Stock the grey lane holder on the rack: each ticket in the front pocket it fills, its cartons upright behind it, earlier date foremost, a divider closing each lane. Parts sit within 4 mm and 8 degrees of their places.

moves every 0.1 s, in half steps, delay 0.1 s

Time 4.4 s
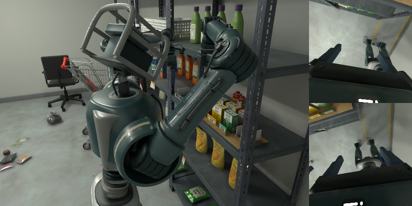C523 R546570454501600499529499404110e541529381 L512583527500600500529500404110e439543544

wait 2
L497502506500496500500
L494506511500488500500
L489510516500482498500
L486514524500476498500
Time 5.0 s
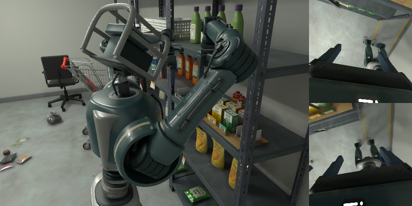C523 R546570454500600499529499404110e541529381 L511584529500600500535500406110e438543544

L481520529500468500500e475518504
L480526531500464500500e471520503
L478532531498460498500e470530507
L476536532498456498500e470538509
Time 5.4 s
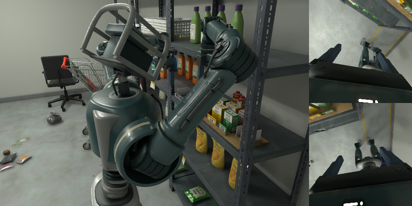C523 R546570454500600499529499404110e541529381 L506589535501600500557499418110e433548545

L476542530498454500500e474542511
L479548525498452502500e477544512
L482552519496452501500e481548513
L485554514496452501500e485552514
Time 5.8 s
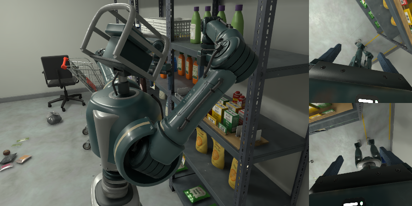C523 R546570454500600499529499404110e541529381 L501599541501600498582498443110e427557548

L490558508496454501500e491554515
L498558502496456501500e499556516
L503558494497458504500e507554518
L506554489499462504500e511548516
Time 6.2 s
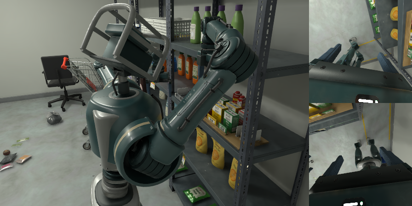C523 R546570454500600499529499404110e541529381 L500612543501600495597497475110e425569551

L509550483499464504500e518544515
L513546482502468502500e524538514
L516542480502470502500e524536514
L516534479502474502500e524530514
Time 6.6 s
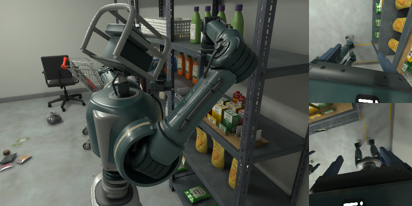C523 R546570454501600499529499404110e541529381 L502623539500600496600500502110e428579554

L516528480504478501500e526524513
L515524482506480501500e525516511
L513520484506482501500e523512510
L511516486504486501500e519508506
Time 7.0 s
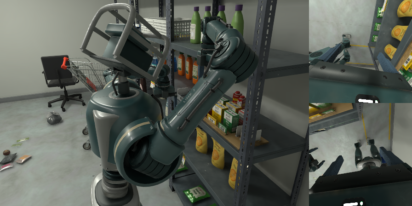C523 R546570454501600499529499404110e541529381 L505630535499600500598501519110e434585557

L508512487504490499500e515506505
L508510491504492499500e511506504
L505506495
L503502496500498500500
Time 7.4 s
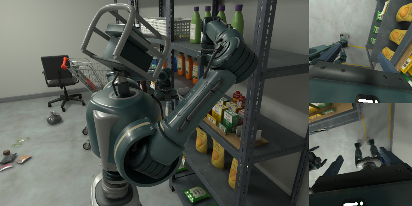C523 R546570454501600499529499404110e541529381 L507632533499600503597500526110e438586558

hold
L500500500
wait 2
B500501499
B498505491
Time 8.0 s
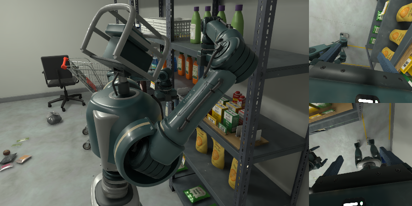C523 R546570454501600499529499404110e541529381 L507632532499600503596500527110e438586558

B494511479
B491518466
B489525455
B487530447
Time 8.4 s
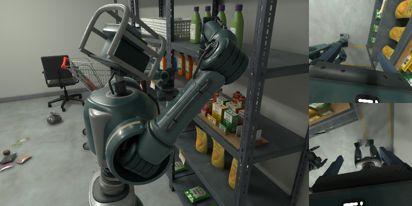C523 R543570452500600499522499402110e535529380 L511632533499600503598500519110e443586563

B486533442
B486534439
B486534439
B486532442
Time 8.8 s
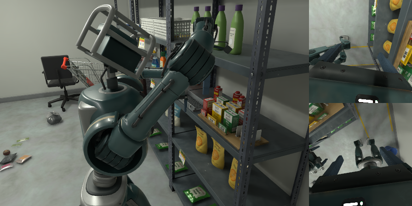C523 R537570450500600499504499400110e517529380 L520632535500600503600500501110e458586576

B488528450
B490523458
B493516469
B495510481
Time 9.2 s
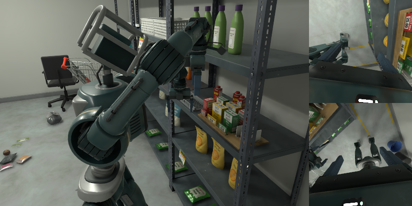C523 R532570449500600499489499401110e501529383 L528632536500600503599500487110e473586586

hold
hold
L500500500
hold
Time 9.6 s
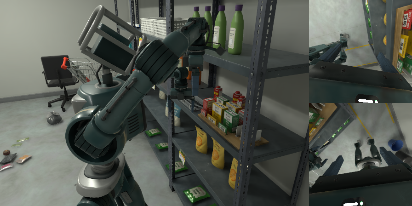C523 R532570449500600499487499401110e497529384 L529632536500600503599500485110e477586588

hold
R493508484 L516502493500496500460
R486520465 L533502484500492500460
R482532442 L551504475500486500460
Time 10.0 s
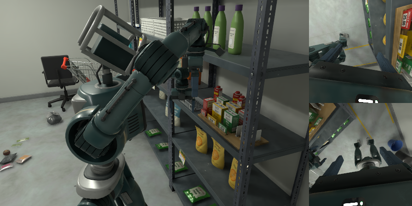C523 R530572446500600499487499401110e497529382 L531633535500600503599500487100e478587587

R475540426 L563506469500482500460
R470544419e471516415 L572506462498480500460
R468544417e464520416 L578506461498480500460
R469546415e464528416 L582508460498478500460
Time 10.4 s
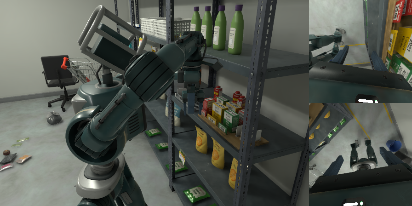C523 R525581430500600499487499401110e493532366 L545634527500600502600500501064e494593582

R469546415e462536418 L585508458498478498460
R468546417e459540423 L585506458498478498462
R467546415e455546425 L582506460498478498500
R467546415e450552428 L576506463498480498500
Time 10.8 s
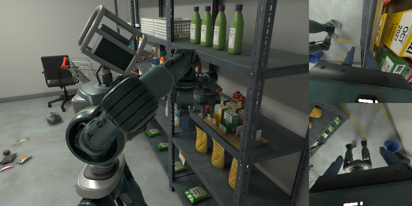C523 R517591412500600500487500401110e484540348 L564636518499600501598501518028e511597571

R469546415e445556431 L565506467498482498500
R469546415 L551504475498486498500
R469546415 L538502482500490498500
R470544419 L520500491
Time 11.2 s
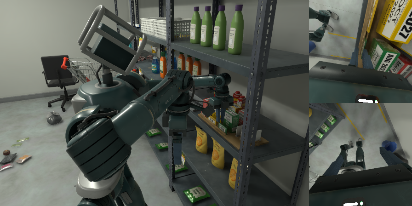C523 R510602393500600500487500401110e472553332 L577638512500600500596500530013e521599561

R471542426 L506500499
R477532445498500500500
R486520463
R495510483
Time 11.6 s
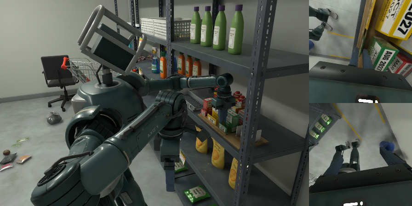C523 R504610379500600499487500401110e459569323 L578638511500600500595500531013e523599559

R499504494
hold
R500498500
hold
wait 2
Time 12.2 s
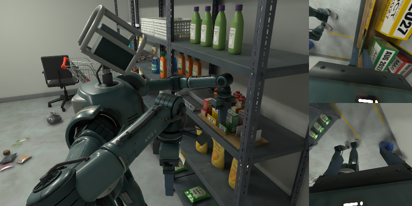C523 R504610377500600499487499401110e456571322 L578638511500600500595500531013e523599559

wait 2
L504518501500500502505
L506536501499500504500
L504540499
L502532498
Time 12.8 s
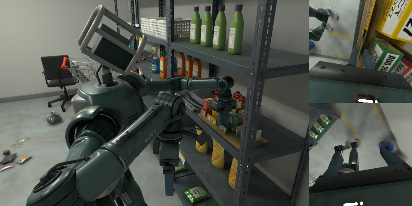C523 R504610377500600499487499401110e456571322 L579643511498600500595502531018e523600559

R500498500 L500520500
hold
hold
L500500500500500500482
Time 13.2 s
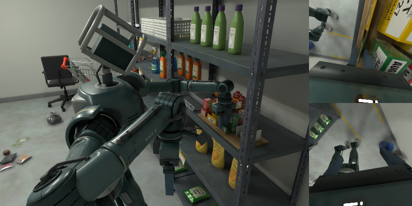C523 R504610377500600499487499401110e457571322 L579646511498600500595502531018e523602558

hold
hold
hold
L500496500
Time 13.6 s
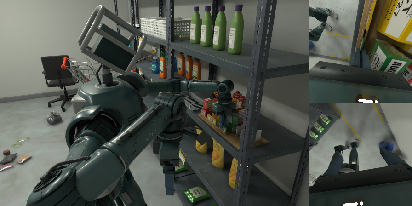C523 R504610377500600499487499401110e457571322 L579646511498600500595502531003e523602558

L500480500
L496464501
L482460511
L467464527500498502500e478480531
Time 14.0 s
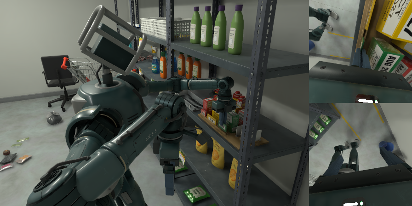C523 R504610377500600499487499401110e457571322 L578641512498600500595501530003e523601559

L460474544
L458484555
L458492566500498500500
L460496576
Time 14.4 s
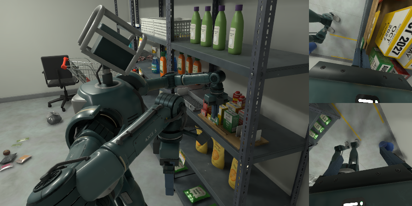C523 R504610377500600499487499401110e457571322 L570636522498600500595502531003e516597567

L460500584
L464502589
L465502593502500500500
L467502596
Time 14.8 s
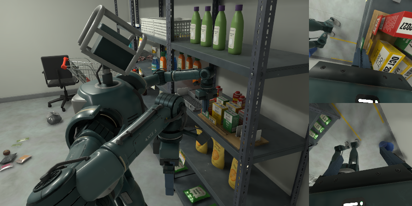C523 R504610377500600499487499401110e457571322 L561636541499600500595502532003e501595578

L468504600
L468504598
L470502598
L472502601
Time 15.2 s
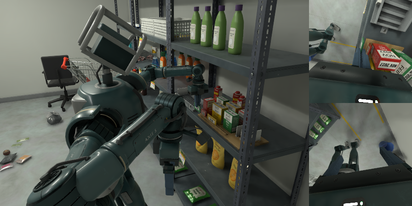C523 R504610377500600499487499401110e457571322 L554636563498600500595501532003e485590585

L471504603502500500500
L471504603
L473502603
L475502603500502498500
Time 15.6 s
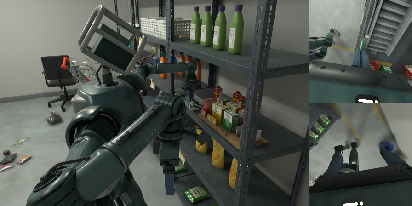C523 R504610377500600499487499401110e457571322 L547636586498600501595501532003e474585588

L474504601e477496504
L475504603
L478504602
L478506602
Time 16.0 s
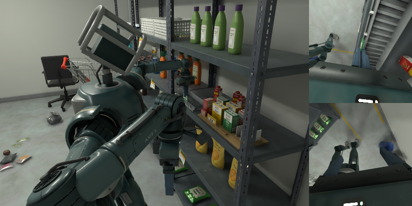C523 R504610377500600499487499401110e457571322 L541637608499600500595501531003e469584588

L479506596
L480506590502502498500
L483506582
L487504573
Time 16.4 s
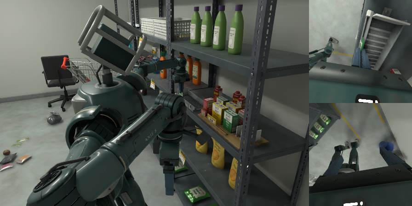C523 R504610377500600499487499401110e457571322 L536638629500600500595500530003e472585588

L490504555
L493504539
L496502520
L499500506500500500500
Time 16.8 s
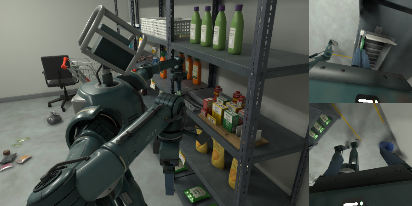C523 R504610377500600499487499401110e457571322 L533639640500600500595500530003e480588587

hold
hold
L496506497498500500500
L492512497496500501500
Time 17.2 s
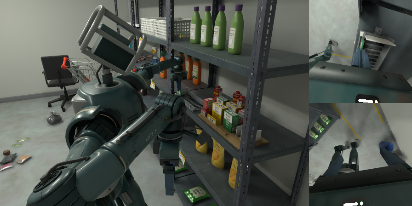C523 R504610377500600499487499401110e457571322 L533640640500600500595500530003e480588587

L494516497
L502516498
L504514501
L504514501
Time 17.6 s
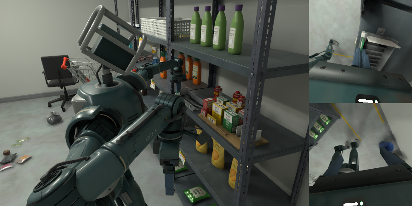C523 R504610377500600499487499401110e457571322 L533643639499600498595501530003e480588587

L500514500
L500516500
L500514500
L500512500
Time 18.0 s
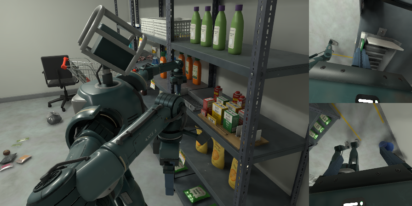C523 R504610377500600499487499401110e457571322 L533646639499600498595501530003e481589587

L498508500
hold
hold
L500502502500500500500
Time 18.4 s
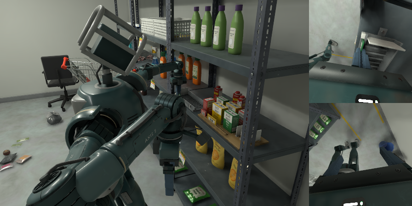C523 R504610377500600499487499401110e457571322 L533647639500600499595501530003e480589587

hold
hold
hold
L500500500
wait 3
L500500500500500500514
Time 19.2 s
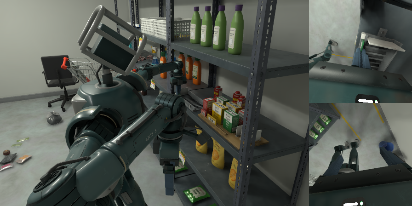C523 R504610377500600499487499401110e457571322 L533647640500600499595501530003e480589587

hold
hold
hold
hold
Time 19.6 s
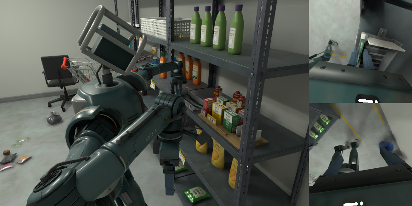C523 R504610377500600499487499401110e457571322 L533647640500600499595501530017e480589587

L500480500
L500446500
L502436488
L506450469
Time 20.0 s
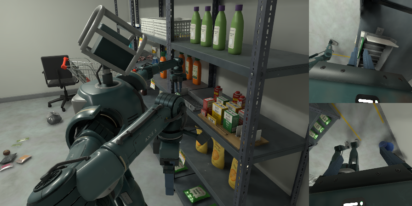C523 R504610377500600499487499401110e457571322 L533639639500600499595500530017e480588587

L509468449
L512484433
L516496422
L520504412
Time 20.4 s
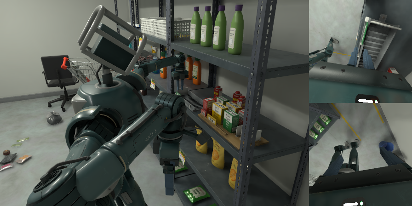C523 R504610377500600499487499401110e457571322 L536633627500600500595500530017e473585588

L521506406
L522506400
L523508396
L525508397498500500500
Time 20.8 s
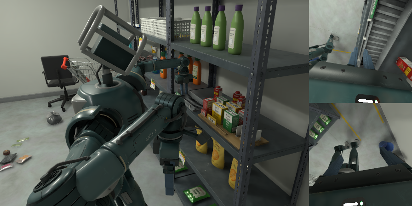C523 R504610377500600499487499401110e457571322 L541634606500600500595500530017e468583588

L527506397
L527506397
L529508397
L530506402
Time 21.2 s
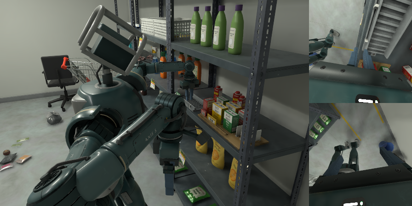C523 R504610377500600499487499401110e457571322 L547636584500600500595500530017e471584588

L532506404
L532504410
L533504419
L533506429
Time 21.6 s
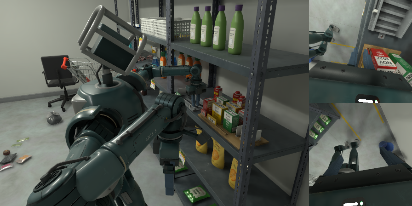C523 R504610377500600499487499401110e457571322 L554637563500600500595500530017e481589587

L535504443e552514483
L536504458
L534502478
L527502495
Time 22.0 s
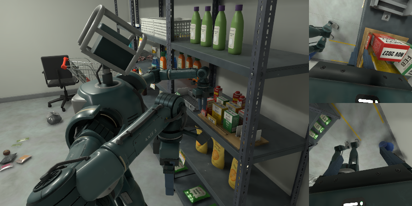C523 R504610377500600499487499401110e457571322 L562639552500600500595500530017e493593583

L518500503
L508500503
hold
L500500500
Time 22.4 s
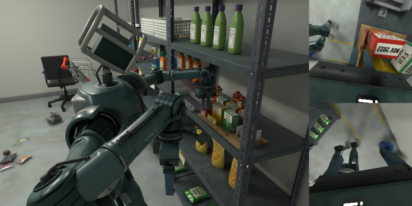C523 R504610377500600499487499401110e457571322 L565639552500600500595500530017e496594581

hold
L502510502
L505524507502500502500
L507532507
L504534503
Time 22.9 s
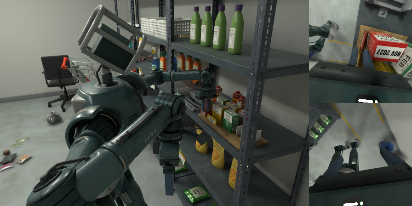C523 R504610377500600499487499401110e457571322 L565642553499600500595501530017e497595581

L500524502
hold
L502500500
L502500500500500500483
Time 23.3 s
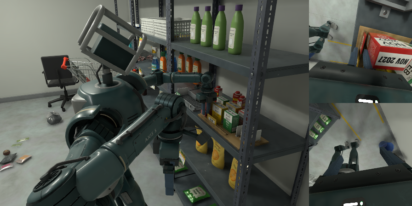C523 R504610377500600499487499401110e457571322 L566646553499600500595501530017e497596581

L500500500
hold
hold
L500496500
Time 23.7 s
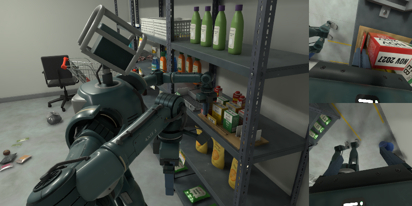C523 R504610377500600499487499401110e457571322 L566646553499600500595501530003e497596580

L500478500
L498464500
L486474498
L473488501
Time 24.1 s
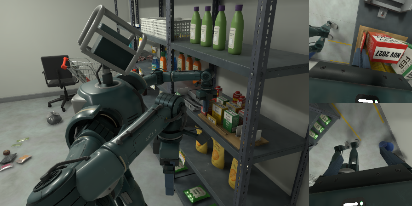C523 R504610377500600499487499401110e457571322 L565641553499600500595501530003e497595581

L468492519
L467492539
L467490557
L467490569
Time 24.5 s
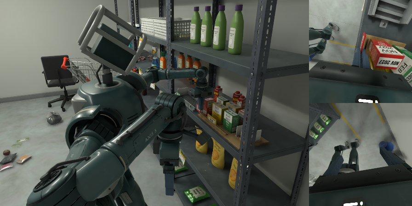C523 R504610377500600499487499401110e457571322 L558639559499600500595501530003e490592584

L467492581502500500500
L468496586
L472498590
L471500594
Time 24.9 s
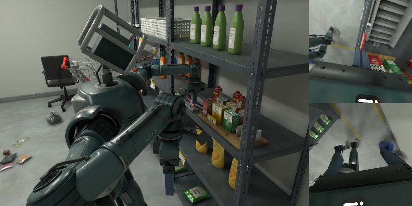C523 R504610377500600499487499401110e457571322 L551637577499600501595501530003e479588587

L471502594
L471502594500500498500
L474504589
L475504583e485502503
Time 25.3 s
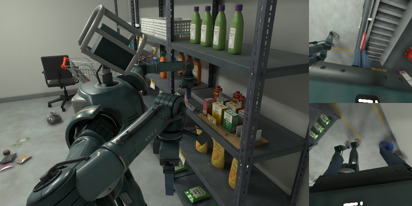C523 R504610377500600499487499401110e457571322 L544638597500600500595500530003e471583588

L478504575500500500500e492506501
L482504566e496500499
L485506550
L490504535
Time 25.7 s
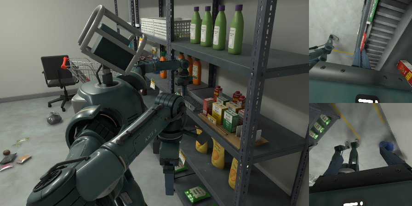C523 R504610377500600499487499401110e457571322 L540639613500600500595500530003e469583588

L495502517
hold
hold
L502502498
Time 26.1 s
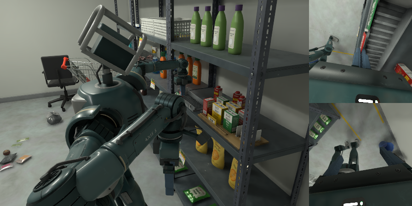C523 R504610377500600499487499401110e457571322 L539639616500600500595500530003e469583588

L506506503
L509512506500498502500
L509514504
L508514501
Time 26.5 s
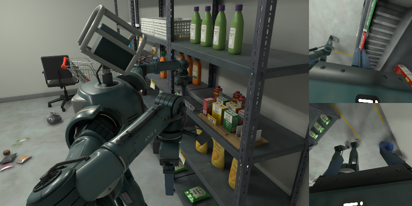C523 R504610377500600499487499401110e457571322 L540641617499600500595501531003e471584588

L504514501
L502516502
L502516500
L500514500
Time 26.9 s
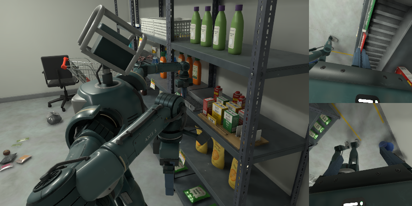C523 R504610377500600499487499401110e457571322 L541644617499600500595501531003e472585588

L500514500
L500512500
L500508500
hold
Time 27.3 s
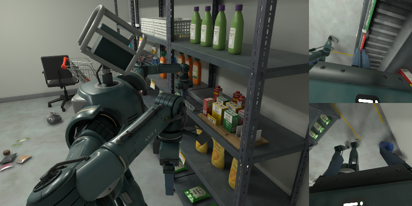C523 R504610377500600499487499401110e457571322 L541647617499600500595501531003e472585588

L500502500
hold
L500502500500500500514
hold
hold
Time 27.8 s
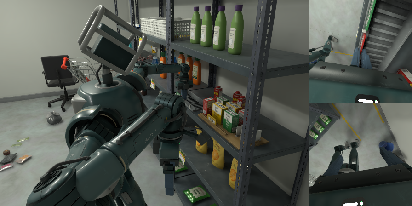C523 R504610377500600499487499401110e457571322 L541647617499600500595501531012e472585588

hold
R500500500 L498496500
L498466500
L500434498
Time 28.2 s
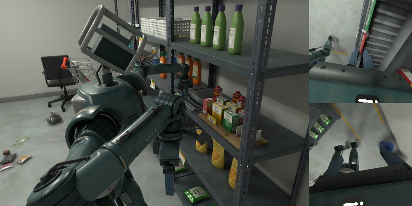C523 R504610377500600499487499401110e457571322 L541646617499600500595501531017e472585588

L504436478
L508454457
L513476437
L518488422500500500496
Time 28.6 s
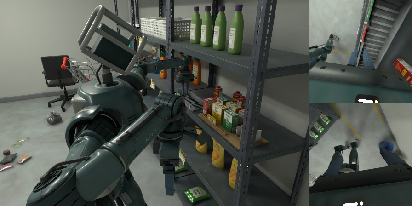C523 R504610377500600499487499401110e457571322 L542634611499600500595501531017e471584588

L522498411
L524504403
L525508397
L527510397
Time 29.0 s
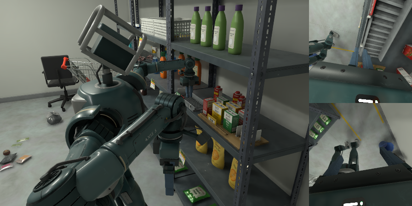C523 R504610377500600499487499401110e457571322 L547634591499600501595501531013e472584588

L528510399
L531510398
L533510398
L536508401498502498500
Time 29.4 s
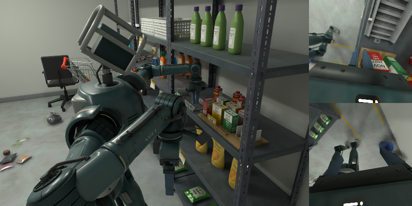C523 R504610377500600499487499401110e457571322 L554636568499600501595501531013e481588587

L541506406
L543508410
L541508418e569516468
L539506428e561510468
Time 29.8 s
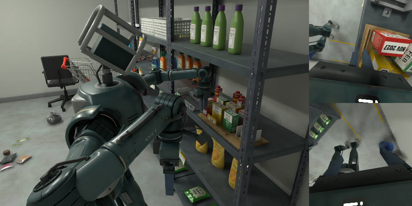C523 R504610377500600499487499401110e457571322 L563638547500600500595500530013e495595581

L532502445e548514470
L523502462e533512477
L511502482
L503500494
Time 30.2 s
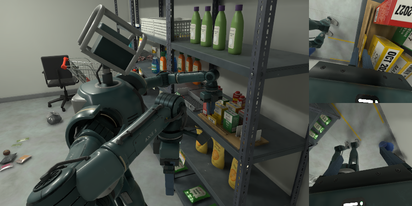C523 R504610377500600499487499401110e457571322 L569639536500600500595500530013e506597575

hold
L500500500
L502502500500500498505
L508516501501498494500
L515528505504496491500
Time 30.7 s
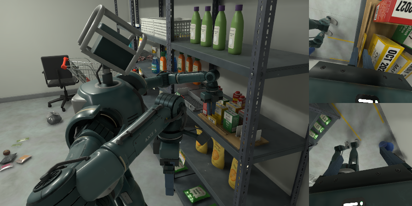C523 R504610377500600499487499401110e457571322 L570639536501600500595499530018e506597575

L513534504504498491500
L506532501503500494500
L502520500
hold
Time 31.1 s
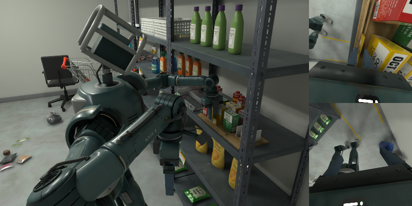C523 R504610377500600499487499401110e457571322 L572646537506600503595493532018e505599575

hold
L500500500500500500482
hold
hold
hold
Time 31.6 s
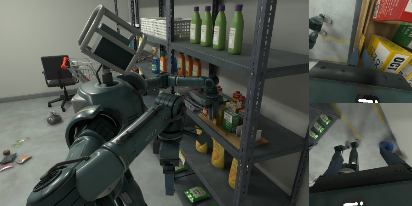C523 R504610377500600499487499401110e457571322 L572646537506600503595493532009e505599575

hold
hold
L506496501
L506480503
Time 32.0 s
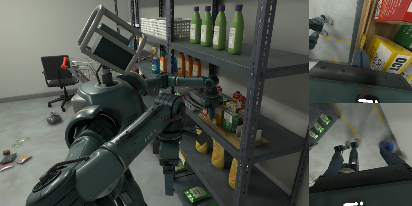C523 R504610377500600499487499401110e457571322 L571646537505600503595494531003e505599575

L503462505
L495460517
L481470535500500500500
L468480553497500504500
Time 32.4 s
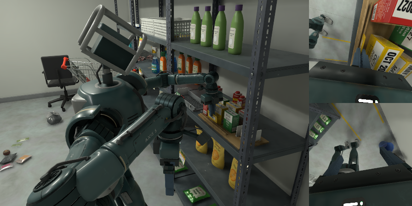C523 R504610377500600499487499401110e457571322 L571640538506600503595493532003e505598576

L458486566
L454492577499500504500
L454496585
L455500593500502502500
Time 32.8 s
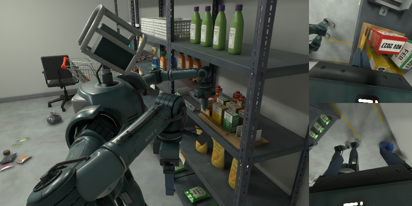C523 R504610377500600499487499401110e457571322 L563637552504600502595495532003e493593582

L458500598500502502500
L462502599499500504500
L466504600
L468506598500500502500
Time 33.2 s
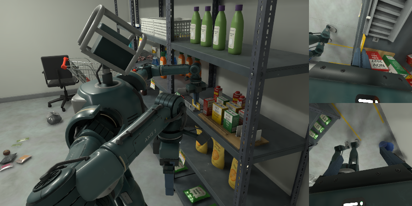C523 R504610377500600499487499401110e457571322 L553637573503600501595497531003e478587587

L471504594
L474504589500500502500e477494504
L476506577e486500501
L483506560500502502500
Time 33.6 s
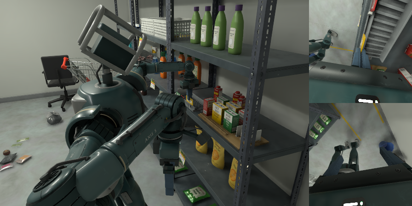C523 R504610377500600499487499401110e457571322 L546638594501600500595499531003e471584588

L488506543
L494504521502500502500
hold
hold
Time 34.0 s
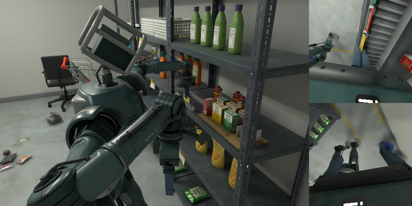C523 R504610377500600499487499401110e457571322 L543639604500600500595500530003e470584588

L504506501
L508514501500500502500
L508518501
L506516501
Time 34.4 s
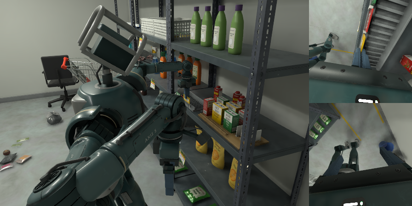C523 R504610377500600499487499401110e457571322 L544640604499600500595501530003e471584588

L504514501
L502514500
L502514500
L500516500
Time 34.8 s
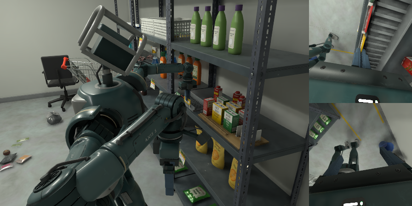C523 R504610377500600499487499401110e457571322 L545644604499600500595501530003e472585588

L500514500
L500512500
L500508500
hold
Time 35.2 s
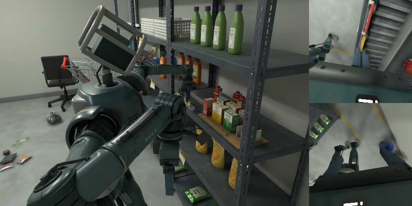C523 R504610377500600499487499401110e457571322 L545647604499600500595501530003e473585588

hold
L500500500500500500514
hold
hold
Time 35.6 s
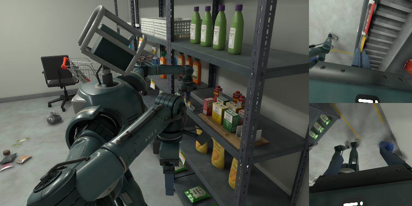C523 R504610377500600499487499401110e457571322 L545647604499600500595501530008e473585588

hold
L500480500
L500446500
L499432492502502500500
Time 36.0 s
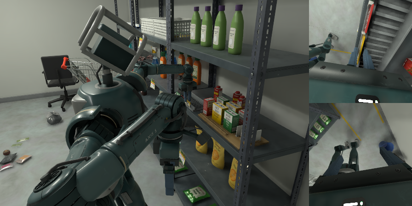C523 R504610377500600499487499401110e457571322 L545644604499600500595501530017e472585588

L502446476504506501500
L508468457504510501500
L511484441506514503500
L513494429508518503500
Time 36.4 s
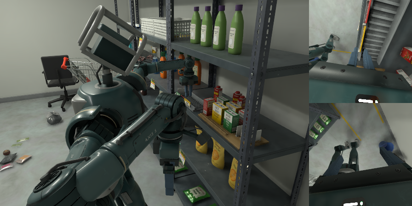C523 R504610377500600499487499401110e457571322 L546634597499600503597500525017e472585588

L516502422508522501500
L517506418508522501500
L520504414508522501500
L522504411506524499500
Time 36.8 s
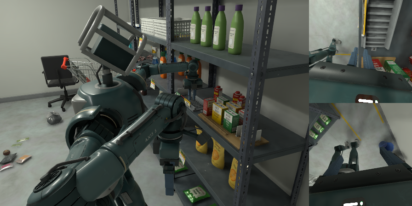C523 R504610377500600499487499401110e457571322 L550634580498600510600501509017e476587588

L525502409506526499500
L527502407508526499500
L528500410508526499500e563520479
L532498410506526499500e566518473
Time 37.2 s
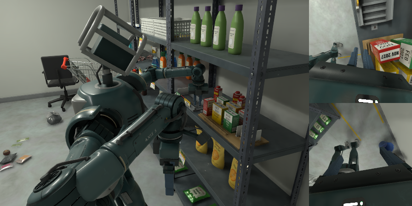C523 R504610377500600499487499401110e457571322 L556635560501599516599501489017e487592585

L534498411506526499500e571520466
L537500409506528499500e572520460
L537500409507528497500
L536498411505528497500
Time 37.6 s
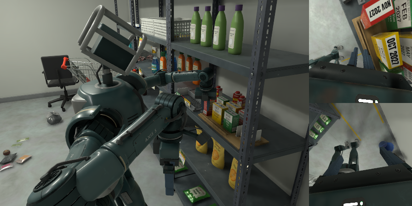C523 R504610377500600499487499401110e457571322 L564634540505598520595501469017e503596577

L538498413505528497500e564496451
L540498416505530497500e557480453
L539498418505530497500e554478451
L539498420505530497500e550486448
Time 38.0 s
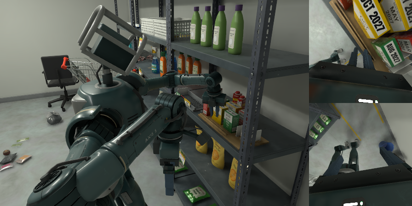C523 R504610377500600499487499401110e457571322 L572634520512597522586501449017e517596566

L542498426503530496500
L543498433503530496500
L543498441503528494500
L546500449503530494500
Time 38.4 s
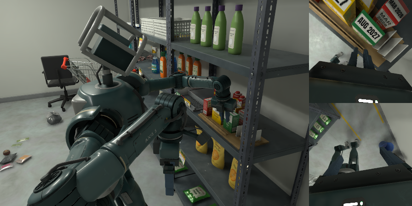C523 R504610377500600499487499401110e457571322 L582634504519596521572501431017e527594555

L546498461503530494500
L545498476503528494500
L543498489503528494500
L540498501503526494500
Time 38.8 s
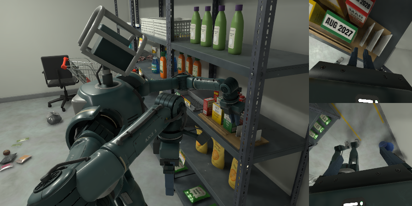C523 R504610377500600499487499401110e457571322 L592634497527595518555500417017e532593547

L539498509503526494500
L536498515501524494500
L531498518501520496500
L525500517501516496500
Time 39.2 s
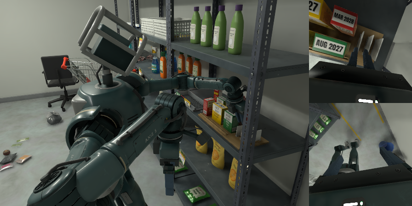C523 R504610377500600499487499401110e457571322 L600633499533593514538500408017e532593547

L520500516501514496500
L512500510502508498500
hold
hold
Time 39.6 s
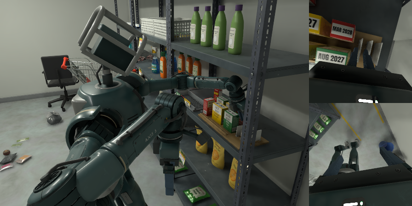C523 R504610377500600499487499401110e457571322 L603634502536593512530500405017e531593548

hold
hold
L508512503
L515524505500500502500
L515532505
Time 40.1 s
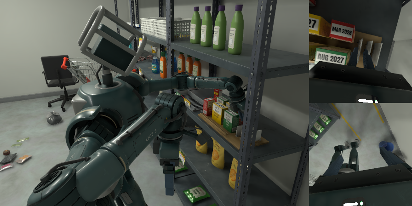C523 R504610377500600499487499401110e457571322 L604634502536593512531500405017e531593548

L512532502502500502500
L506530501
L504524501
L502514500
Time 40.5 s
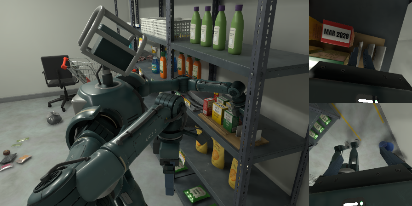C523 R504610377500600499487499401110e457571322 L607641503534593513530502405017e532596546

hold
hold
L498500500500500500483
hold
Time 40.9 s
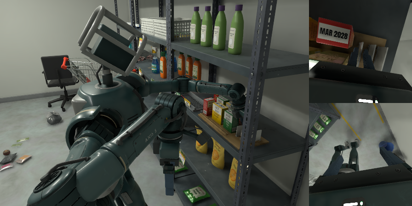C523 R504610377500600499487499401110e457571322 L607643503534593513530502405017e532597546

hold
hold
hold
hold
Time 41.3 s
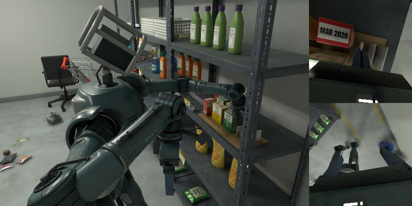C523 R504610377500600499487499401110e457571322 L607643503534593513530502405003e532597546

L500498500
L500484500
L496470499
L473470491
L446474484
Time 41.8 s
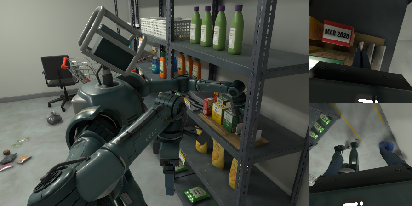C523 R504610377500600499487499401110e457571322 L606639503534593512530502405003e532596546

L424480480498500502500
L414486482
L412492492499502504500
L418494504e475496536
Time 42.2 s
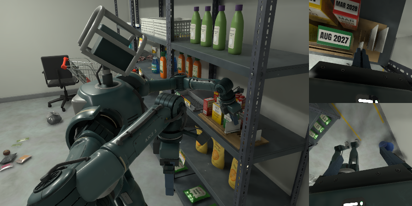C523 R504610377500600499487499401110e457571322 L589635499534593511530501405003e529595552

L429496522e468492545
L436498539
L445500559499500504500
L451498570
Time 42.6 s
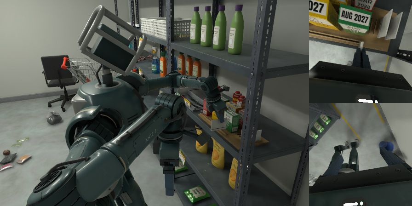C523 R504610377500600499487499401110e457571322 L574633505533594511529501404003e521595562

L455496583
L459498590
L465498595500500500500
L466498600
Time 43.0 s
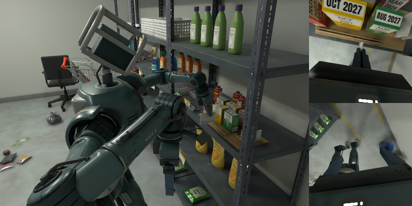C523 R504610377500600499487499401110e457571322 L565633524532594511529501404003e505593576

L468496600
L470496600
L474498601
L477496604500498498500
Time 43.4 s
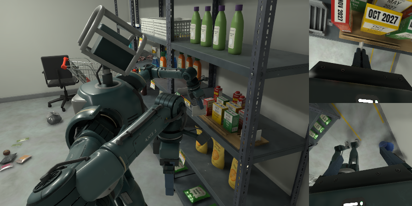C523 R504610377500600499487499401110e457571322 L557632546533594511529501404003e483589586

L480496602
L481496604500500498500
L485498605500500498500e439488501
L487498605501498496500e447494499
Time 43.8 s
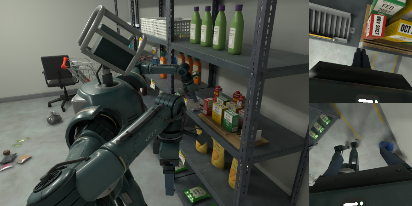C523 R504610377500600499487499401110e457571322 L553631570534593511529500404003e465583589

L489496604e462494497
L491498606502500498500e474494497
L495498607502500498500e482502499
L497498607
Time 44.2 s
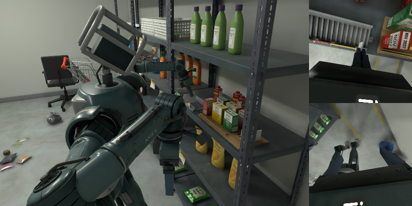C523 R504610377500600499487499401110e457571322 L550630593535593511530500404003e456582588

L497500605500498498500
L498502601
L501502596502500498500
L502502588
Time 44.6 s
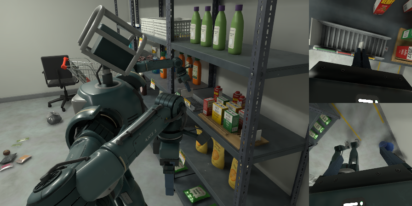C523 R504610377500600499487499401110e457571322 L549630615536592511530499405003e456583588

L504504578
L507504564
L505504550
L505504538502498502500
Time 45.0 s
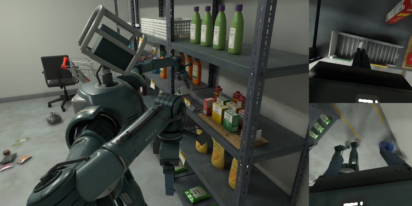C523 R504610377500600499487499401110e457571322 L550631631537592511530500405003e463584589

L502502521
hold
L500500500500500500500
L500500500
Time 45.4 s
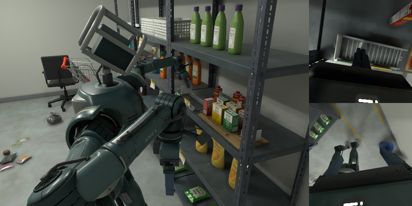C523 R504610377500600499487499401110e457571322 L550632635536593512531500405003e467585589

hold
L500502500
L506514503500500502500
L509528504501500504500
L512534502
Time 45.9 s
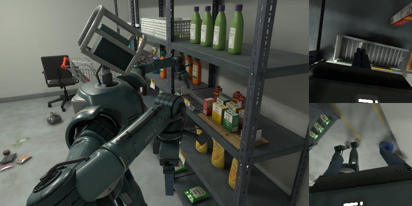C523 R504610377500600499487499401110e457571322 L551634635535593511530500405003e468585588

L508532501
L502528500
L500524500
L502522500
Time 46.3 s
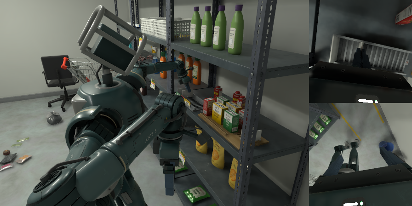C523 R504610377500600499487499401110e457571322 L552641636534593512530501405003e471586588

L500518500
L500510500
hold
hold
L500502500
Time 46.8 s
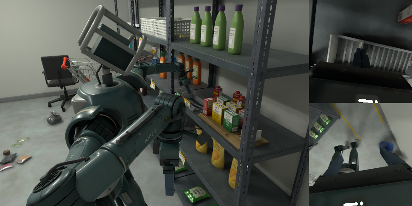C523 R504610377500600499487499401110e457571322 L552643636534593512530501405003e471586588

hold
hold
hold
L500500500
hold
hold
hold
L500500500500500500510
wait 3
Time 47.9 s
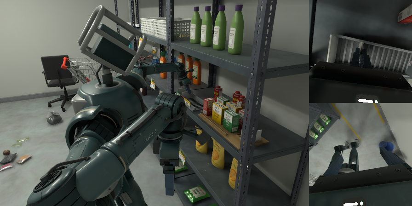C523 R504610377500600499487499401110e457571322 L552643636534593512530501405012e471586588

L500496500
L500476500
L501454496
L501446484
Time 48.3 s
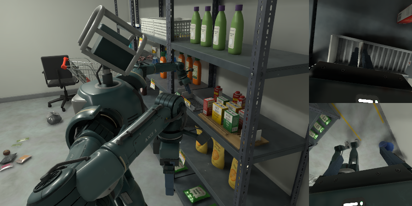C523 R504610377500600499487499401110e457571322 L552641636534593512530501405013e471586588

L503448470
L502468454500500498500
L503488438500502498505
L501502425
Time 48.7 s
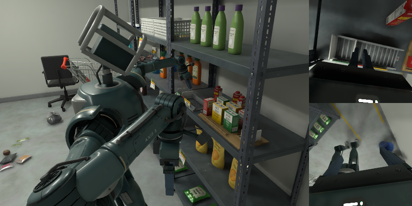C523 R504610377500600499487499401110e457571322 L553631629535593512531501405013e467585589

L503508415498502500500
L502510411
L503508405498504500500
L504506401
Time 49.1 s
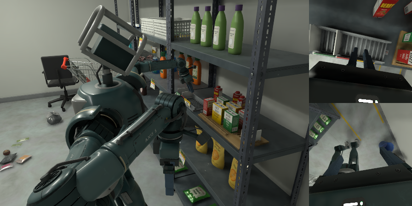C523 R504610377500600499487499401110e457571322 L554632612535593512529501404018e461582588

L504504399
L504502397498502502500e508508501
L507500396
L507500394
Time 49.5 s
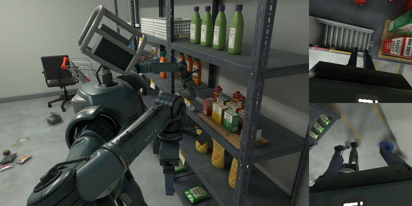C523 R504610377500600499487499401110e457571322 L555633589535593511528501404018e460582588

L509502394500502502500
L513500397
L516498397498502502500
L518498398
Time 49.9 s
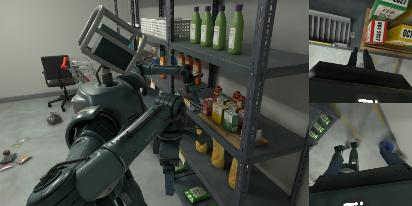C523 R504610377500600499487499401110e457571322 L557633566535593511527501404018e468584588

L520500398
L524500401
L526500399
L528500401500498502500
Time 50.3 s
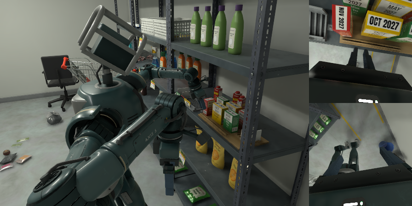C523 R504610377500600499487499401110e457571322 L562633544535593510526500404018e485589585

L530498404e593516456
L533498406e588512449
L534500411e584512442
L540502414500498500500e578510439
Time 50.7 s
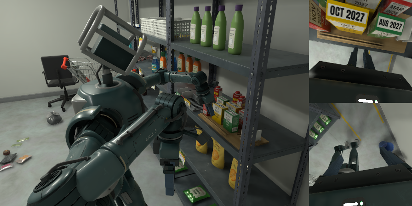C523 R504610377500600499487499401110e457571322 L569633522534594510528501404018e506594576

L545500421
L552500428498498498500
L558500437
L568500449500498498500
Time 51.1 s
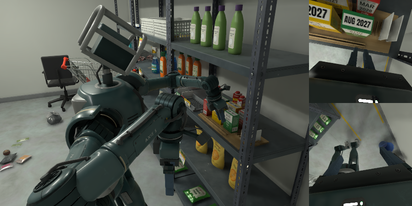C523 R504610377500600499487499401110e457571322 L579633504533594510529500404018e522596561

L576500461
L584500473501500496500
L582498482
L570498492499500496500e521486461
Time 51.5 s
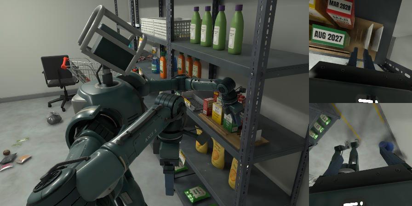C523 R504610377500600499487499401110e457571322 L595634495534593511530501405018e531596547

L555500498e516488470
L530498501500500498500
hold
hold
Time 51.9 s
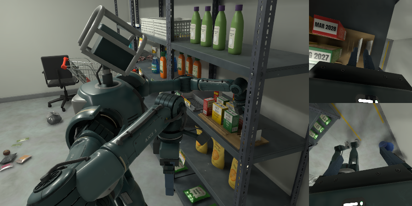C523 R504610377500600499487499401110e457571322 L606634494535593511530500405018e535594540

L500500502
L502504502
L509514504
L513526504502498502500
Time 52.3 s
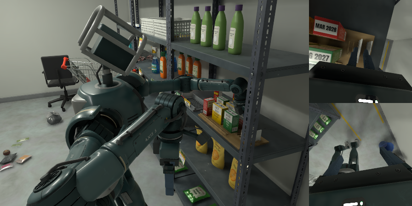C523 R504610377500600499487499401110e457571322 L607634494536593511530500405018e535594540

L514532502
L510532502502500502500
L506528503
L504524501
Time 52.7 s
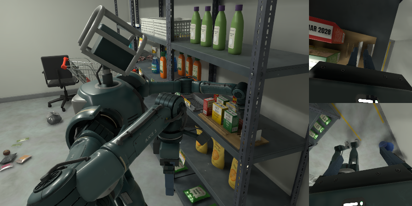C523 R504610377500600499487499401110e457571322 L609640495534593513531502405018e535596538

L502514500
L500504500
L500500500500500500482
hold
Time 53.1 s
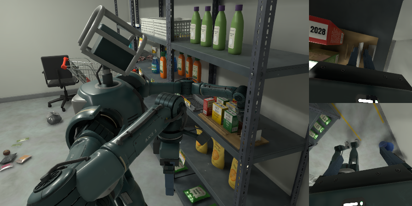C523 R504610377500600499487499401110e457571322 L610644495534593513531502405018e535598538

hold
hold
hold
L500490500
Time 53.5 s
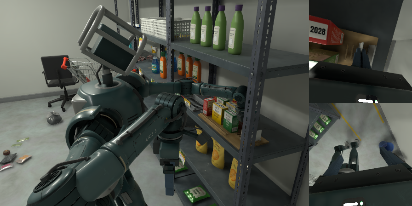C523 R504610377500600499487499401110e457571322 L610644495534593513531502405003e535598538

L498474500
L486466499
L467470500
L447476501500502500500
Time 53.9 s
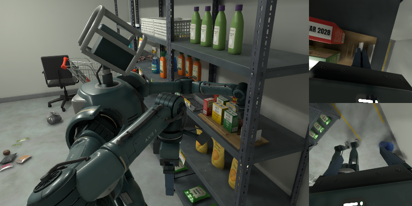C523 R504610377500600499487499401110e457571322 L608639495534593513531502405003e535596538

L433480502
L423484509500502502500e477496547
L418488514e472494552
L419490522498502502500
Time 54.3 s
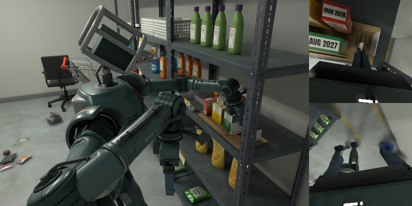C523 R504610377500600499487499401110e457571322 L595634495534593512529501404003e531596548

L421492531
L429494546500502502500
L436496560
L442496573
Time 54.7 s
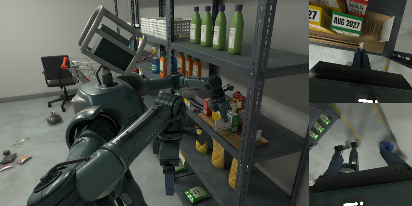C523 R504610377500600499487499401110e457571322 L578632502535593511528501404003e523595560

L447496582
L453496591
L458498596500500500500
L462498599
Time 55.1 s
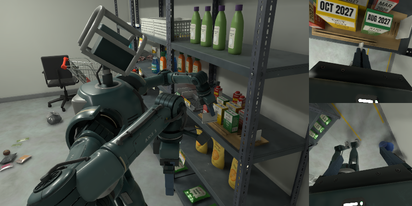C523 R504610377500600499487499401110e457571322 L567630520534593510528501404003e506594575

L464498597500498498500
L466498600
L469498602
L473500603
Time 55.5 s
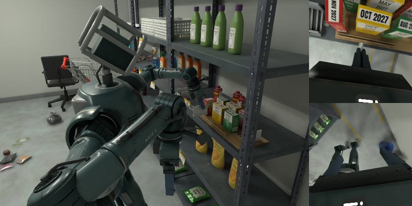C523 R504610377500600499487499401110e457571322 L558630542536593511528500404003e484589586

L477500604
L484502603500498500500
L487502603e441490502
L493502606502498498500
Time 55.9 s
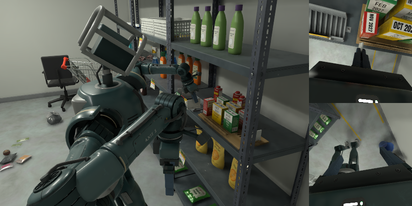C523 R504610377500600499487499401110e457571322 L553630565536593511528500404003e464583589

L497500605
L501502606
L505502607500498498500
L508504603
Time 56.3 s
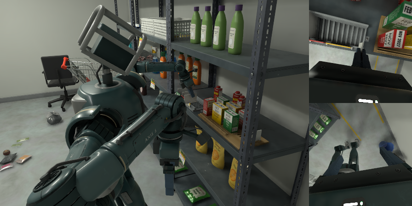C523 R504610377500600499487499401110e457571322 L552630589536593511529500404003e457582588

L509504599
L510504589
L510504579
L511506561500498500500
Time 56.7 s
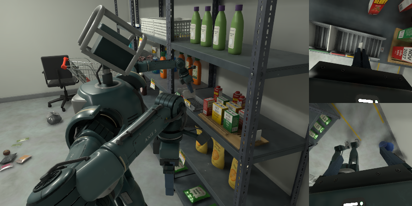C523 R504610377500600499487499401110e457571322 L553631610536592511530500405003e460582588

L510506546500498502500
L505504527
L502500511502500500500
hold
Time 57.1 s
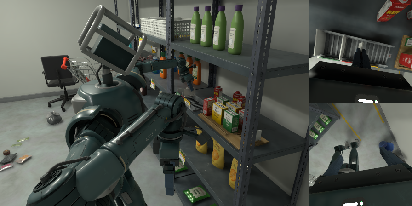C523 R504610377500600499487499401110e457571322 L555632621536593511530499405003e465584589

hold
L500502500
L508514501500500502500
L513528504501498504500
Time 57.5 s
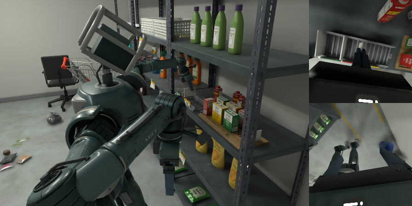C523 R504610377500600499487499401110e457571322 L555632621536593512530500405003e465583589

L514534502
L508532501
L502526500
L500522500
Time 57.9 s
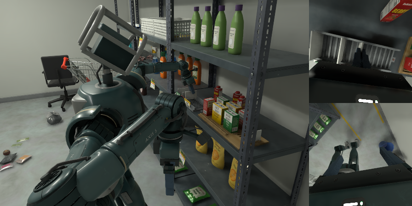C523 R504610377500600499487499401110e457571322 L557639622534593513531501405003e468585588

L500520500
L500518500
L500512500
hold
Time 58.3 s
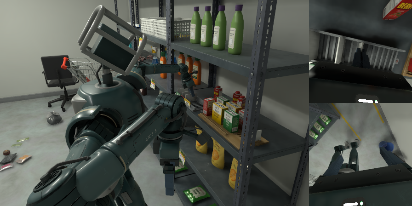C523 R504610377500600499487499401110e457571322 L557643622534593513531502405003e469585588

hold
L500500498500500500510
hold
L500500500
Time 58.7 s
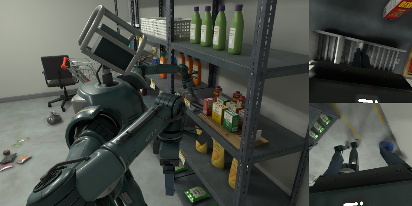C523 R504610377500600499487499401110e457571322 L557644622534593513531502405009e469585588

hold
L500488502
L500464502
L498452498
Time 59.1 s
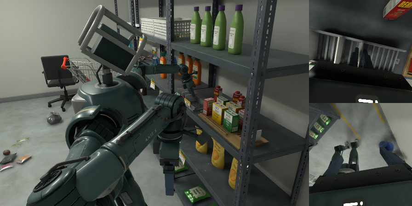C523 R504610377500600499487499401110e457571322 L557643622534593513531502405013e469585588

L498458489
L496472475500502502500
L495484459e487502502
L495490440500502502505
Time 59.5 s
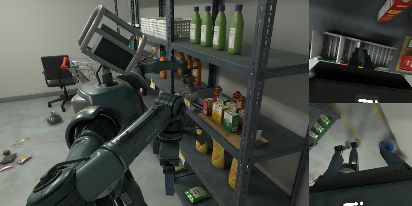C523 R504610377500600499487499401110e457571322 L557634619533593512531501405013e467584588

L494494422498502502500
L494498409497502504500
L495500404497504504500
L496500398497504504500
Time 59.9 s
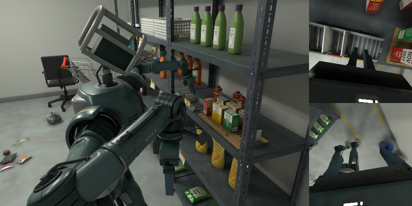C523 R504610377500600499487499401110e457571322 L556633603532594511529501404018e464583589

L498500396
L501502392499502504500
L505502391497502504500
L511502394497502504500
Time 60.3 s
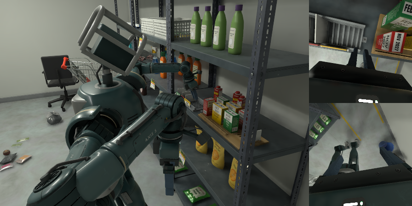C523 R504610377500600499487499401110e457571322 L556633580530595510528501404018e465583589

L515502397
L519502396500502502500
L525502397499502504500
L529500397e589520479
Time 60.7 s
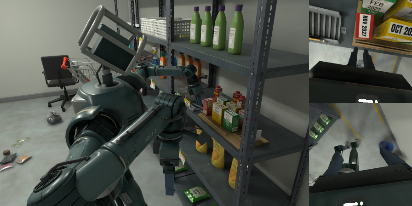C523 R504610377500600499487499401110e457571322 L559633557529595509527501404018e478587587

L531500398498500502500
L532500400
L536502403498498502500
L540500404
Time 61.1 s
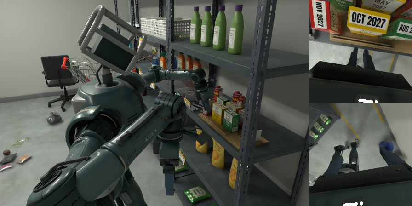C523 R504610377500600499487499401110e457571322 L566634534527596508526501404018e497592581

L542500404500500502500
L543502410500500502500
L548500415e571504432
L550500424498498502500e563498430
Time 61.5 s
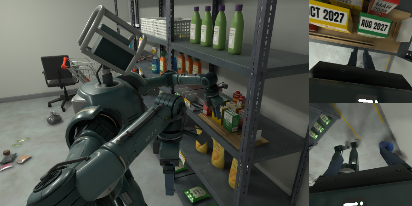C523 R504610377500600499487499401110e457571322 L575634513525596508527501404018e516595567

L555500433e555498431
L560500440e546496435
L566498451
L568498461500498500500
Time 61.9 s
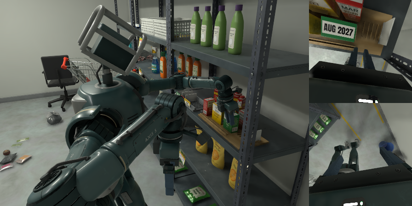C523 R504610377500600499487499401110e457571322 L587634498524597507528500404018e529595552

L571498468
L566500473498498498500
L559500476
L548498480
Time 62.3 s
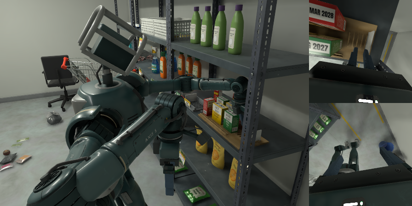C523 R504610377500600499487499401110e457571322 L602635490523597507530500405018e536593537

L534498482501500496500
L519500487
hold
hold
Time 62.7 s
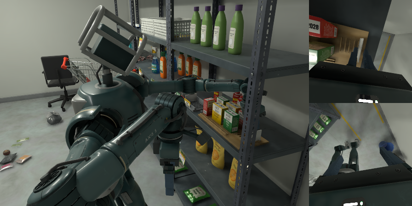C523 R504610377500600499487499401110e457571322 L609634486524597507530500405018e539592529

L500500500
hold
L504506501502500502500
L510518502
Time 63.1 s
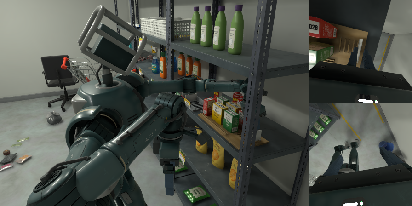C523 R504610377500600499487499401110e457571322 L610634486525597507530500405018e539592529

L512528502502500502500
L511534504502498502500
L508532501
L504526499
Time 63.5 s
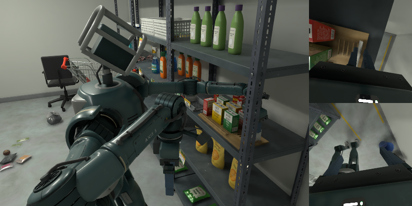C523 R504610377500600499487499401110e457571322 L612640486523597509531502405018e539594526

L502518500
hold
hold
L500498500500500500482
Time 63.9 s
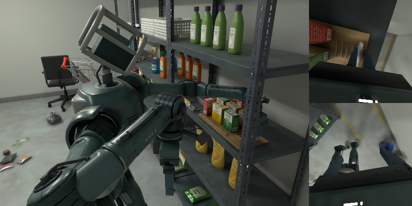C523 R504610377500600499487499401110e457571322 L612644486523597509531502405018e539596525

hold
hold
hold
hold
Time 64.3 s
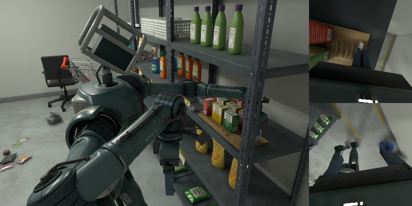C523 R504610377500600499487499401110e457571322 L612644487523597509531502405003e539596525

hold
L500498500
L500486500
L496472501
L481468507500500502500e496480524
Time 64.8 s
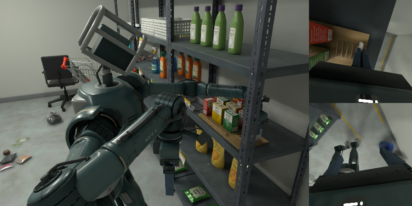C523 R504610377500600499487499401110e457571322 L612642486523597509531502405003e539595525

L461474513500502502500
L442482520
L429488524500502502500
L420492528500502502500
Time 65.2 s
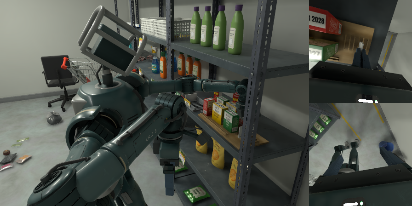C523 R504610377500600499487499401110e457571322 L603636490523597508530501405003e537593534

L415494533500502502500
L414496539
L414498548500502502500
L420500559
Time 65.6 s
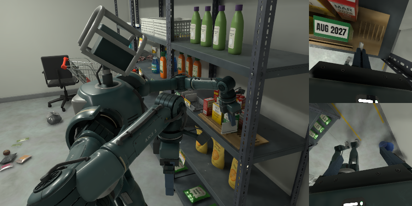C523 R504610377500600499487499401110e457571322 L585634497523597508528501404003e530595550

L427500568e439492576
L433500577
L440502587
L447502592
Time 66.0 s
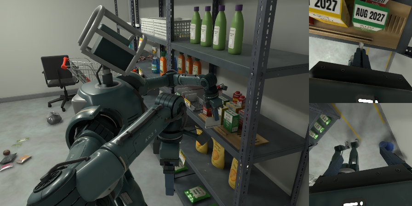C523 R504610377500600499487499401110e457571322 L569634513523597508528501404003e516595567

L453500593
L456500596500500500500
L462502599
L466502600498498500500
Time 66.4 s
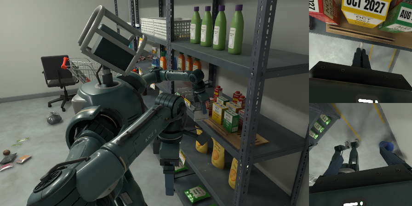C523 R504610377500600499487499401110e457571322 L559634534523597507528501404003e496592581

L474500601
L481500604
L489500604502498500500
L500500602
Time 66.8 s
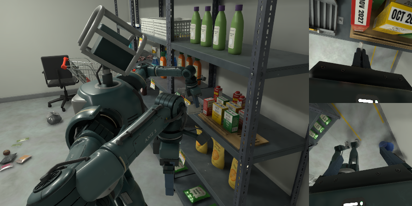C523 R504610377500600499487499401110e457571322 L553634557523597507528500404003e476587588

L508498601500498498500
L521498599
L529496597500498498500
L533494587
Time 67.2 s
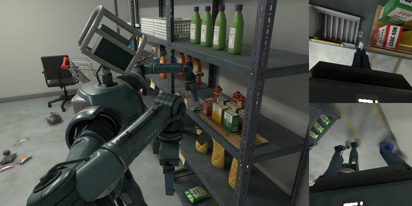C523 R504610377500600499487499401110e457571322 L556634580524597507530500404003e468584588

L533492577
L529492564502500498500
L520496546
L510498524
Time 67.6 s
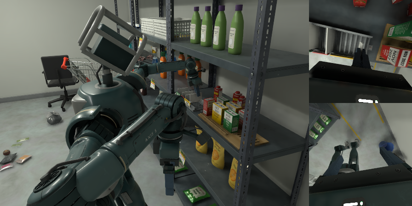C523 R504610377500600499487499401110e457571322 L562633595524597507530500405003e473586588

hold
hold
hold
L510512502502498500500
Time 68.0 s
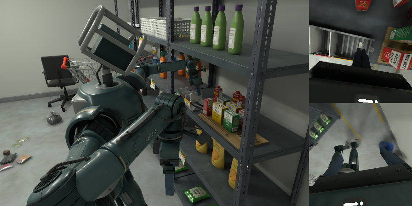C523 R504610377500600499487499401110e457571322 L563632597525597508530500405003e474586588

L518526503502496502500
L516534503
L510534502
L504528501
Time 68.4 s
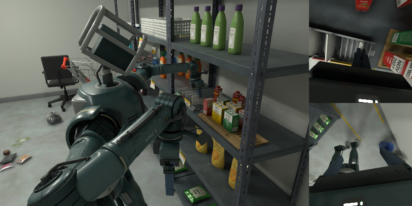C523 R504610377500600499487499401110e457571322 L565638598523597509532501405003e477587587

L500524500
L498522500
L500518500
L500510498
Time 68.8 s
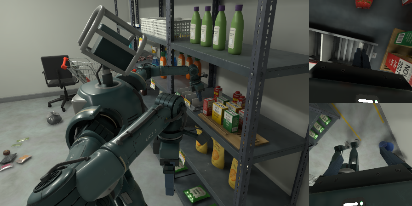C523 R504610377500600499487499401110e457571322 L565643598523597509531501405003e478588587

hold
hold
L500500500500500500510
hold
hold
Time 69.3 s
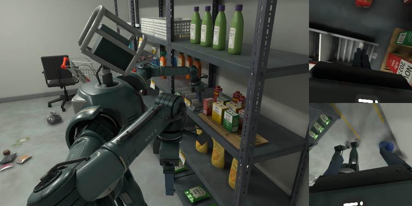C523 R504610377500600499487499401110e457571322 L566644598523597509531501405005e478588587

hold
L500496500
L500476500
L498456500
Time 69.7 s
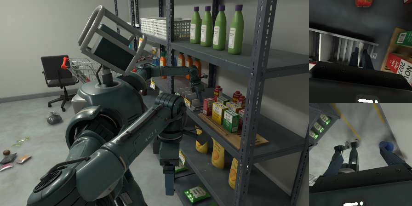C523 R504610377500600499487499401110e457571322 L566644598523597509531501405013e478588587

L493456495500500498500
L486464487501502496500
L477476469501502494500
L469484448501502492540
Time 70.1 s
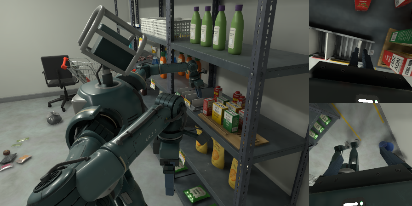C523 R504610377500600499487499401110e457571322 L564635596525596509531501405013e475587588

L466488429504502491540e454490506
L468490419502502488540
L477492415502502488540
L484492410502502490540
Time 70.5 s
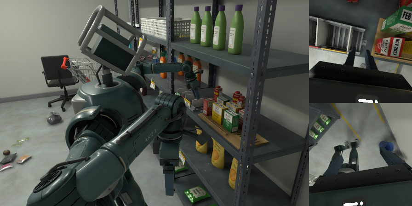C523 R504610377500600499487499401110e457571322 L558632582533594511530501404032e466584589

L499490406502500488540
L511490406502500488535
L523490409502500488500
L533490408502500488500
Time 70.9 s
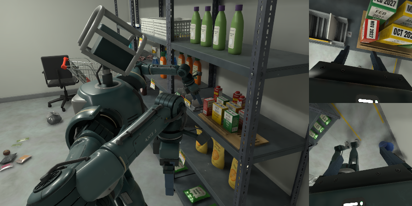C523 R504610377500600499487499401110e457571322 L557630562541590513529501404068e467584588

L538490411502500486500
L542490412504500487500
L546490415504500489500e594522474
L547490417502500488500
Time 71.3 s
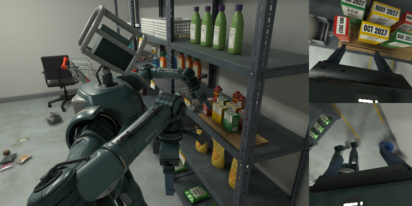C523 R504610377500600499487499401110e457571322 L565628542550585516530501405085e485590586

L547490421502500486500
L544492425502500488500
L540492434502500490500
L535494441502500490500
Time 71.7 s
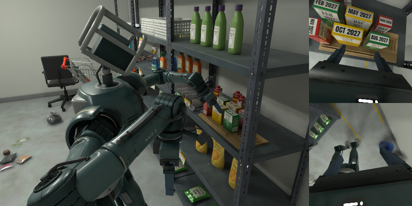C523 R504610377500600499487499401110e457571322 L576626524557580518530500405085e504594577

L527496454501500492500
L520496469503500496500
L511498486
L503500496
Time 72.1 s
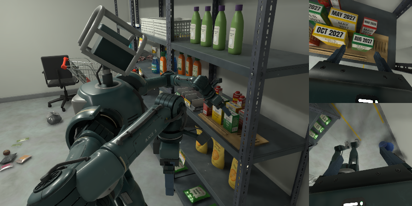C523 R504610377500600499487499401110e457571322 L582625514561577520530500405085e514596569

hold
L498500500
hold
hold
L511508504
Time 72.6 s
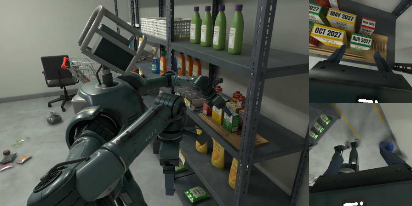C523 R504610377500600499487499401110e457571322 L582625513561577520530500405085e515596568

L523514508500498500500
L527520509502498502500
L525522509
L519522506
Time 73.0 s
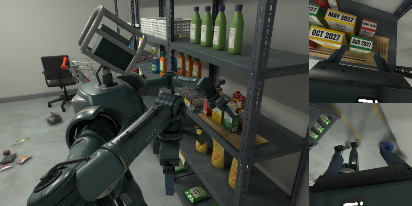C523 R504610377500600499487499401110e457571322 L586628515560577521531501405085e516597568

L513520504
L508512503
hold
hold
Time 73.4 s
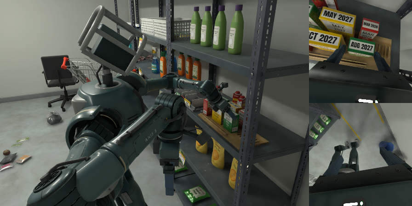C523 R504610377500600499487499401110e457571322 L589632516560577521531502405085e516598567

L500500500500500500484
hold
hold
hold
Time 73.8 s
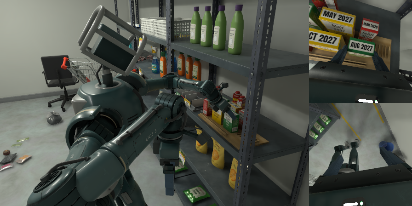C523 R504610377500600499487499401110e457571322 L589632516560577521531501405073e516598567

L500498500
L500486500
L496474499
L479470494
L459470491
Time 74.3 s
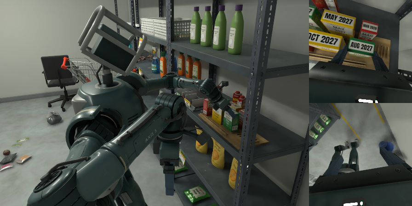C523 R504610377500600499487499401110e457571322 L589629516560578521531501405072e516597567

L444472494500500502500e487484514
L436476503e478482522
L438480519500502502500
L442482538
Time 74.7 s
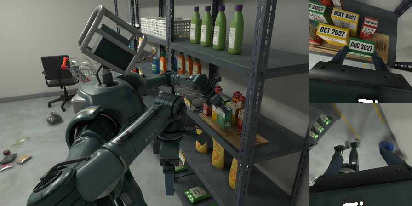C523 R504610377500600499487499401110e457571322 L578623515559578520531501405072e513594570

L449484558
L456486575
L460486588
L461486595
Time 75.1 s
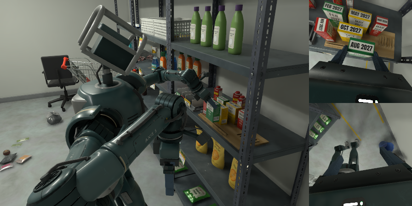C523 R504610377500600499487499401110e457571322 L566619527559578520530501405072e498591580

L464488597
L466490600
L467492602500498500500e382478511
L470494600
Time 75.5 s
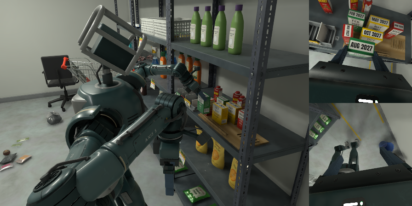C523 R504610377500600499487499401110e457571322 L558616549559578519530501405072e471585588

L469494602
L471494603
L476496601
L479498604500500498500e444498486
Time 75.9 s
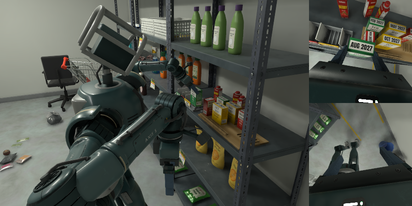C523 R504610377500600499487499401110e457571322 L551615571559578520530501405072e449581587

L481498606e455504488
L483498605500498498500e473502491
L487500605500498498500e483504495
L487500603
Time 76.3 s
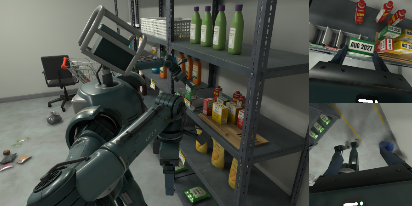C523 R504610377500600499487499401110e457571322 L547614595560578520531500405072e439581585

L487498605
L487500603502500498500
L488502599
L489502596
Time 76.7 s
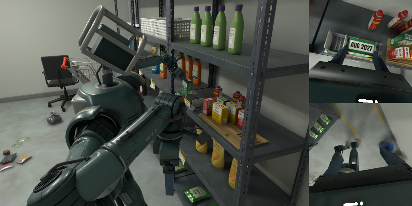C523 R504610377500600499487499401110e457571322 L544615617560577519530500405072e439582585

L491504586500500498500
L490504576
L491504559
L495504542
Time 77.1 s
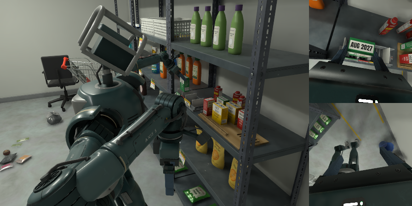C523 R504610377500600499487499401110e457571322 L541616637561577519530499405072e444584586

L498502522
hold
L500498500
hold
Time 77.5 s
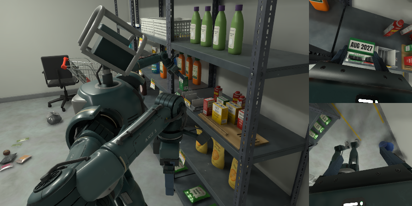C523 R504610377500600499487499401110e457571322 L540616642561577519530500405072e447584587

L502498500
L515498505502498500500
L531498510504498501500
L535508510
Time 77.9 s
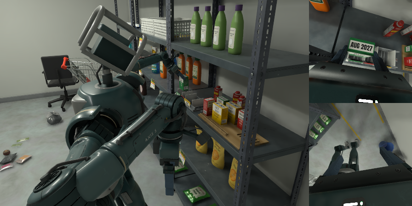C523 R504610377500600499487499401110e457571322 L542616643561577520531500405072e448584587

L527522509502500500500
L515534505
L508538501
L504538501
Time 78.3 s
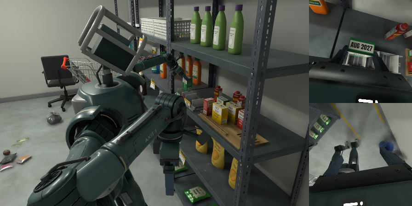C523 R504610377500600499487499401110e457571322 L547621645560577521531502405072e454585588

L502536500
L500530500
L498526498
L498516498
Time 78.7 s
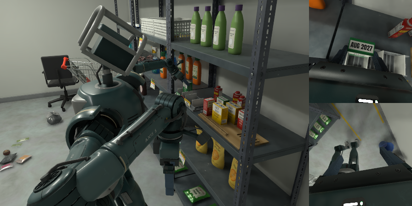C523 R504610377500600499487499401110e457571322 L548628645561577522531502405072e454585588

hold
hold
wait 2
L500502500500500500507
hold
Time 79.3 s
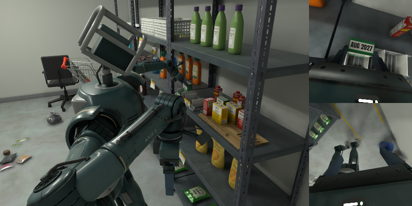C523 R504610377500600499487499401110e457571322 L548630645561576522531502405072e454585588

hold
hold
L492494499
L479486494e478502498
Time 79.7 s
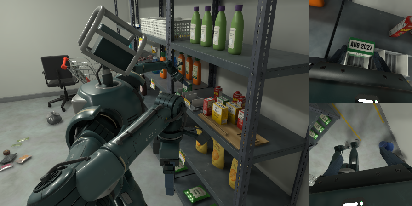C523 R504610377500600499487499401110e457571322 L548631645561576522531502405079e454585588

L472478489e470502497
L472472487
L482474476500498500500
L495478459
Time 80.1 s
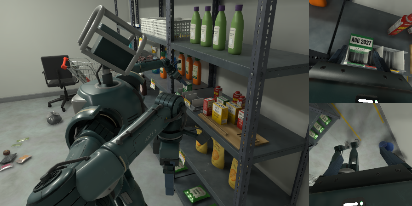C523 R504610377500600499487499401110e457571322 L543626642561576522531502405079e448585587

L507484440500498500526
L513490425
L520494412498500500500
L525496405
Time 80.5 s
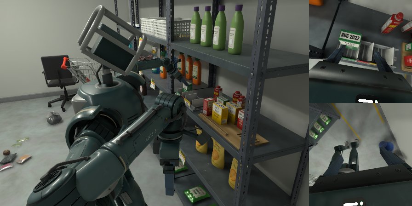C523 R504610377500600499487499401110e457571322 L544622630560576523533503406091e442582586

L528498401498500500500e500498500
L529500397e510498502
L531500396498502500500e515498505
L533502396
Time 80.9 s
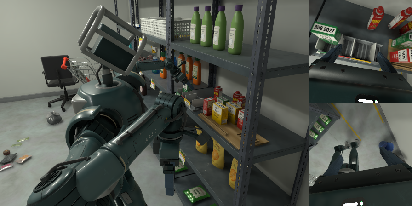C523 R504610377500600499487499401110e457571322 L550622609561576523533502406105e442581585

L535502399
L533504398498500502500
L533502398
L534504400498502500500
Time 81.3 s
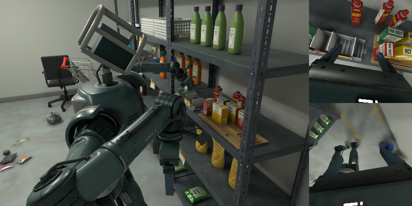C523 R504610377500600499487499401110e457571322 L557622586561576522533502405105e450581587

L534504402
L534502402
L535502407
L535502409498502500500
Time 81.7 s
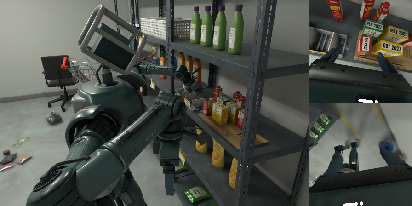C523 R504610377500600499487499401110e457571322 L565623564561576521532501405105e465584589

L531504416
L528502426500502500500
L524502437
L516502454
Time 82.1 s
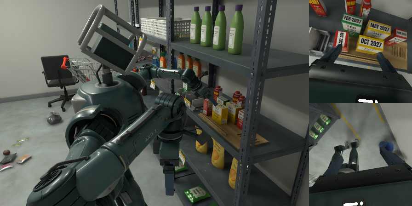C523 R504610377500600499487499401110e457571322 L572624545561576520531500405105e484589586

L509500473
L504500491
hold
L500500500
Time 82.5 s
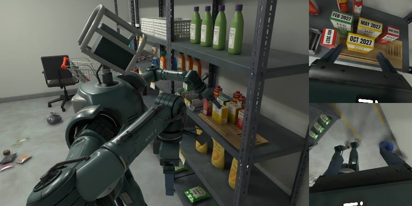C523 R504610377500600499487499401110e457571322 L575624539561576520531500405105e491590583

hold
L506504503
L515512507502500502500
L523520508
L525524509
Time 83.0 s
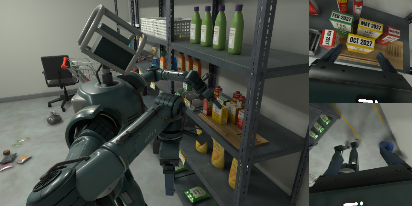C523 R504610377500600499487499401110e457571322 L576625539561577520531501405105e492591583

L521524508500500502500
L515522505
L510516502
hold
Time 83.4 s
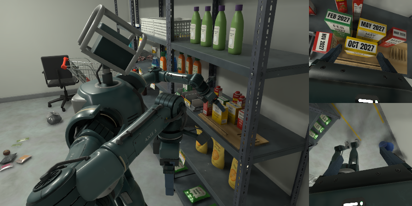C523 R504610377500600499487499401110e457571322 L581630541560578520531501405105e494592582

hold
L500500500500500500484
hold
hold
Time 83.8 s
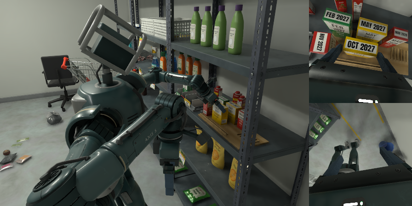C523 R504610377500600499487499401110e457571322 L581631541560578521531501405099e494593582

hold
L500498500
L500486500
L496474499
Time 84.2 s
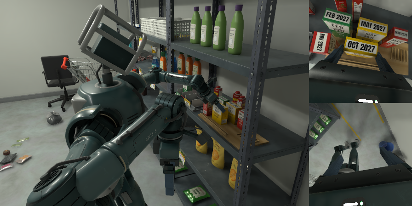C523 R504610377500600499487499401110e457571322 L581631541559578521531502405092e494593582

L478470496
L456470494
L440470495500500502500
L431472500499500504500
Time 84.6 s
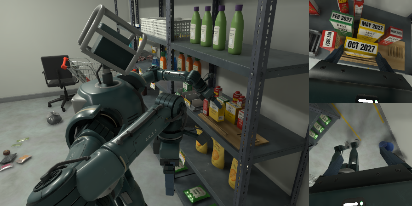C523 R504610377500600499487499401110e457571322 L575625540559578520531501405092e492591583

L431476512
L434480529498500502500
L442480549498500502500
L452480564e404484513
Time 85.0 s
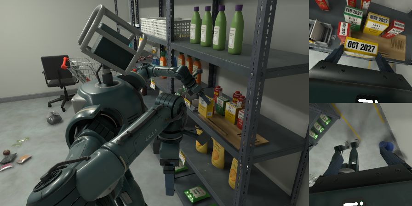C523 R504610377500600499487499401110e457571322 L560619544558579519531501405092e479587587

L461482580e397490506
L467486592e399492498
L476486599500500498500
L482490602
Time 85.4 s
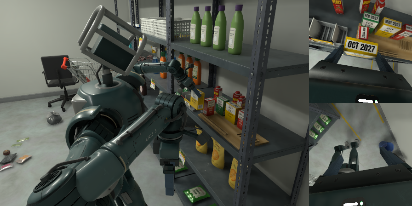C523 R504610377500600499487499401110e457571322 L552615563558579519530500405092e457584588

L487492603502500498500
L494496601503500496500
L499500593e477502494
L502502590500498498500e488510498
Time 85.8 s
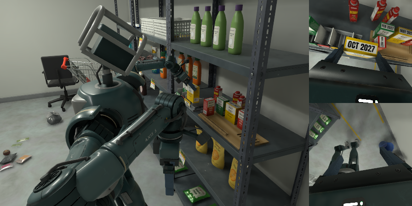C523 R504610377500600499487499401110e457571322 L549614585560578519530501405092e443582586

L505504582501498496500
L506506570501500496500
L507504554
L505502538
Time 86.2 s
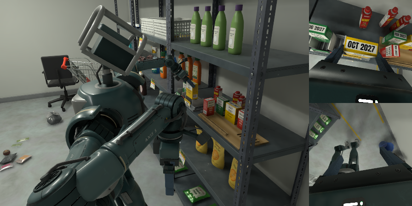C523 R504610377500600499487499401110e457571322 L550615602561577519530500405092e442583586

L503502519
hold
hold
hold
L519498507
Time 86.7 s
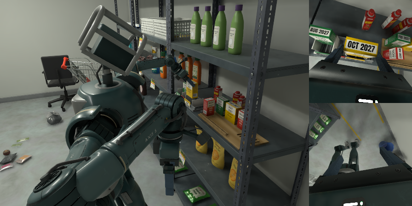C523 R504610377500600499487499401110e457571322 L550616606561577519530500405092e443583586

L536500513502498498500
L542508514
L538516515
L525530511
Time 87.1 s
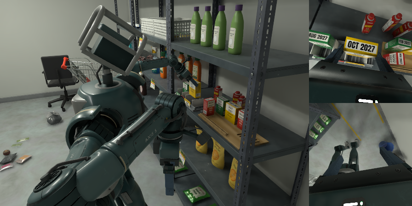C523 R504610377500600499487499401110e457571322 L557617608561576521531501405092e449583587

L512540502
L502540498
L500538500
L500534500
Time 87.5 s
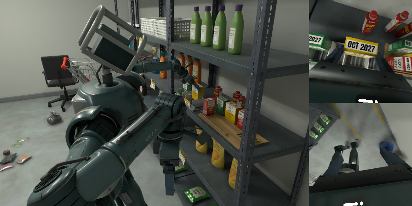C523 R504610377500600499487499401110e457571322 L560624609561576521531501405092e452583588

L500528500
L500516500
hold
hold
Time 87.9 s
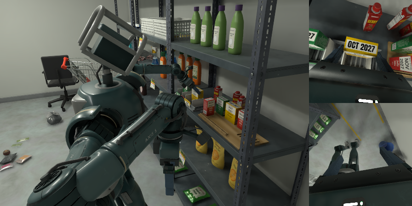C523 R504610377500600499487499401110e457571322 L560630610561576521531501405092e452583588

hold
L498502500500500502507
hold
L500500500
hold
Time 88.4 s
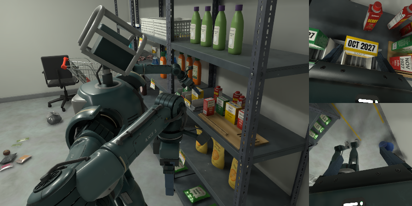C523 R504610377500600499487499401110e457571322 L560631610561577521531501405099e452583588

L494494497
L481488493
L473480491e472500495
L479474492e476502496
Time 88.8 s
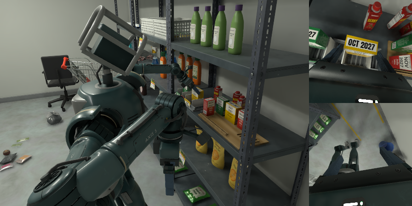C523 R504610377500600499487499401110e457571322 L558629609561577521531501405099e450583587

L493476484500500498500e490502498
L506482469
L515488452500500500467
L522490435
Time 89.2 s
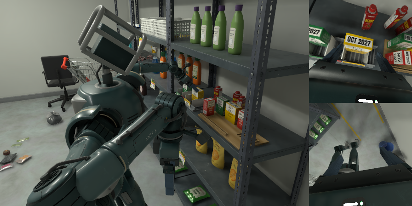C523 R504610377500600499487499401110e457571322 L556624605562576521531501405099e447583587

L528492422
L532494414
L534494411
L537496407
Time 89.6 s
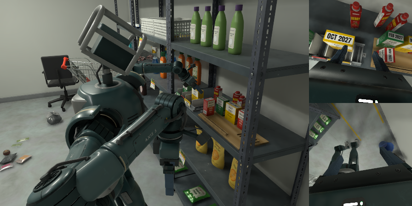C523 R504610377500600499487499401110e457571322 L562622588561576521531501405071e454583588

L542498404498502502500
L544498402
L544498404
L545498407
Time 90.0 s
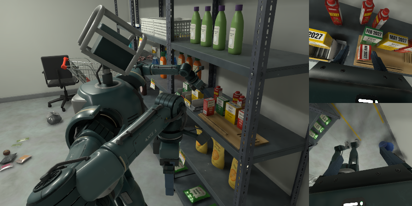C523 R504610377500600499487499401110e457571322 L571622567561577520531501405066e470585588

L546500405
L547502409
L547502411e594510464
L546502413
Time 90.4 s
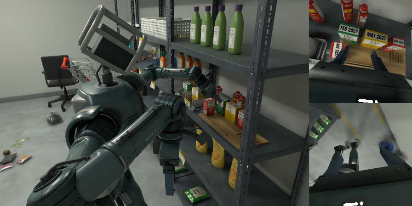C523 R504610377500600499487499401110e457571322 L582622546561577520531500405066e491590583

L547502417
L544504423
L541504430
L538502438
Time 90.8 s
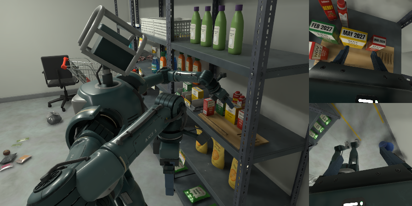C523 R504610377500600499487499401110e457571322 L592623528561577520531500405066e510592573

L530502448
L521502461
L514500478
L506500491
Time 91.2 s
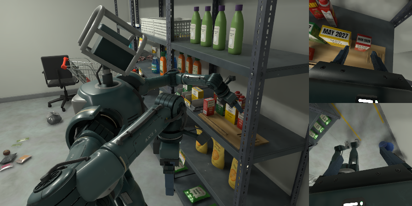C523 R504610377500600499487499401110e457571322 L599624516561577520531500405066e520593564

hold
hold
L509510504
L521520508502500502500
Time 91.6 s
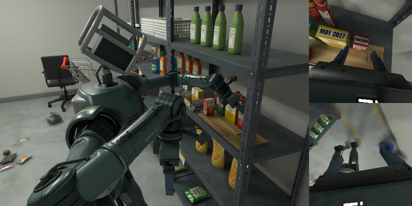C523 R504610377500600499487499401110e457571322 L599624515561577520531500405066e521593563

L525526509502498502500e508502491
L523528506e508500491
L519524506500500500500e505506493
L513520504
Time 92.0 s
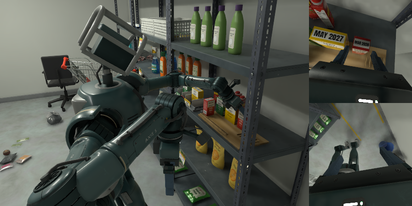C523 R504610377500600499487499401110e457571322 L604629517560577521532502405066e522594561

L506512503500500500500
hold
L500500500
L500498500500500500483
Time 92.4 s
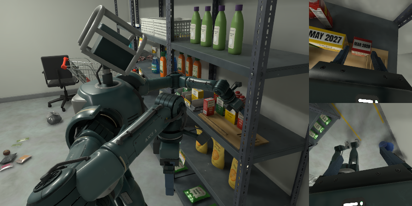C523 R504610377500600499487499401110e457571322 L606632518560577521532502405066e522595561

hold
hold
hold
L500498498
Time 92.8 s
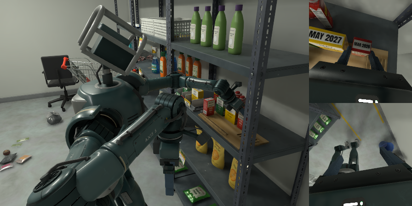C523 R504610377500600499487499401110e457571322 L606632518560577521532502405052e522595561

L500488498
L496476499
L472472497500500502500
L446474494
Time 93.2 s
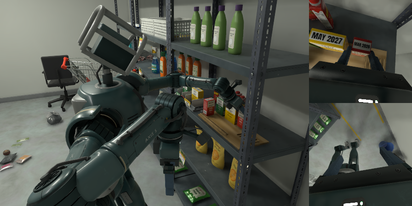C523 R504610377500600499487499401110e457571322 L605629517559578521532502405052e523594561

L427478499500500502500
L417482507498500502500
L418486524497500504500
L420486538e442482551
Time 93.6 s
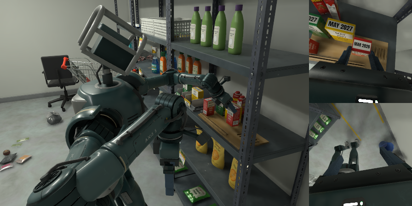C523 R504610377500600499487499401110e457571322 L589624518559578520531501405052e517593567

L421486553499500504500
L424486561
L428488570
L433490577500500502500
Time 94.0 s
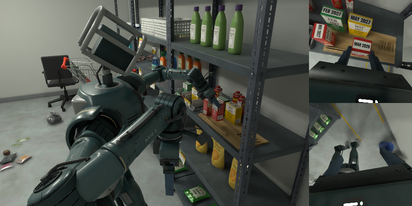C523 R504610377500600499487499401110e457571322 L572620530557580519531501405052e502590579

L440488583
L446488586
L453488591500500500500
L459490594
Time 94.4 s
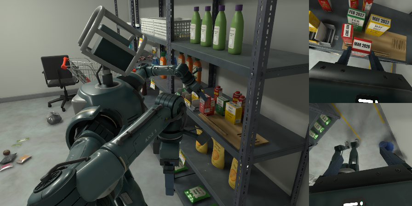C523 R504610377500600499487499401110e457571322 L559617548557580519531501405052e477587587

L466490598500500498500
L470490598
L472492599500500498500
L476494601e433500488
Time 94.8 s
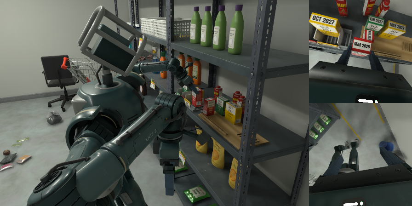C523 R504610377500600499487499401110e457571322 L551615570558579519530500405052e453584588

L480496602500500498500e449510489
L483496605501500496500
L485498603
L486500601502500498500
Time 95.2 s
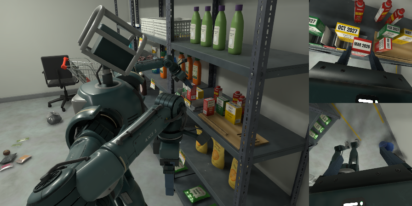C523 R504610377500600499487499401110e457571322 L547614593559578518530500405052e441585585

L489502598503498496500
L490504592
L489504583e506514503
L491504574500500498500e509514504
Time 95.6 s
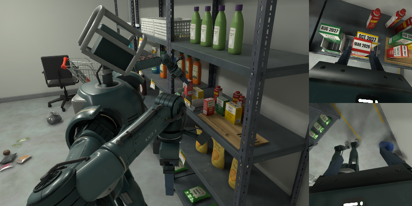C523 R504610377500600499487499401110e457571322 L544615614560577519530500405052e438585585

L494504556
L495504540
L498502520
hold
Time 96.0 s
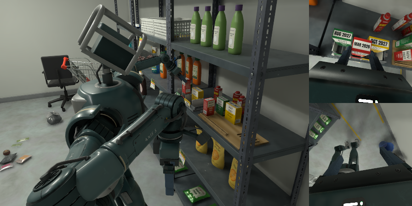C523 R504610377500600499487499401110e457571322 L542616625561577519530500405052e440587585

hold
hold
L512498502503500494500
L523498506506500489500
L529500507506498487500
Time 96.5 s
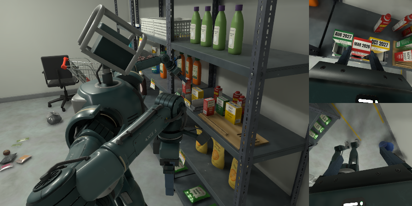C523 R504610377500600499487499401110e457571322 L543616625562576520530500405052e441587585

L529502507507498485500
L520516504507500485500
L508530499504500487500
L500536500504500491500
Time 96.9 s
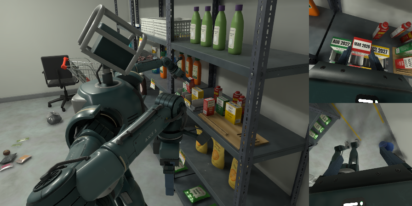C523 R504610377500600499487499401110e457571322 L549618627570568524531502405052e441588586

L498536500503500492500
L498534498
L498532498500500498500
L500528500
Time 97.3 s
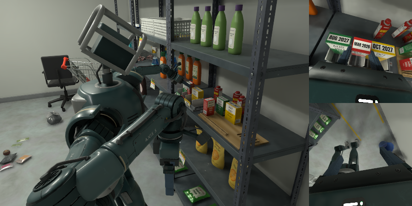C523 R504610377500600499487499401110e457571322 L549625627574563526531503405052e439589585

L500524500
L500514500
hold
hold
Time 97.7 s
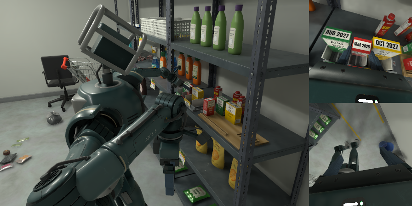C523 R504610377500600499487499401110e457571322 L549631627574563526531503405052e439589585

L500500500498500500510
L500500500498500500507
L500500500500500500500
hold
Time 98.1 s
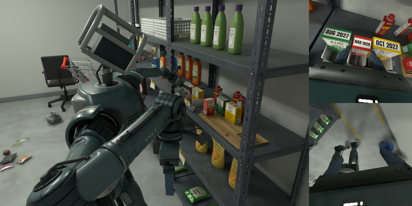C523 R504610377500600499487499401110e457571322 L549631627574563525531502405062e439589585

L498500500
L487492496
L476484488e475504491
L483478472500500502500e479502492
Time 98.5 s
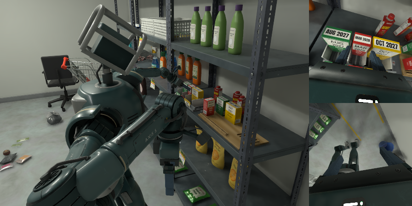C523 R504610377500600499487499401110e457571322 L548630626574563525531502405059e438589584

L500476455499500504500
L521478441497500504500
L535484429497500506526
L545484419497502508500
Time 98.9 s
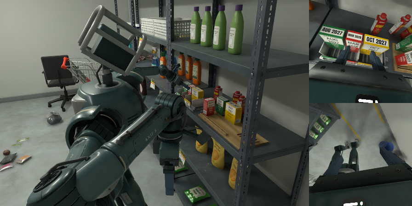C523 R504610377500600499487499401110e457571322 L547625617572564525531502405059e435588583

L552484416497502508500
L556488413497500508500
L559490411497500508500e572504517
L561494411497500508500e581510515
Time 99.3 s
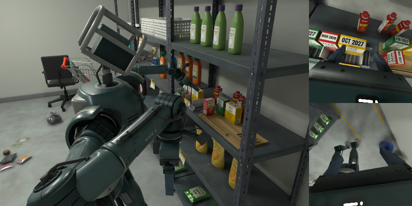C523 R504610377500600499487499401110e457571322 L559622599569569523531501405085e446586587

L563498412497500508500
L562504416497500508500
L559508419497502508500
L554510426497502506500
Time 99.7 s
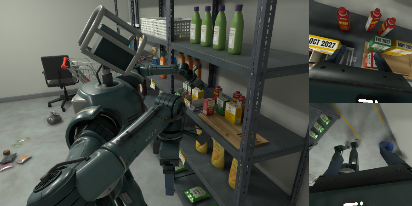C523 R504610377500600499487499401110e457571322 L573622580565573522531501405085e465587589

L548510438497500506500
L537510450
L527506464499500504500
L513502482
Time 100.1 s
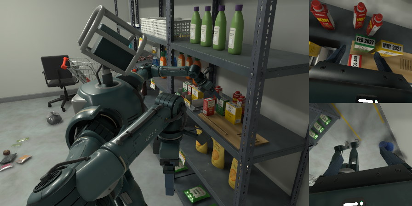C523 R504610377500600499487499401110e457571322 L583624565562576520531500405085e482588586

hold
L500500500
hold
L502502500
L509508506
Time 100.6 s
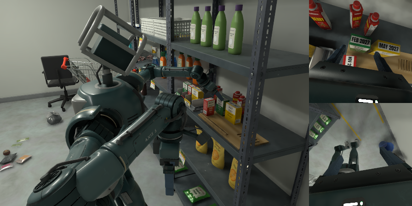C523 R504610377500600499487499401110e457571322 L585624563561577520531500405085e485588586

L517516509502500500500
L521522510
L523526508502498502500
L519524506
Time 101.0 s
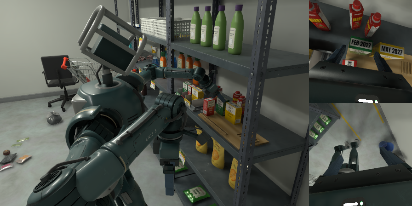C523 R504610377500600499487499401110e457571322 L589628565560577521531501405085e487588585

L513518504
L506510503
hold
hold
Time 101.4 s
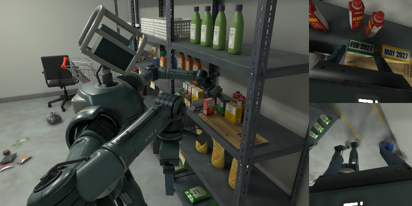C523 R504610377500600499487499401110e457571322 L591632566560577521532502405085e489589584

L500500500500500500484
hold
hold
hold
L500498500
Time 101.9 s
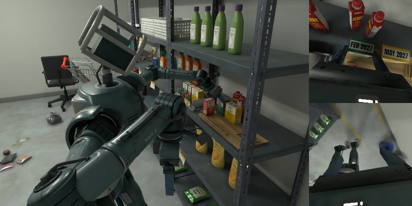C523 R504610377500600499487499401110e457571322 L591632566560577521532502405072e489589584

L500486500
L498472502500500498500
L492460513503500494500
L483450525503500492500
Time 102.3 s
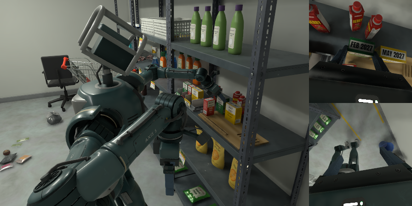C523 R504610377500600499487499401110e457571322 L591628566561577522532502405072e489589584

L473442538504500491500
L466440545504500489500
L459440549502500486500
L452442552502500486500
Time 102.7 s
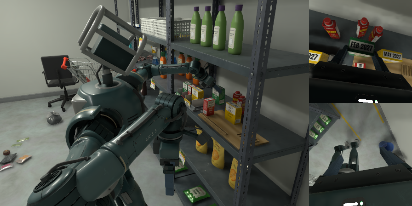C523 R504610377500600499487499401110e457571322 L584615575566571524532502405072e480587587

L446446551504498489500
L440454548504498491500
L435464547501500494500e425510501
L429474546e423514496
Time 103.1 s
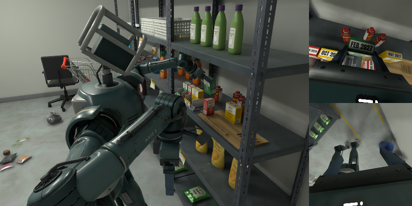C523 R504610377500600499487499401110e457571322 L572604586572565526533501405072e464586589

Re500502498 L422488547500500502500e422514492
L420500549499500504500e425510487
L419510554497500508500e424510484
Re498498500 L420516563496500509500e432512482
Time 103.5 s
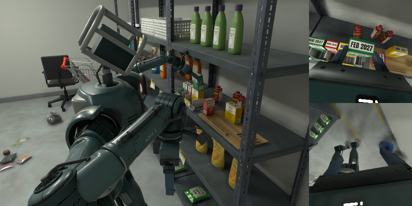C523 R504610377500600499487499401110e457571322 L554602596571566525532501405072e447589587

L429518566497502508500
L441522571497502508500
L450528576499500508500
L457528580499500508500
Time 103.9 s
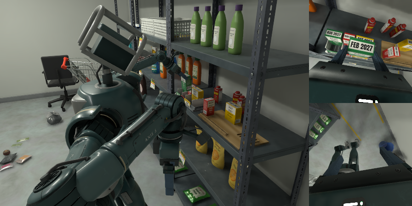C523 R504610377500600499487499401110e457571322 L539606612567571522531500405072e434592583

L465528579499500508500e502508500
L472526576499500506500
L479524569499500504500
L483520562499500504500
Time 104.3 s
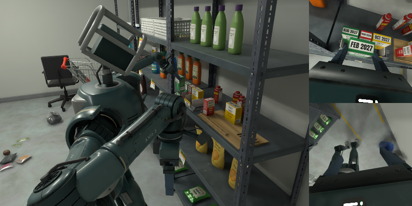C523 R504610377500600499487499401110e457571322 L532612629563575520530500405072e433593583

L487516548499500504500
L492512535
L496506520
L499500506
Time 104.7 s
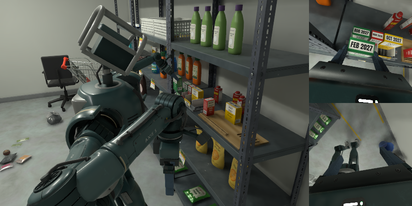C523 R504610377500600499487499401110e457571322 L529616638561577519530500405072e437593584

hold
hold
L517498505
L532500512502498500500
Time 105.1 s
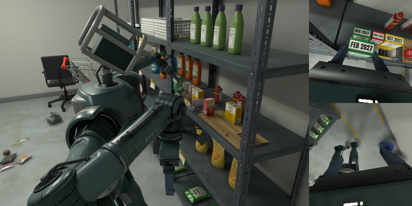C523 R504610377500600499487499401110e457571322 L529616639561577520530500405072e437593584

L538510513
L533522510
L521532506
L510538502
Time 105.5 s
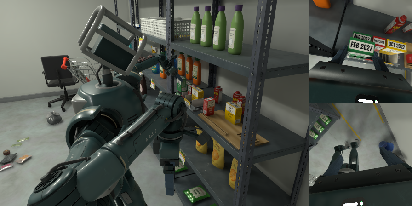C523 R504610377500600499487499401110e457571322 L537619641561577521531501405072e443592586

L504540499
L500536500
L500532500
L498528500
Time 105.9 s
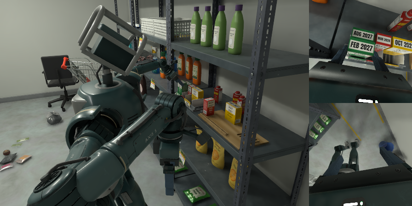C523 R504610377500600499487499401110e457571322 L538628641561577521531501405072e443592586

L498516498
hold
L500502500
hold
L500502500500500500507
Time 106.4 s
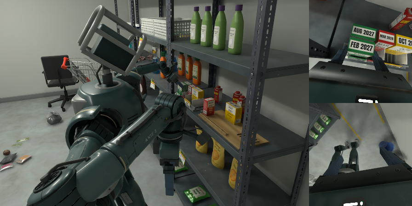C523 R504610377500600499487499401110e457571322 L537630641561576521531501405072e443593586

hold
hold
hold
L498498500
L487490496e489510496
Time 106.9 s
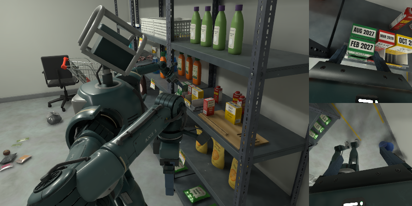C523 R504610377500600499487499401110e457571322 L537631641561576521531501405079e443593586

L475482491e475508491
L472474487500498500500
L477468482
L494470468
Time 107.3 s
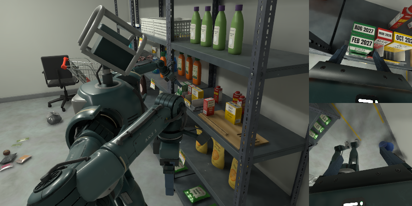C523 R504610377500600499487499401110e457571322 L533627640561576522532501405079e439594584

L509478453500498500526
L522486437
L532488426
L539492418498502500500
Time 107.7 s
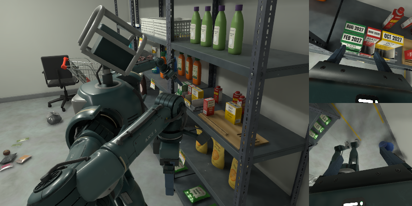C523 R504610377500600499487499401110e457571322 L534622630561576523533502406088e435592583

L546496415e519494507
L551498410498502502500e525498509
L551498410e532494512
L553500408e540488513
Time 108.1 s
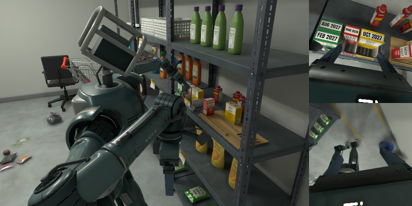C523 R504610377500600499487499401110e457571322 L544621611560577522532501405105e438591584

L553504408e548494513
L555500408498502500500e563496511
L557500409e569496512
L557502411
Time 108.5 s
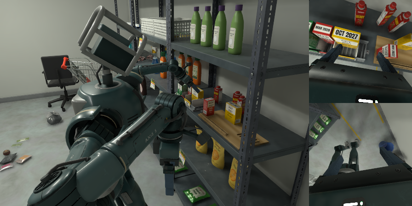C523 R504610377500600499487499401110e457571322 L556621591561577521532501405105e449589587

L557502411
L557502411500502502500
L558502413
L558504417
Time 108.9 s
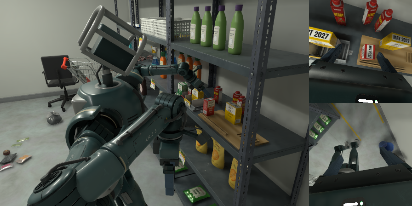C523 R504610377500600499487499401110e457571322 L569621571560577520531501405105e467587589

L555504419498502498500
L552504424
L552504428
Re500500500 L549506434500502500500e574494471
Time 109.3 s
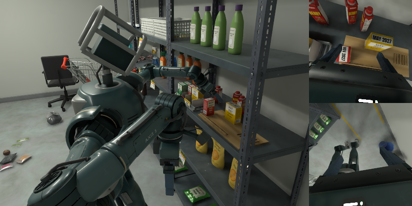C523 R504610377500600499487499401110e457571322 L582622553561577519530500405105e487588585

L541506444
L530502459
L519504471
L511502484
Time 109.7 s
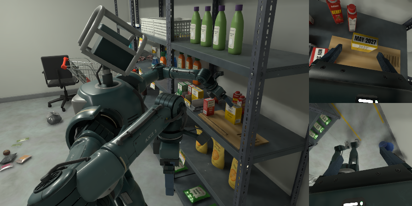C523 R504610377500600499487499401110e457571322 L591624540561577519530500405105e501587579

hold
hold
hold
L511508504
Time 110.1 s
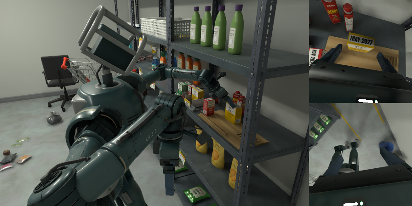C523 R504610377500600499487499401110e457571322 L592624538561577519530500405105e503587578

L523516508502498502500
L529524509
L525526509502498502500
L519524506
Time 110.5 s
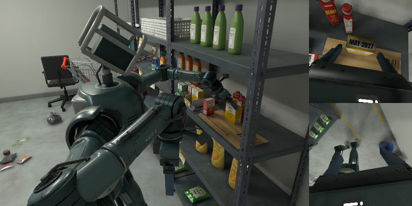C523 R504610377500600499487499401110e457571322 L597628540560578520531501405105e505588576

L515518505
L508512501
hold
hold
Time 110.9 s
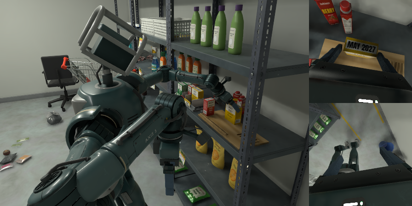C523 R504610377500600499487499401110e457571322 L600632541559578521531502405105e507589575

L500498500500500500484
hold
L500500500
hold
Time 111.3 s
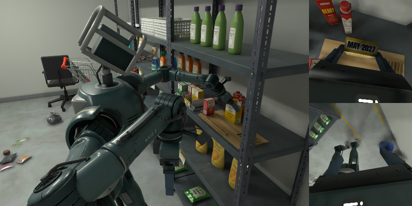C523 R504610377500600499487499401110e457571322 L600631541559578521531502405093e507589575

L500498500
L500488500
L496476499
L476470496
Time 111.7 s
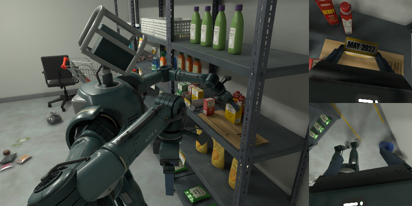C523 R504610377500600499487499401110e457571322 L600630541559578521531502405092e507589575

L455470492
L435472490500500502500
L421474490497502504500
L410478492
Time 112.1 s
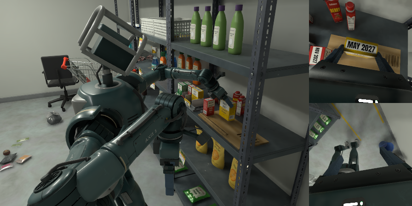C523 R504610377500600499487499401110e457571322 L588623539559578520531501405092e503587578

L407482497500500502500
L409482506500500502500
L416484517
L423486533498500502500
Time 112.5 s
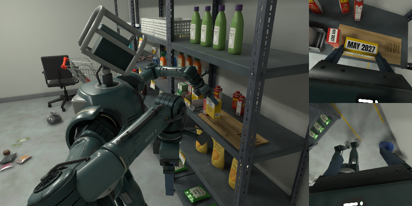C523 R504610377500600499487499401110e457571322 L569619539558579519530501405092e490587584

L432486549
L443488567
Re500500500 L451490583e391514509
L459490592500500498500
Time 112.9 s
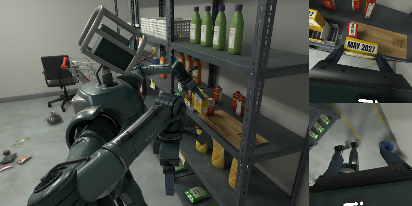C523 R504610377500600499487499401110e457571322 L555616551558580518530500405092e469587588

L467492596501500496500
L469494602503500496500
L473496603503500496500e428514483
L476498601e444520484
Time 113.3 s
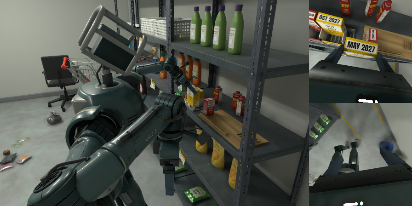C523 R504610377500600499487499401110e457571322 L547614573559578519530500404092e447590587

L478502598500498498500
L479504592501498496500
L481506582
L486506565
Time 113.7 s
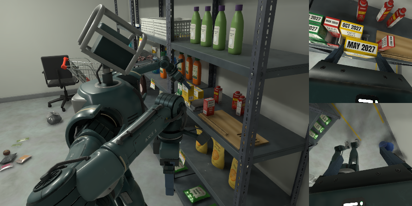C523 R504610377500600499487499401110e457571322 L541615594561577519530499405092e436593584

L491506547
L495502526502498498500
hold
hold
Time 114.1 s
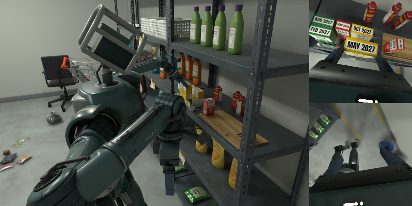C523 R504610377500600499487499401110e457571322 L540616603561577520530500405092e434593583

L500500498500500500500
L504500501
L519498506
L535498510502500500500e534496514
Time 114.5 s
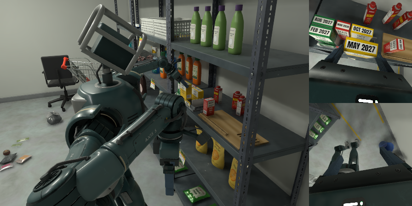C523 R504610377500600499487499401110e457571322 L540616603561577520531500405092e434593583

Re500502500 L542504514e542498516
L542512514502498500500
L529526509
L510542502
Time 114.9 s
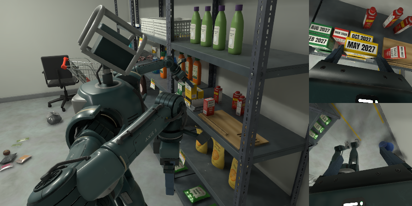C523 R504610377500600499487499401110e457571322 L549618606561577521531501405092e442592586

L502542500
L500538500
L500534500
L500528498
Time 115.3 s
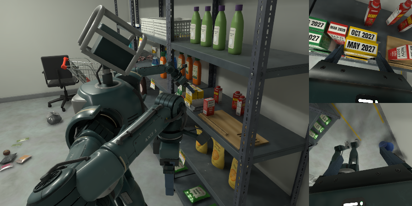C523 R504610377500600499487499401110e457571322 L550627606561577522531502405092e442592586

L500516498
hold
hold
L500502500500500500507
hold
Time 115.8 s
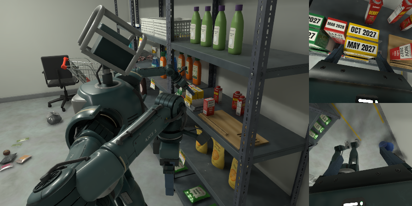C523 R504610377500600499487499401110e457571322 L550630606561576522531502405092e442592586

hold
hold
L492494499
L479486494e481512493
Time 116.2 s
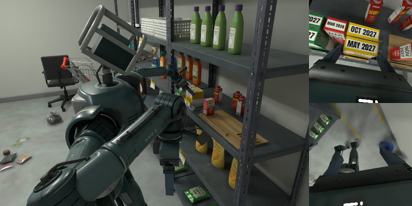C523 R504610377500600499487499401110e457571322 L550631606561576522531502405099e442592586

L471478491500504500500e473508491
L474472489500508500500e477506492
L484472485502514500500e485506495
L499476482500522500500
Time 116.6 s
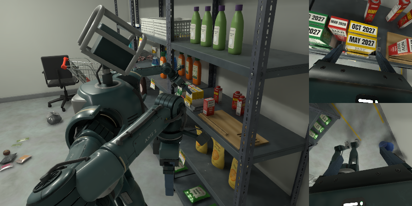C523 R504610377500600499487499401110e457571322 L545626604561577520529502404099e437593584

L508486479500530500467
L516488477500534500500
L521494471500534500500
L526498468500536500500
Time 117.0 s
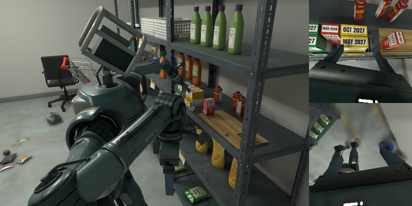C523 R504610377500600499487499401110e457571322 L546622600564577506508502400090e438594584

L528500468500538500500
L530502469500538500500
L530502471500538500500
L530502471500538500500
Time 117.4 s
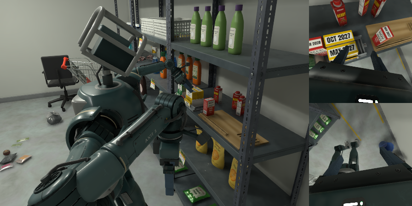C523 R504610377500600499487499401110e457571322 L552622592563577488480501402066e445594586

L530502471500538502500
L530504471500538502500
L527504472500538500500
L525502474500536498500
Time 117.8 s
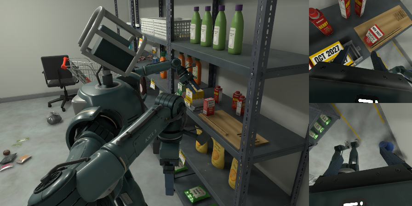C523 R504610377500600499487499401110e457571322 L559623586556577469452500412066e455592588

L525502476500536500500
L524502478502538500500
L522502480502538500500
L520502481500536500500
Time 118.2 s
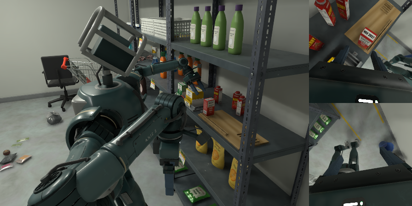C523 R504610377500600499487499401110e457571322 L564623580545577454429500430066e467590589

L517502485500534500500
L515502486500532500500
L512502488500526500500e542486491
L508500491500520500500e530488491
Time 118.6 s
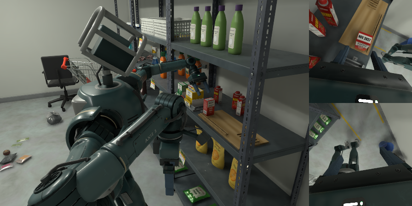C523 R504610377500600499487499401110e457571322 L568624577531576444413500451066e479588587

L503500494502512500500e519494493
hold
hold
L500500502500500500500
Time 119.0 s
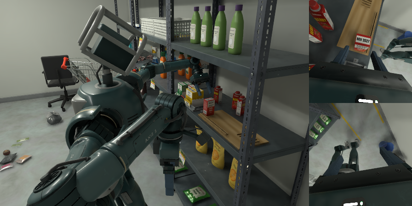C523 R504610377500600499487499401110e457571322 L570624575525577441408500460066e484586586

hold
hold
L502508488
L504518476
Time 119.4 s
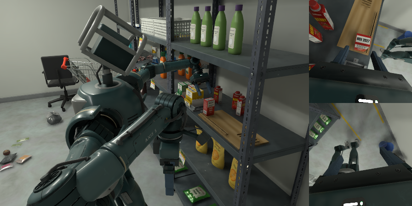C523 R504610377500600499487499401110e457571322 L569624575525577441408500460066e484586586

L507524473500500502500
L507526475
L506524481
L504520487
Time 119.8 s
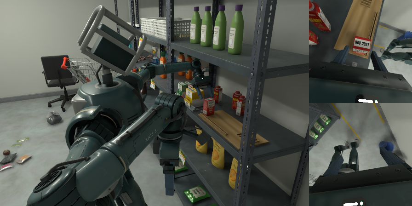C523 R504610377500600499487499401110e457571322 L571629570525577441408499460066e484587586

L503512492
hold
hold
L500500500500500500483
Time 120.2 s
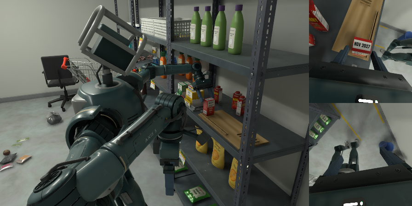C523 R504610377500600499487499401110e457571322 L571631568525577441408499460066e484587586

hold
hold
hold
L500496500
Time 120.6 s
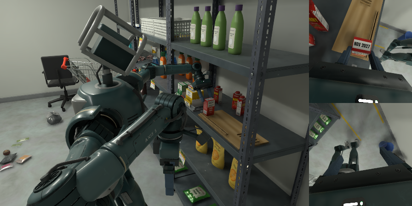C523 R504610377500600499487499401110e457571322 L571631568525577441408499460052e484587586

L500486500
L500474500
L493466505498494500500
L486464510498486500500
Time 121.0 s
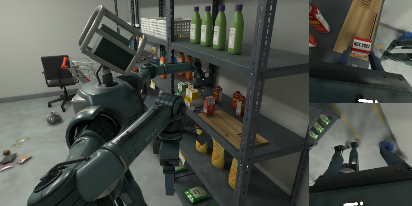C523 R504610377500600499487499401110e457571322 L571628568525577441409499460052e484587586

L475472514496480497500
L465484516496476497500
L456492520496472499500
L451498522498470500500e424524505
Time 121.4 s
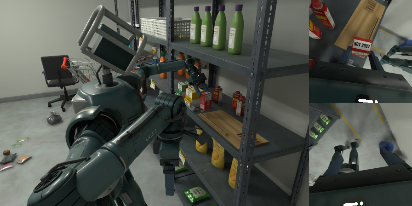C523 R504610377500600499487499401110e457571322 L565623572535576445416499445052e474588588

L449502523498468500500e421530500
L447500525498468500500
L444498529500468500500
L443496532502466502500
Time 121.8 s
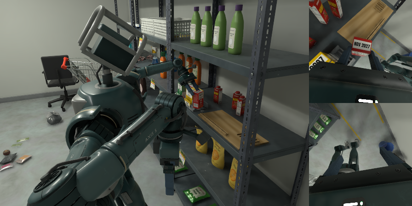C523 R504610377500600499487499401110e457571322 L554622577548575455433499426052e457593588

L447492533500464502500
L451490536500464502500
L454490540500466502500
L460490544500466502500e451510481
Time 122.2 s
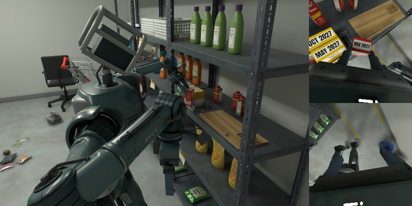C523 R504610377500600499487499401110e457571322 L542620585558576470455499411052e441596585

L467492549502464502500
L475492550500464502500
L480492553500464500500
L486492556500466500500
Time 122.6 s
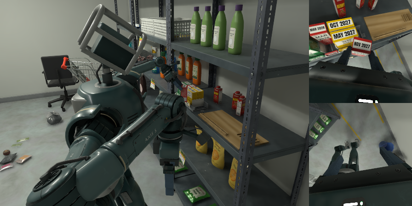C523 R504610377500600499487499401110e457571322 L535618596563577487481499402052e432596582

L490494557500466500500
L492494557500466500500
L494494558500468500500
L494494554500472500500e504498503
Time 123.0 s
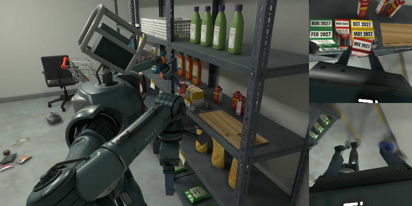C523 R504610377500600499487499401110e457571322 L532617609564577504507499400052e429594581

L497496548500474500500
L498496542500476500500
L498496534500482498500
L498498524502488498500
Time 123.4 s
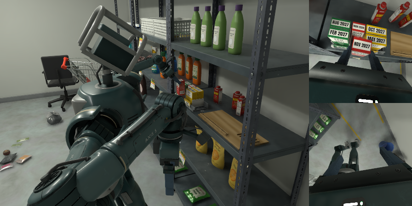C523 R504610377500600499487499401110e457571322 L532616619562577516526499403052e431593581

L498500512502494500500
hold
hold
L517498505501500494500
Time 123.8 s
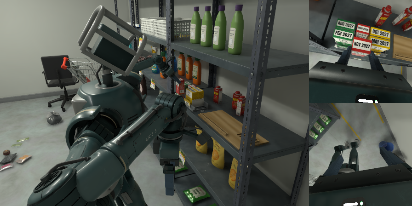C523 R504610377500600499487499401110e457571322 L531616621561577519530500405052e431592581

L533498510504498487500
L536508513507498483500
L531518510507500483500
L518530503504500487500
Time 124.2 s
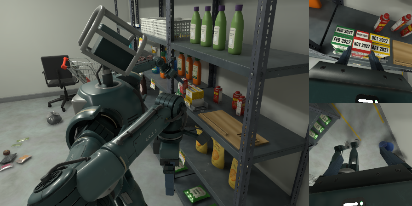C523 R504610377500600499487499401110e457571322 L538617624568570523531501405052e432593582

L504538501502500490500
L498540500501500492500e487520492
L498538500
L500534498500500498500
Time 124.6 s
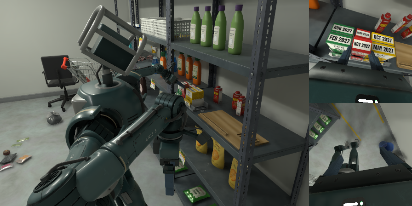C523 R504610377500600499487499401110e457571322 L539626624573564524531501405052e430597581

L500530500
L498516500
hold
hold
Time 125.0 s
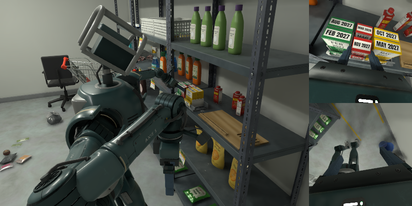C523 R504610377500600499487499401110e457571322 L539631624573564524531501405052e430598580

L500500500500500502510
L500500500500500502507
hold
hold
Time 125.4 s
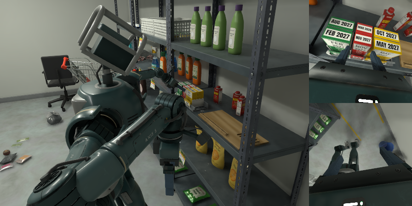C523 R504610377500600499487499401110e457571322 L539631624573564524531501405059e430598581

L498500500
L487494496
L473486491
L458478484
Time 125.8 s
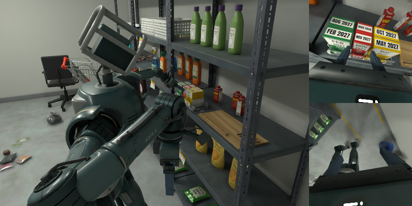C523 R504610377500600499487499401110e457571322 L537630623573564524531501405059e429598580

L447472478500500500530
L446470474e453506469
L446472472
L458478476
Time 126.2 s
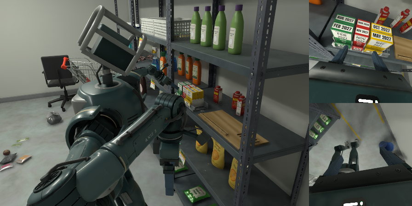C523 R504610377500600499487499401110e457571322 L526624618573564524531501405076e419598574

L472486485
L489494494
hold
L500500500
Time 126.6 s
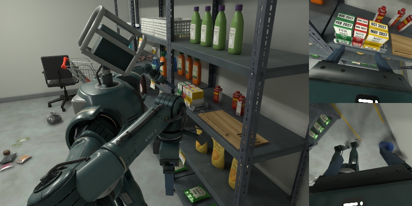C523 R504610377500600499487499401110e457571322 L521621615573564524531501405089e414598570

hold
hold
hold
hold
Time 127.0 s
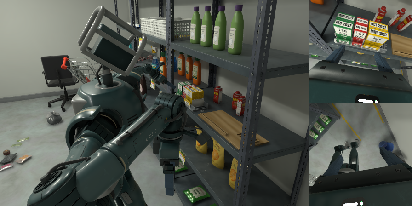C523 R504610377500600499487499401110e457571322 L520621615573564524531501405089e414598570

hold
hold
hold
hold
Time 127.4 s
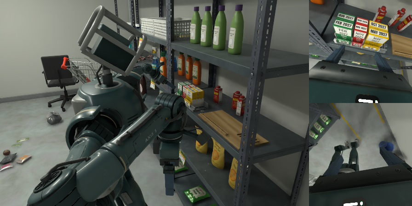C523 R504610377500600499487499401110e457571322 L520621615573564524531501405089e414598570

done
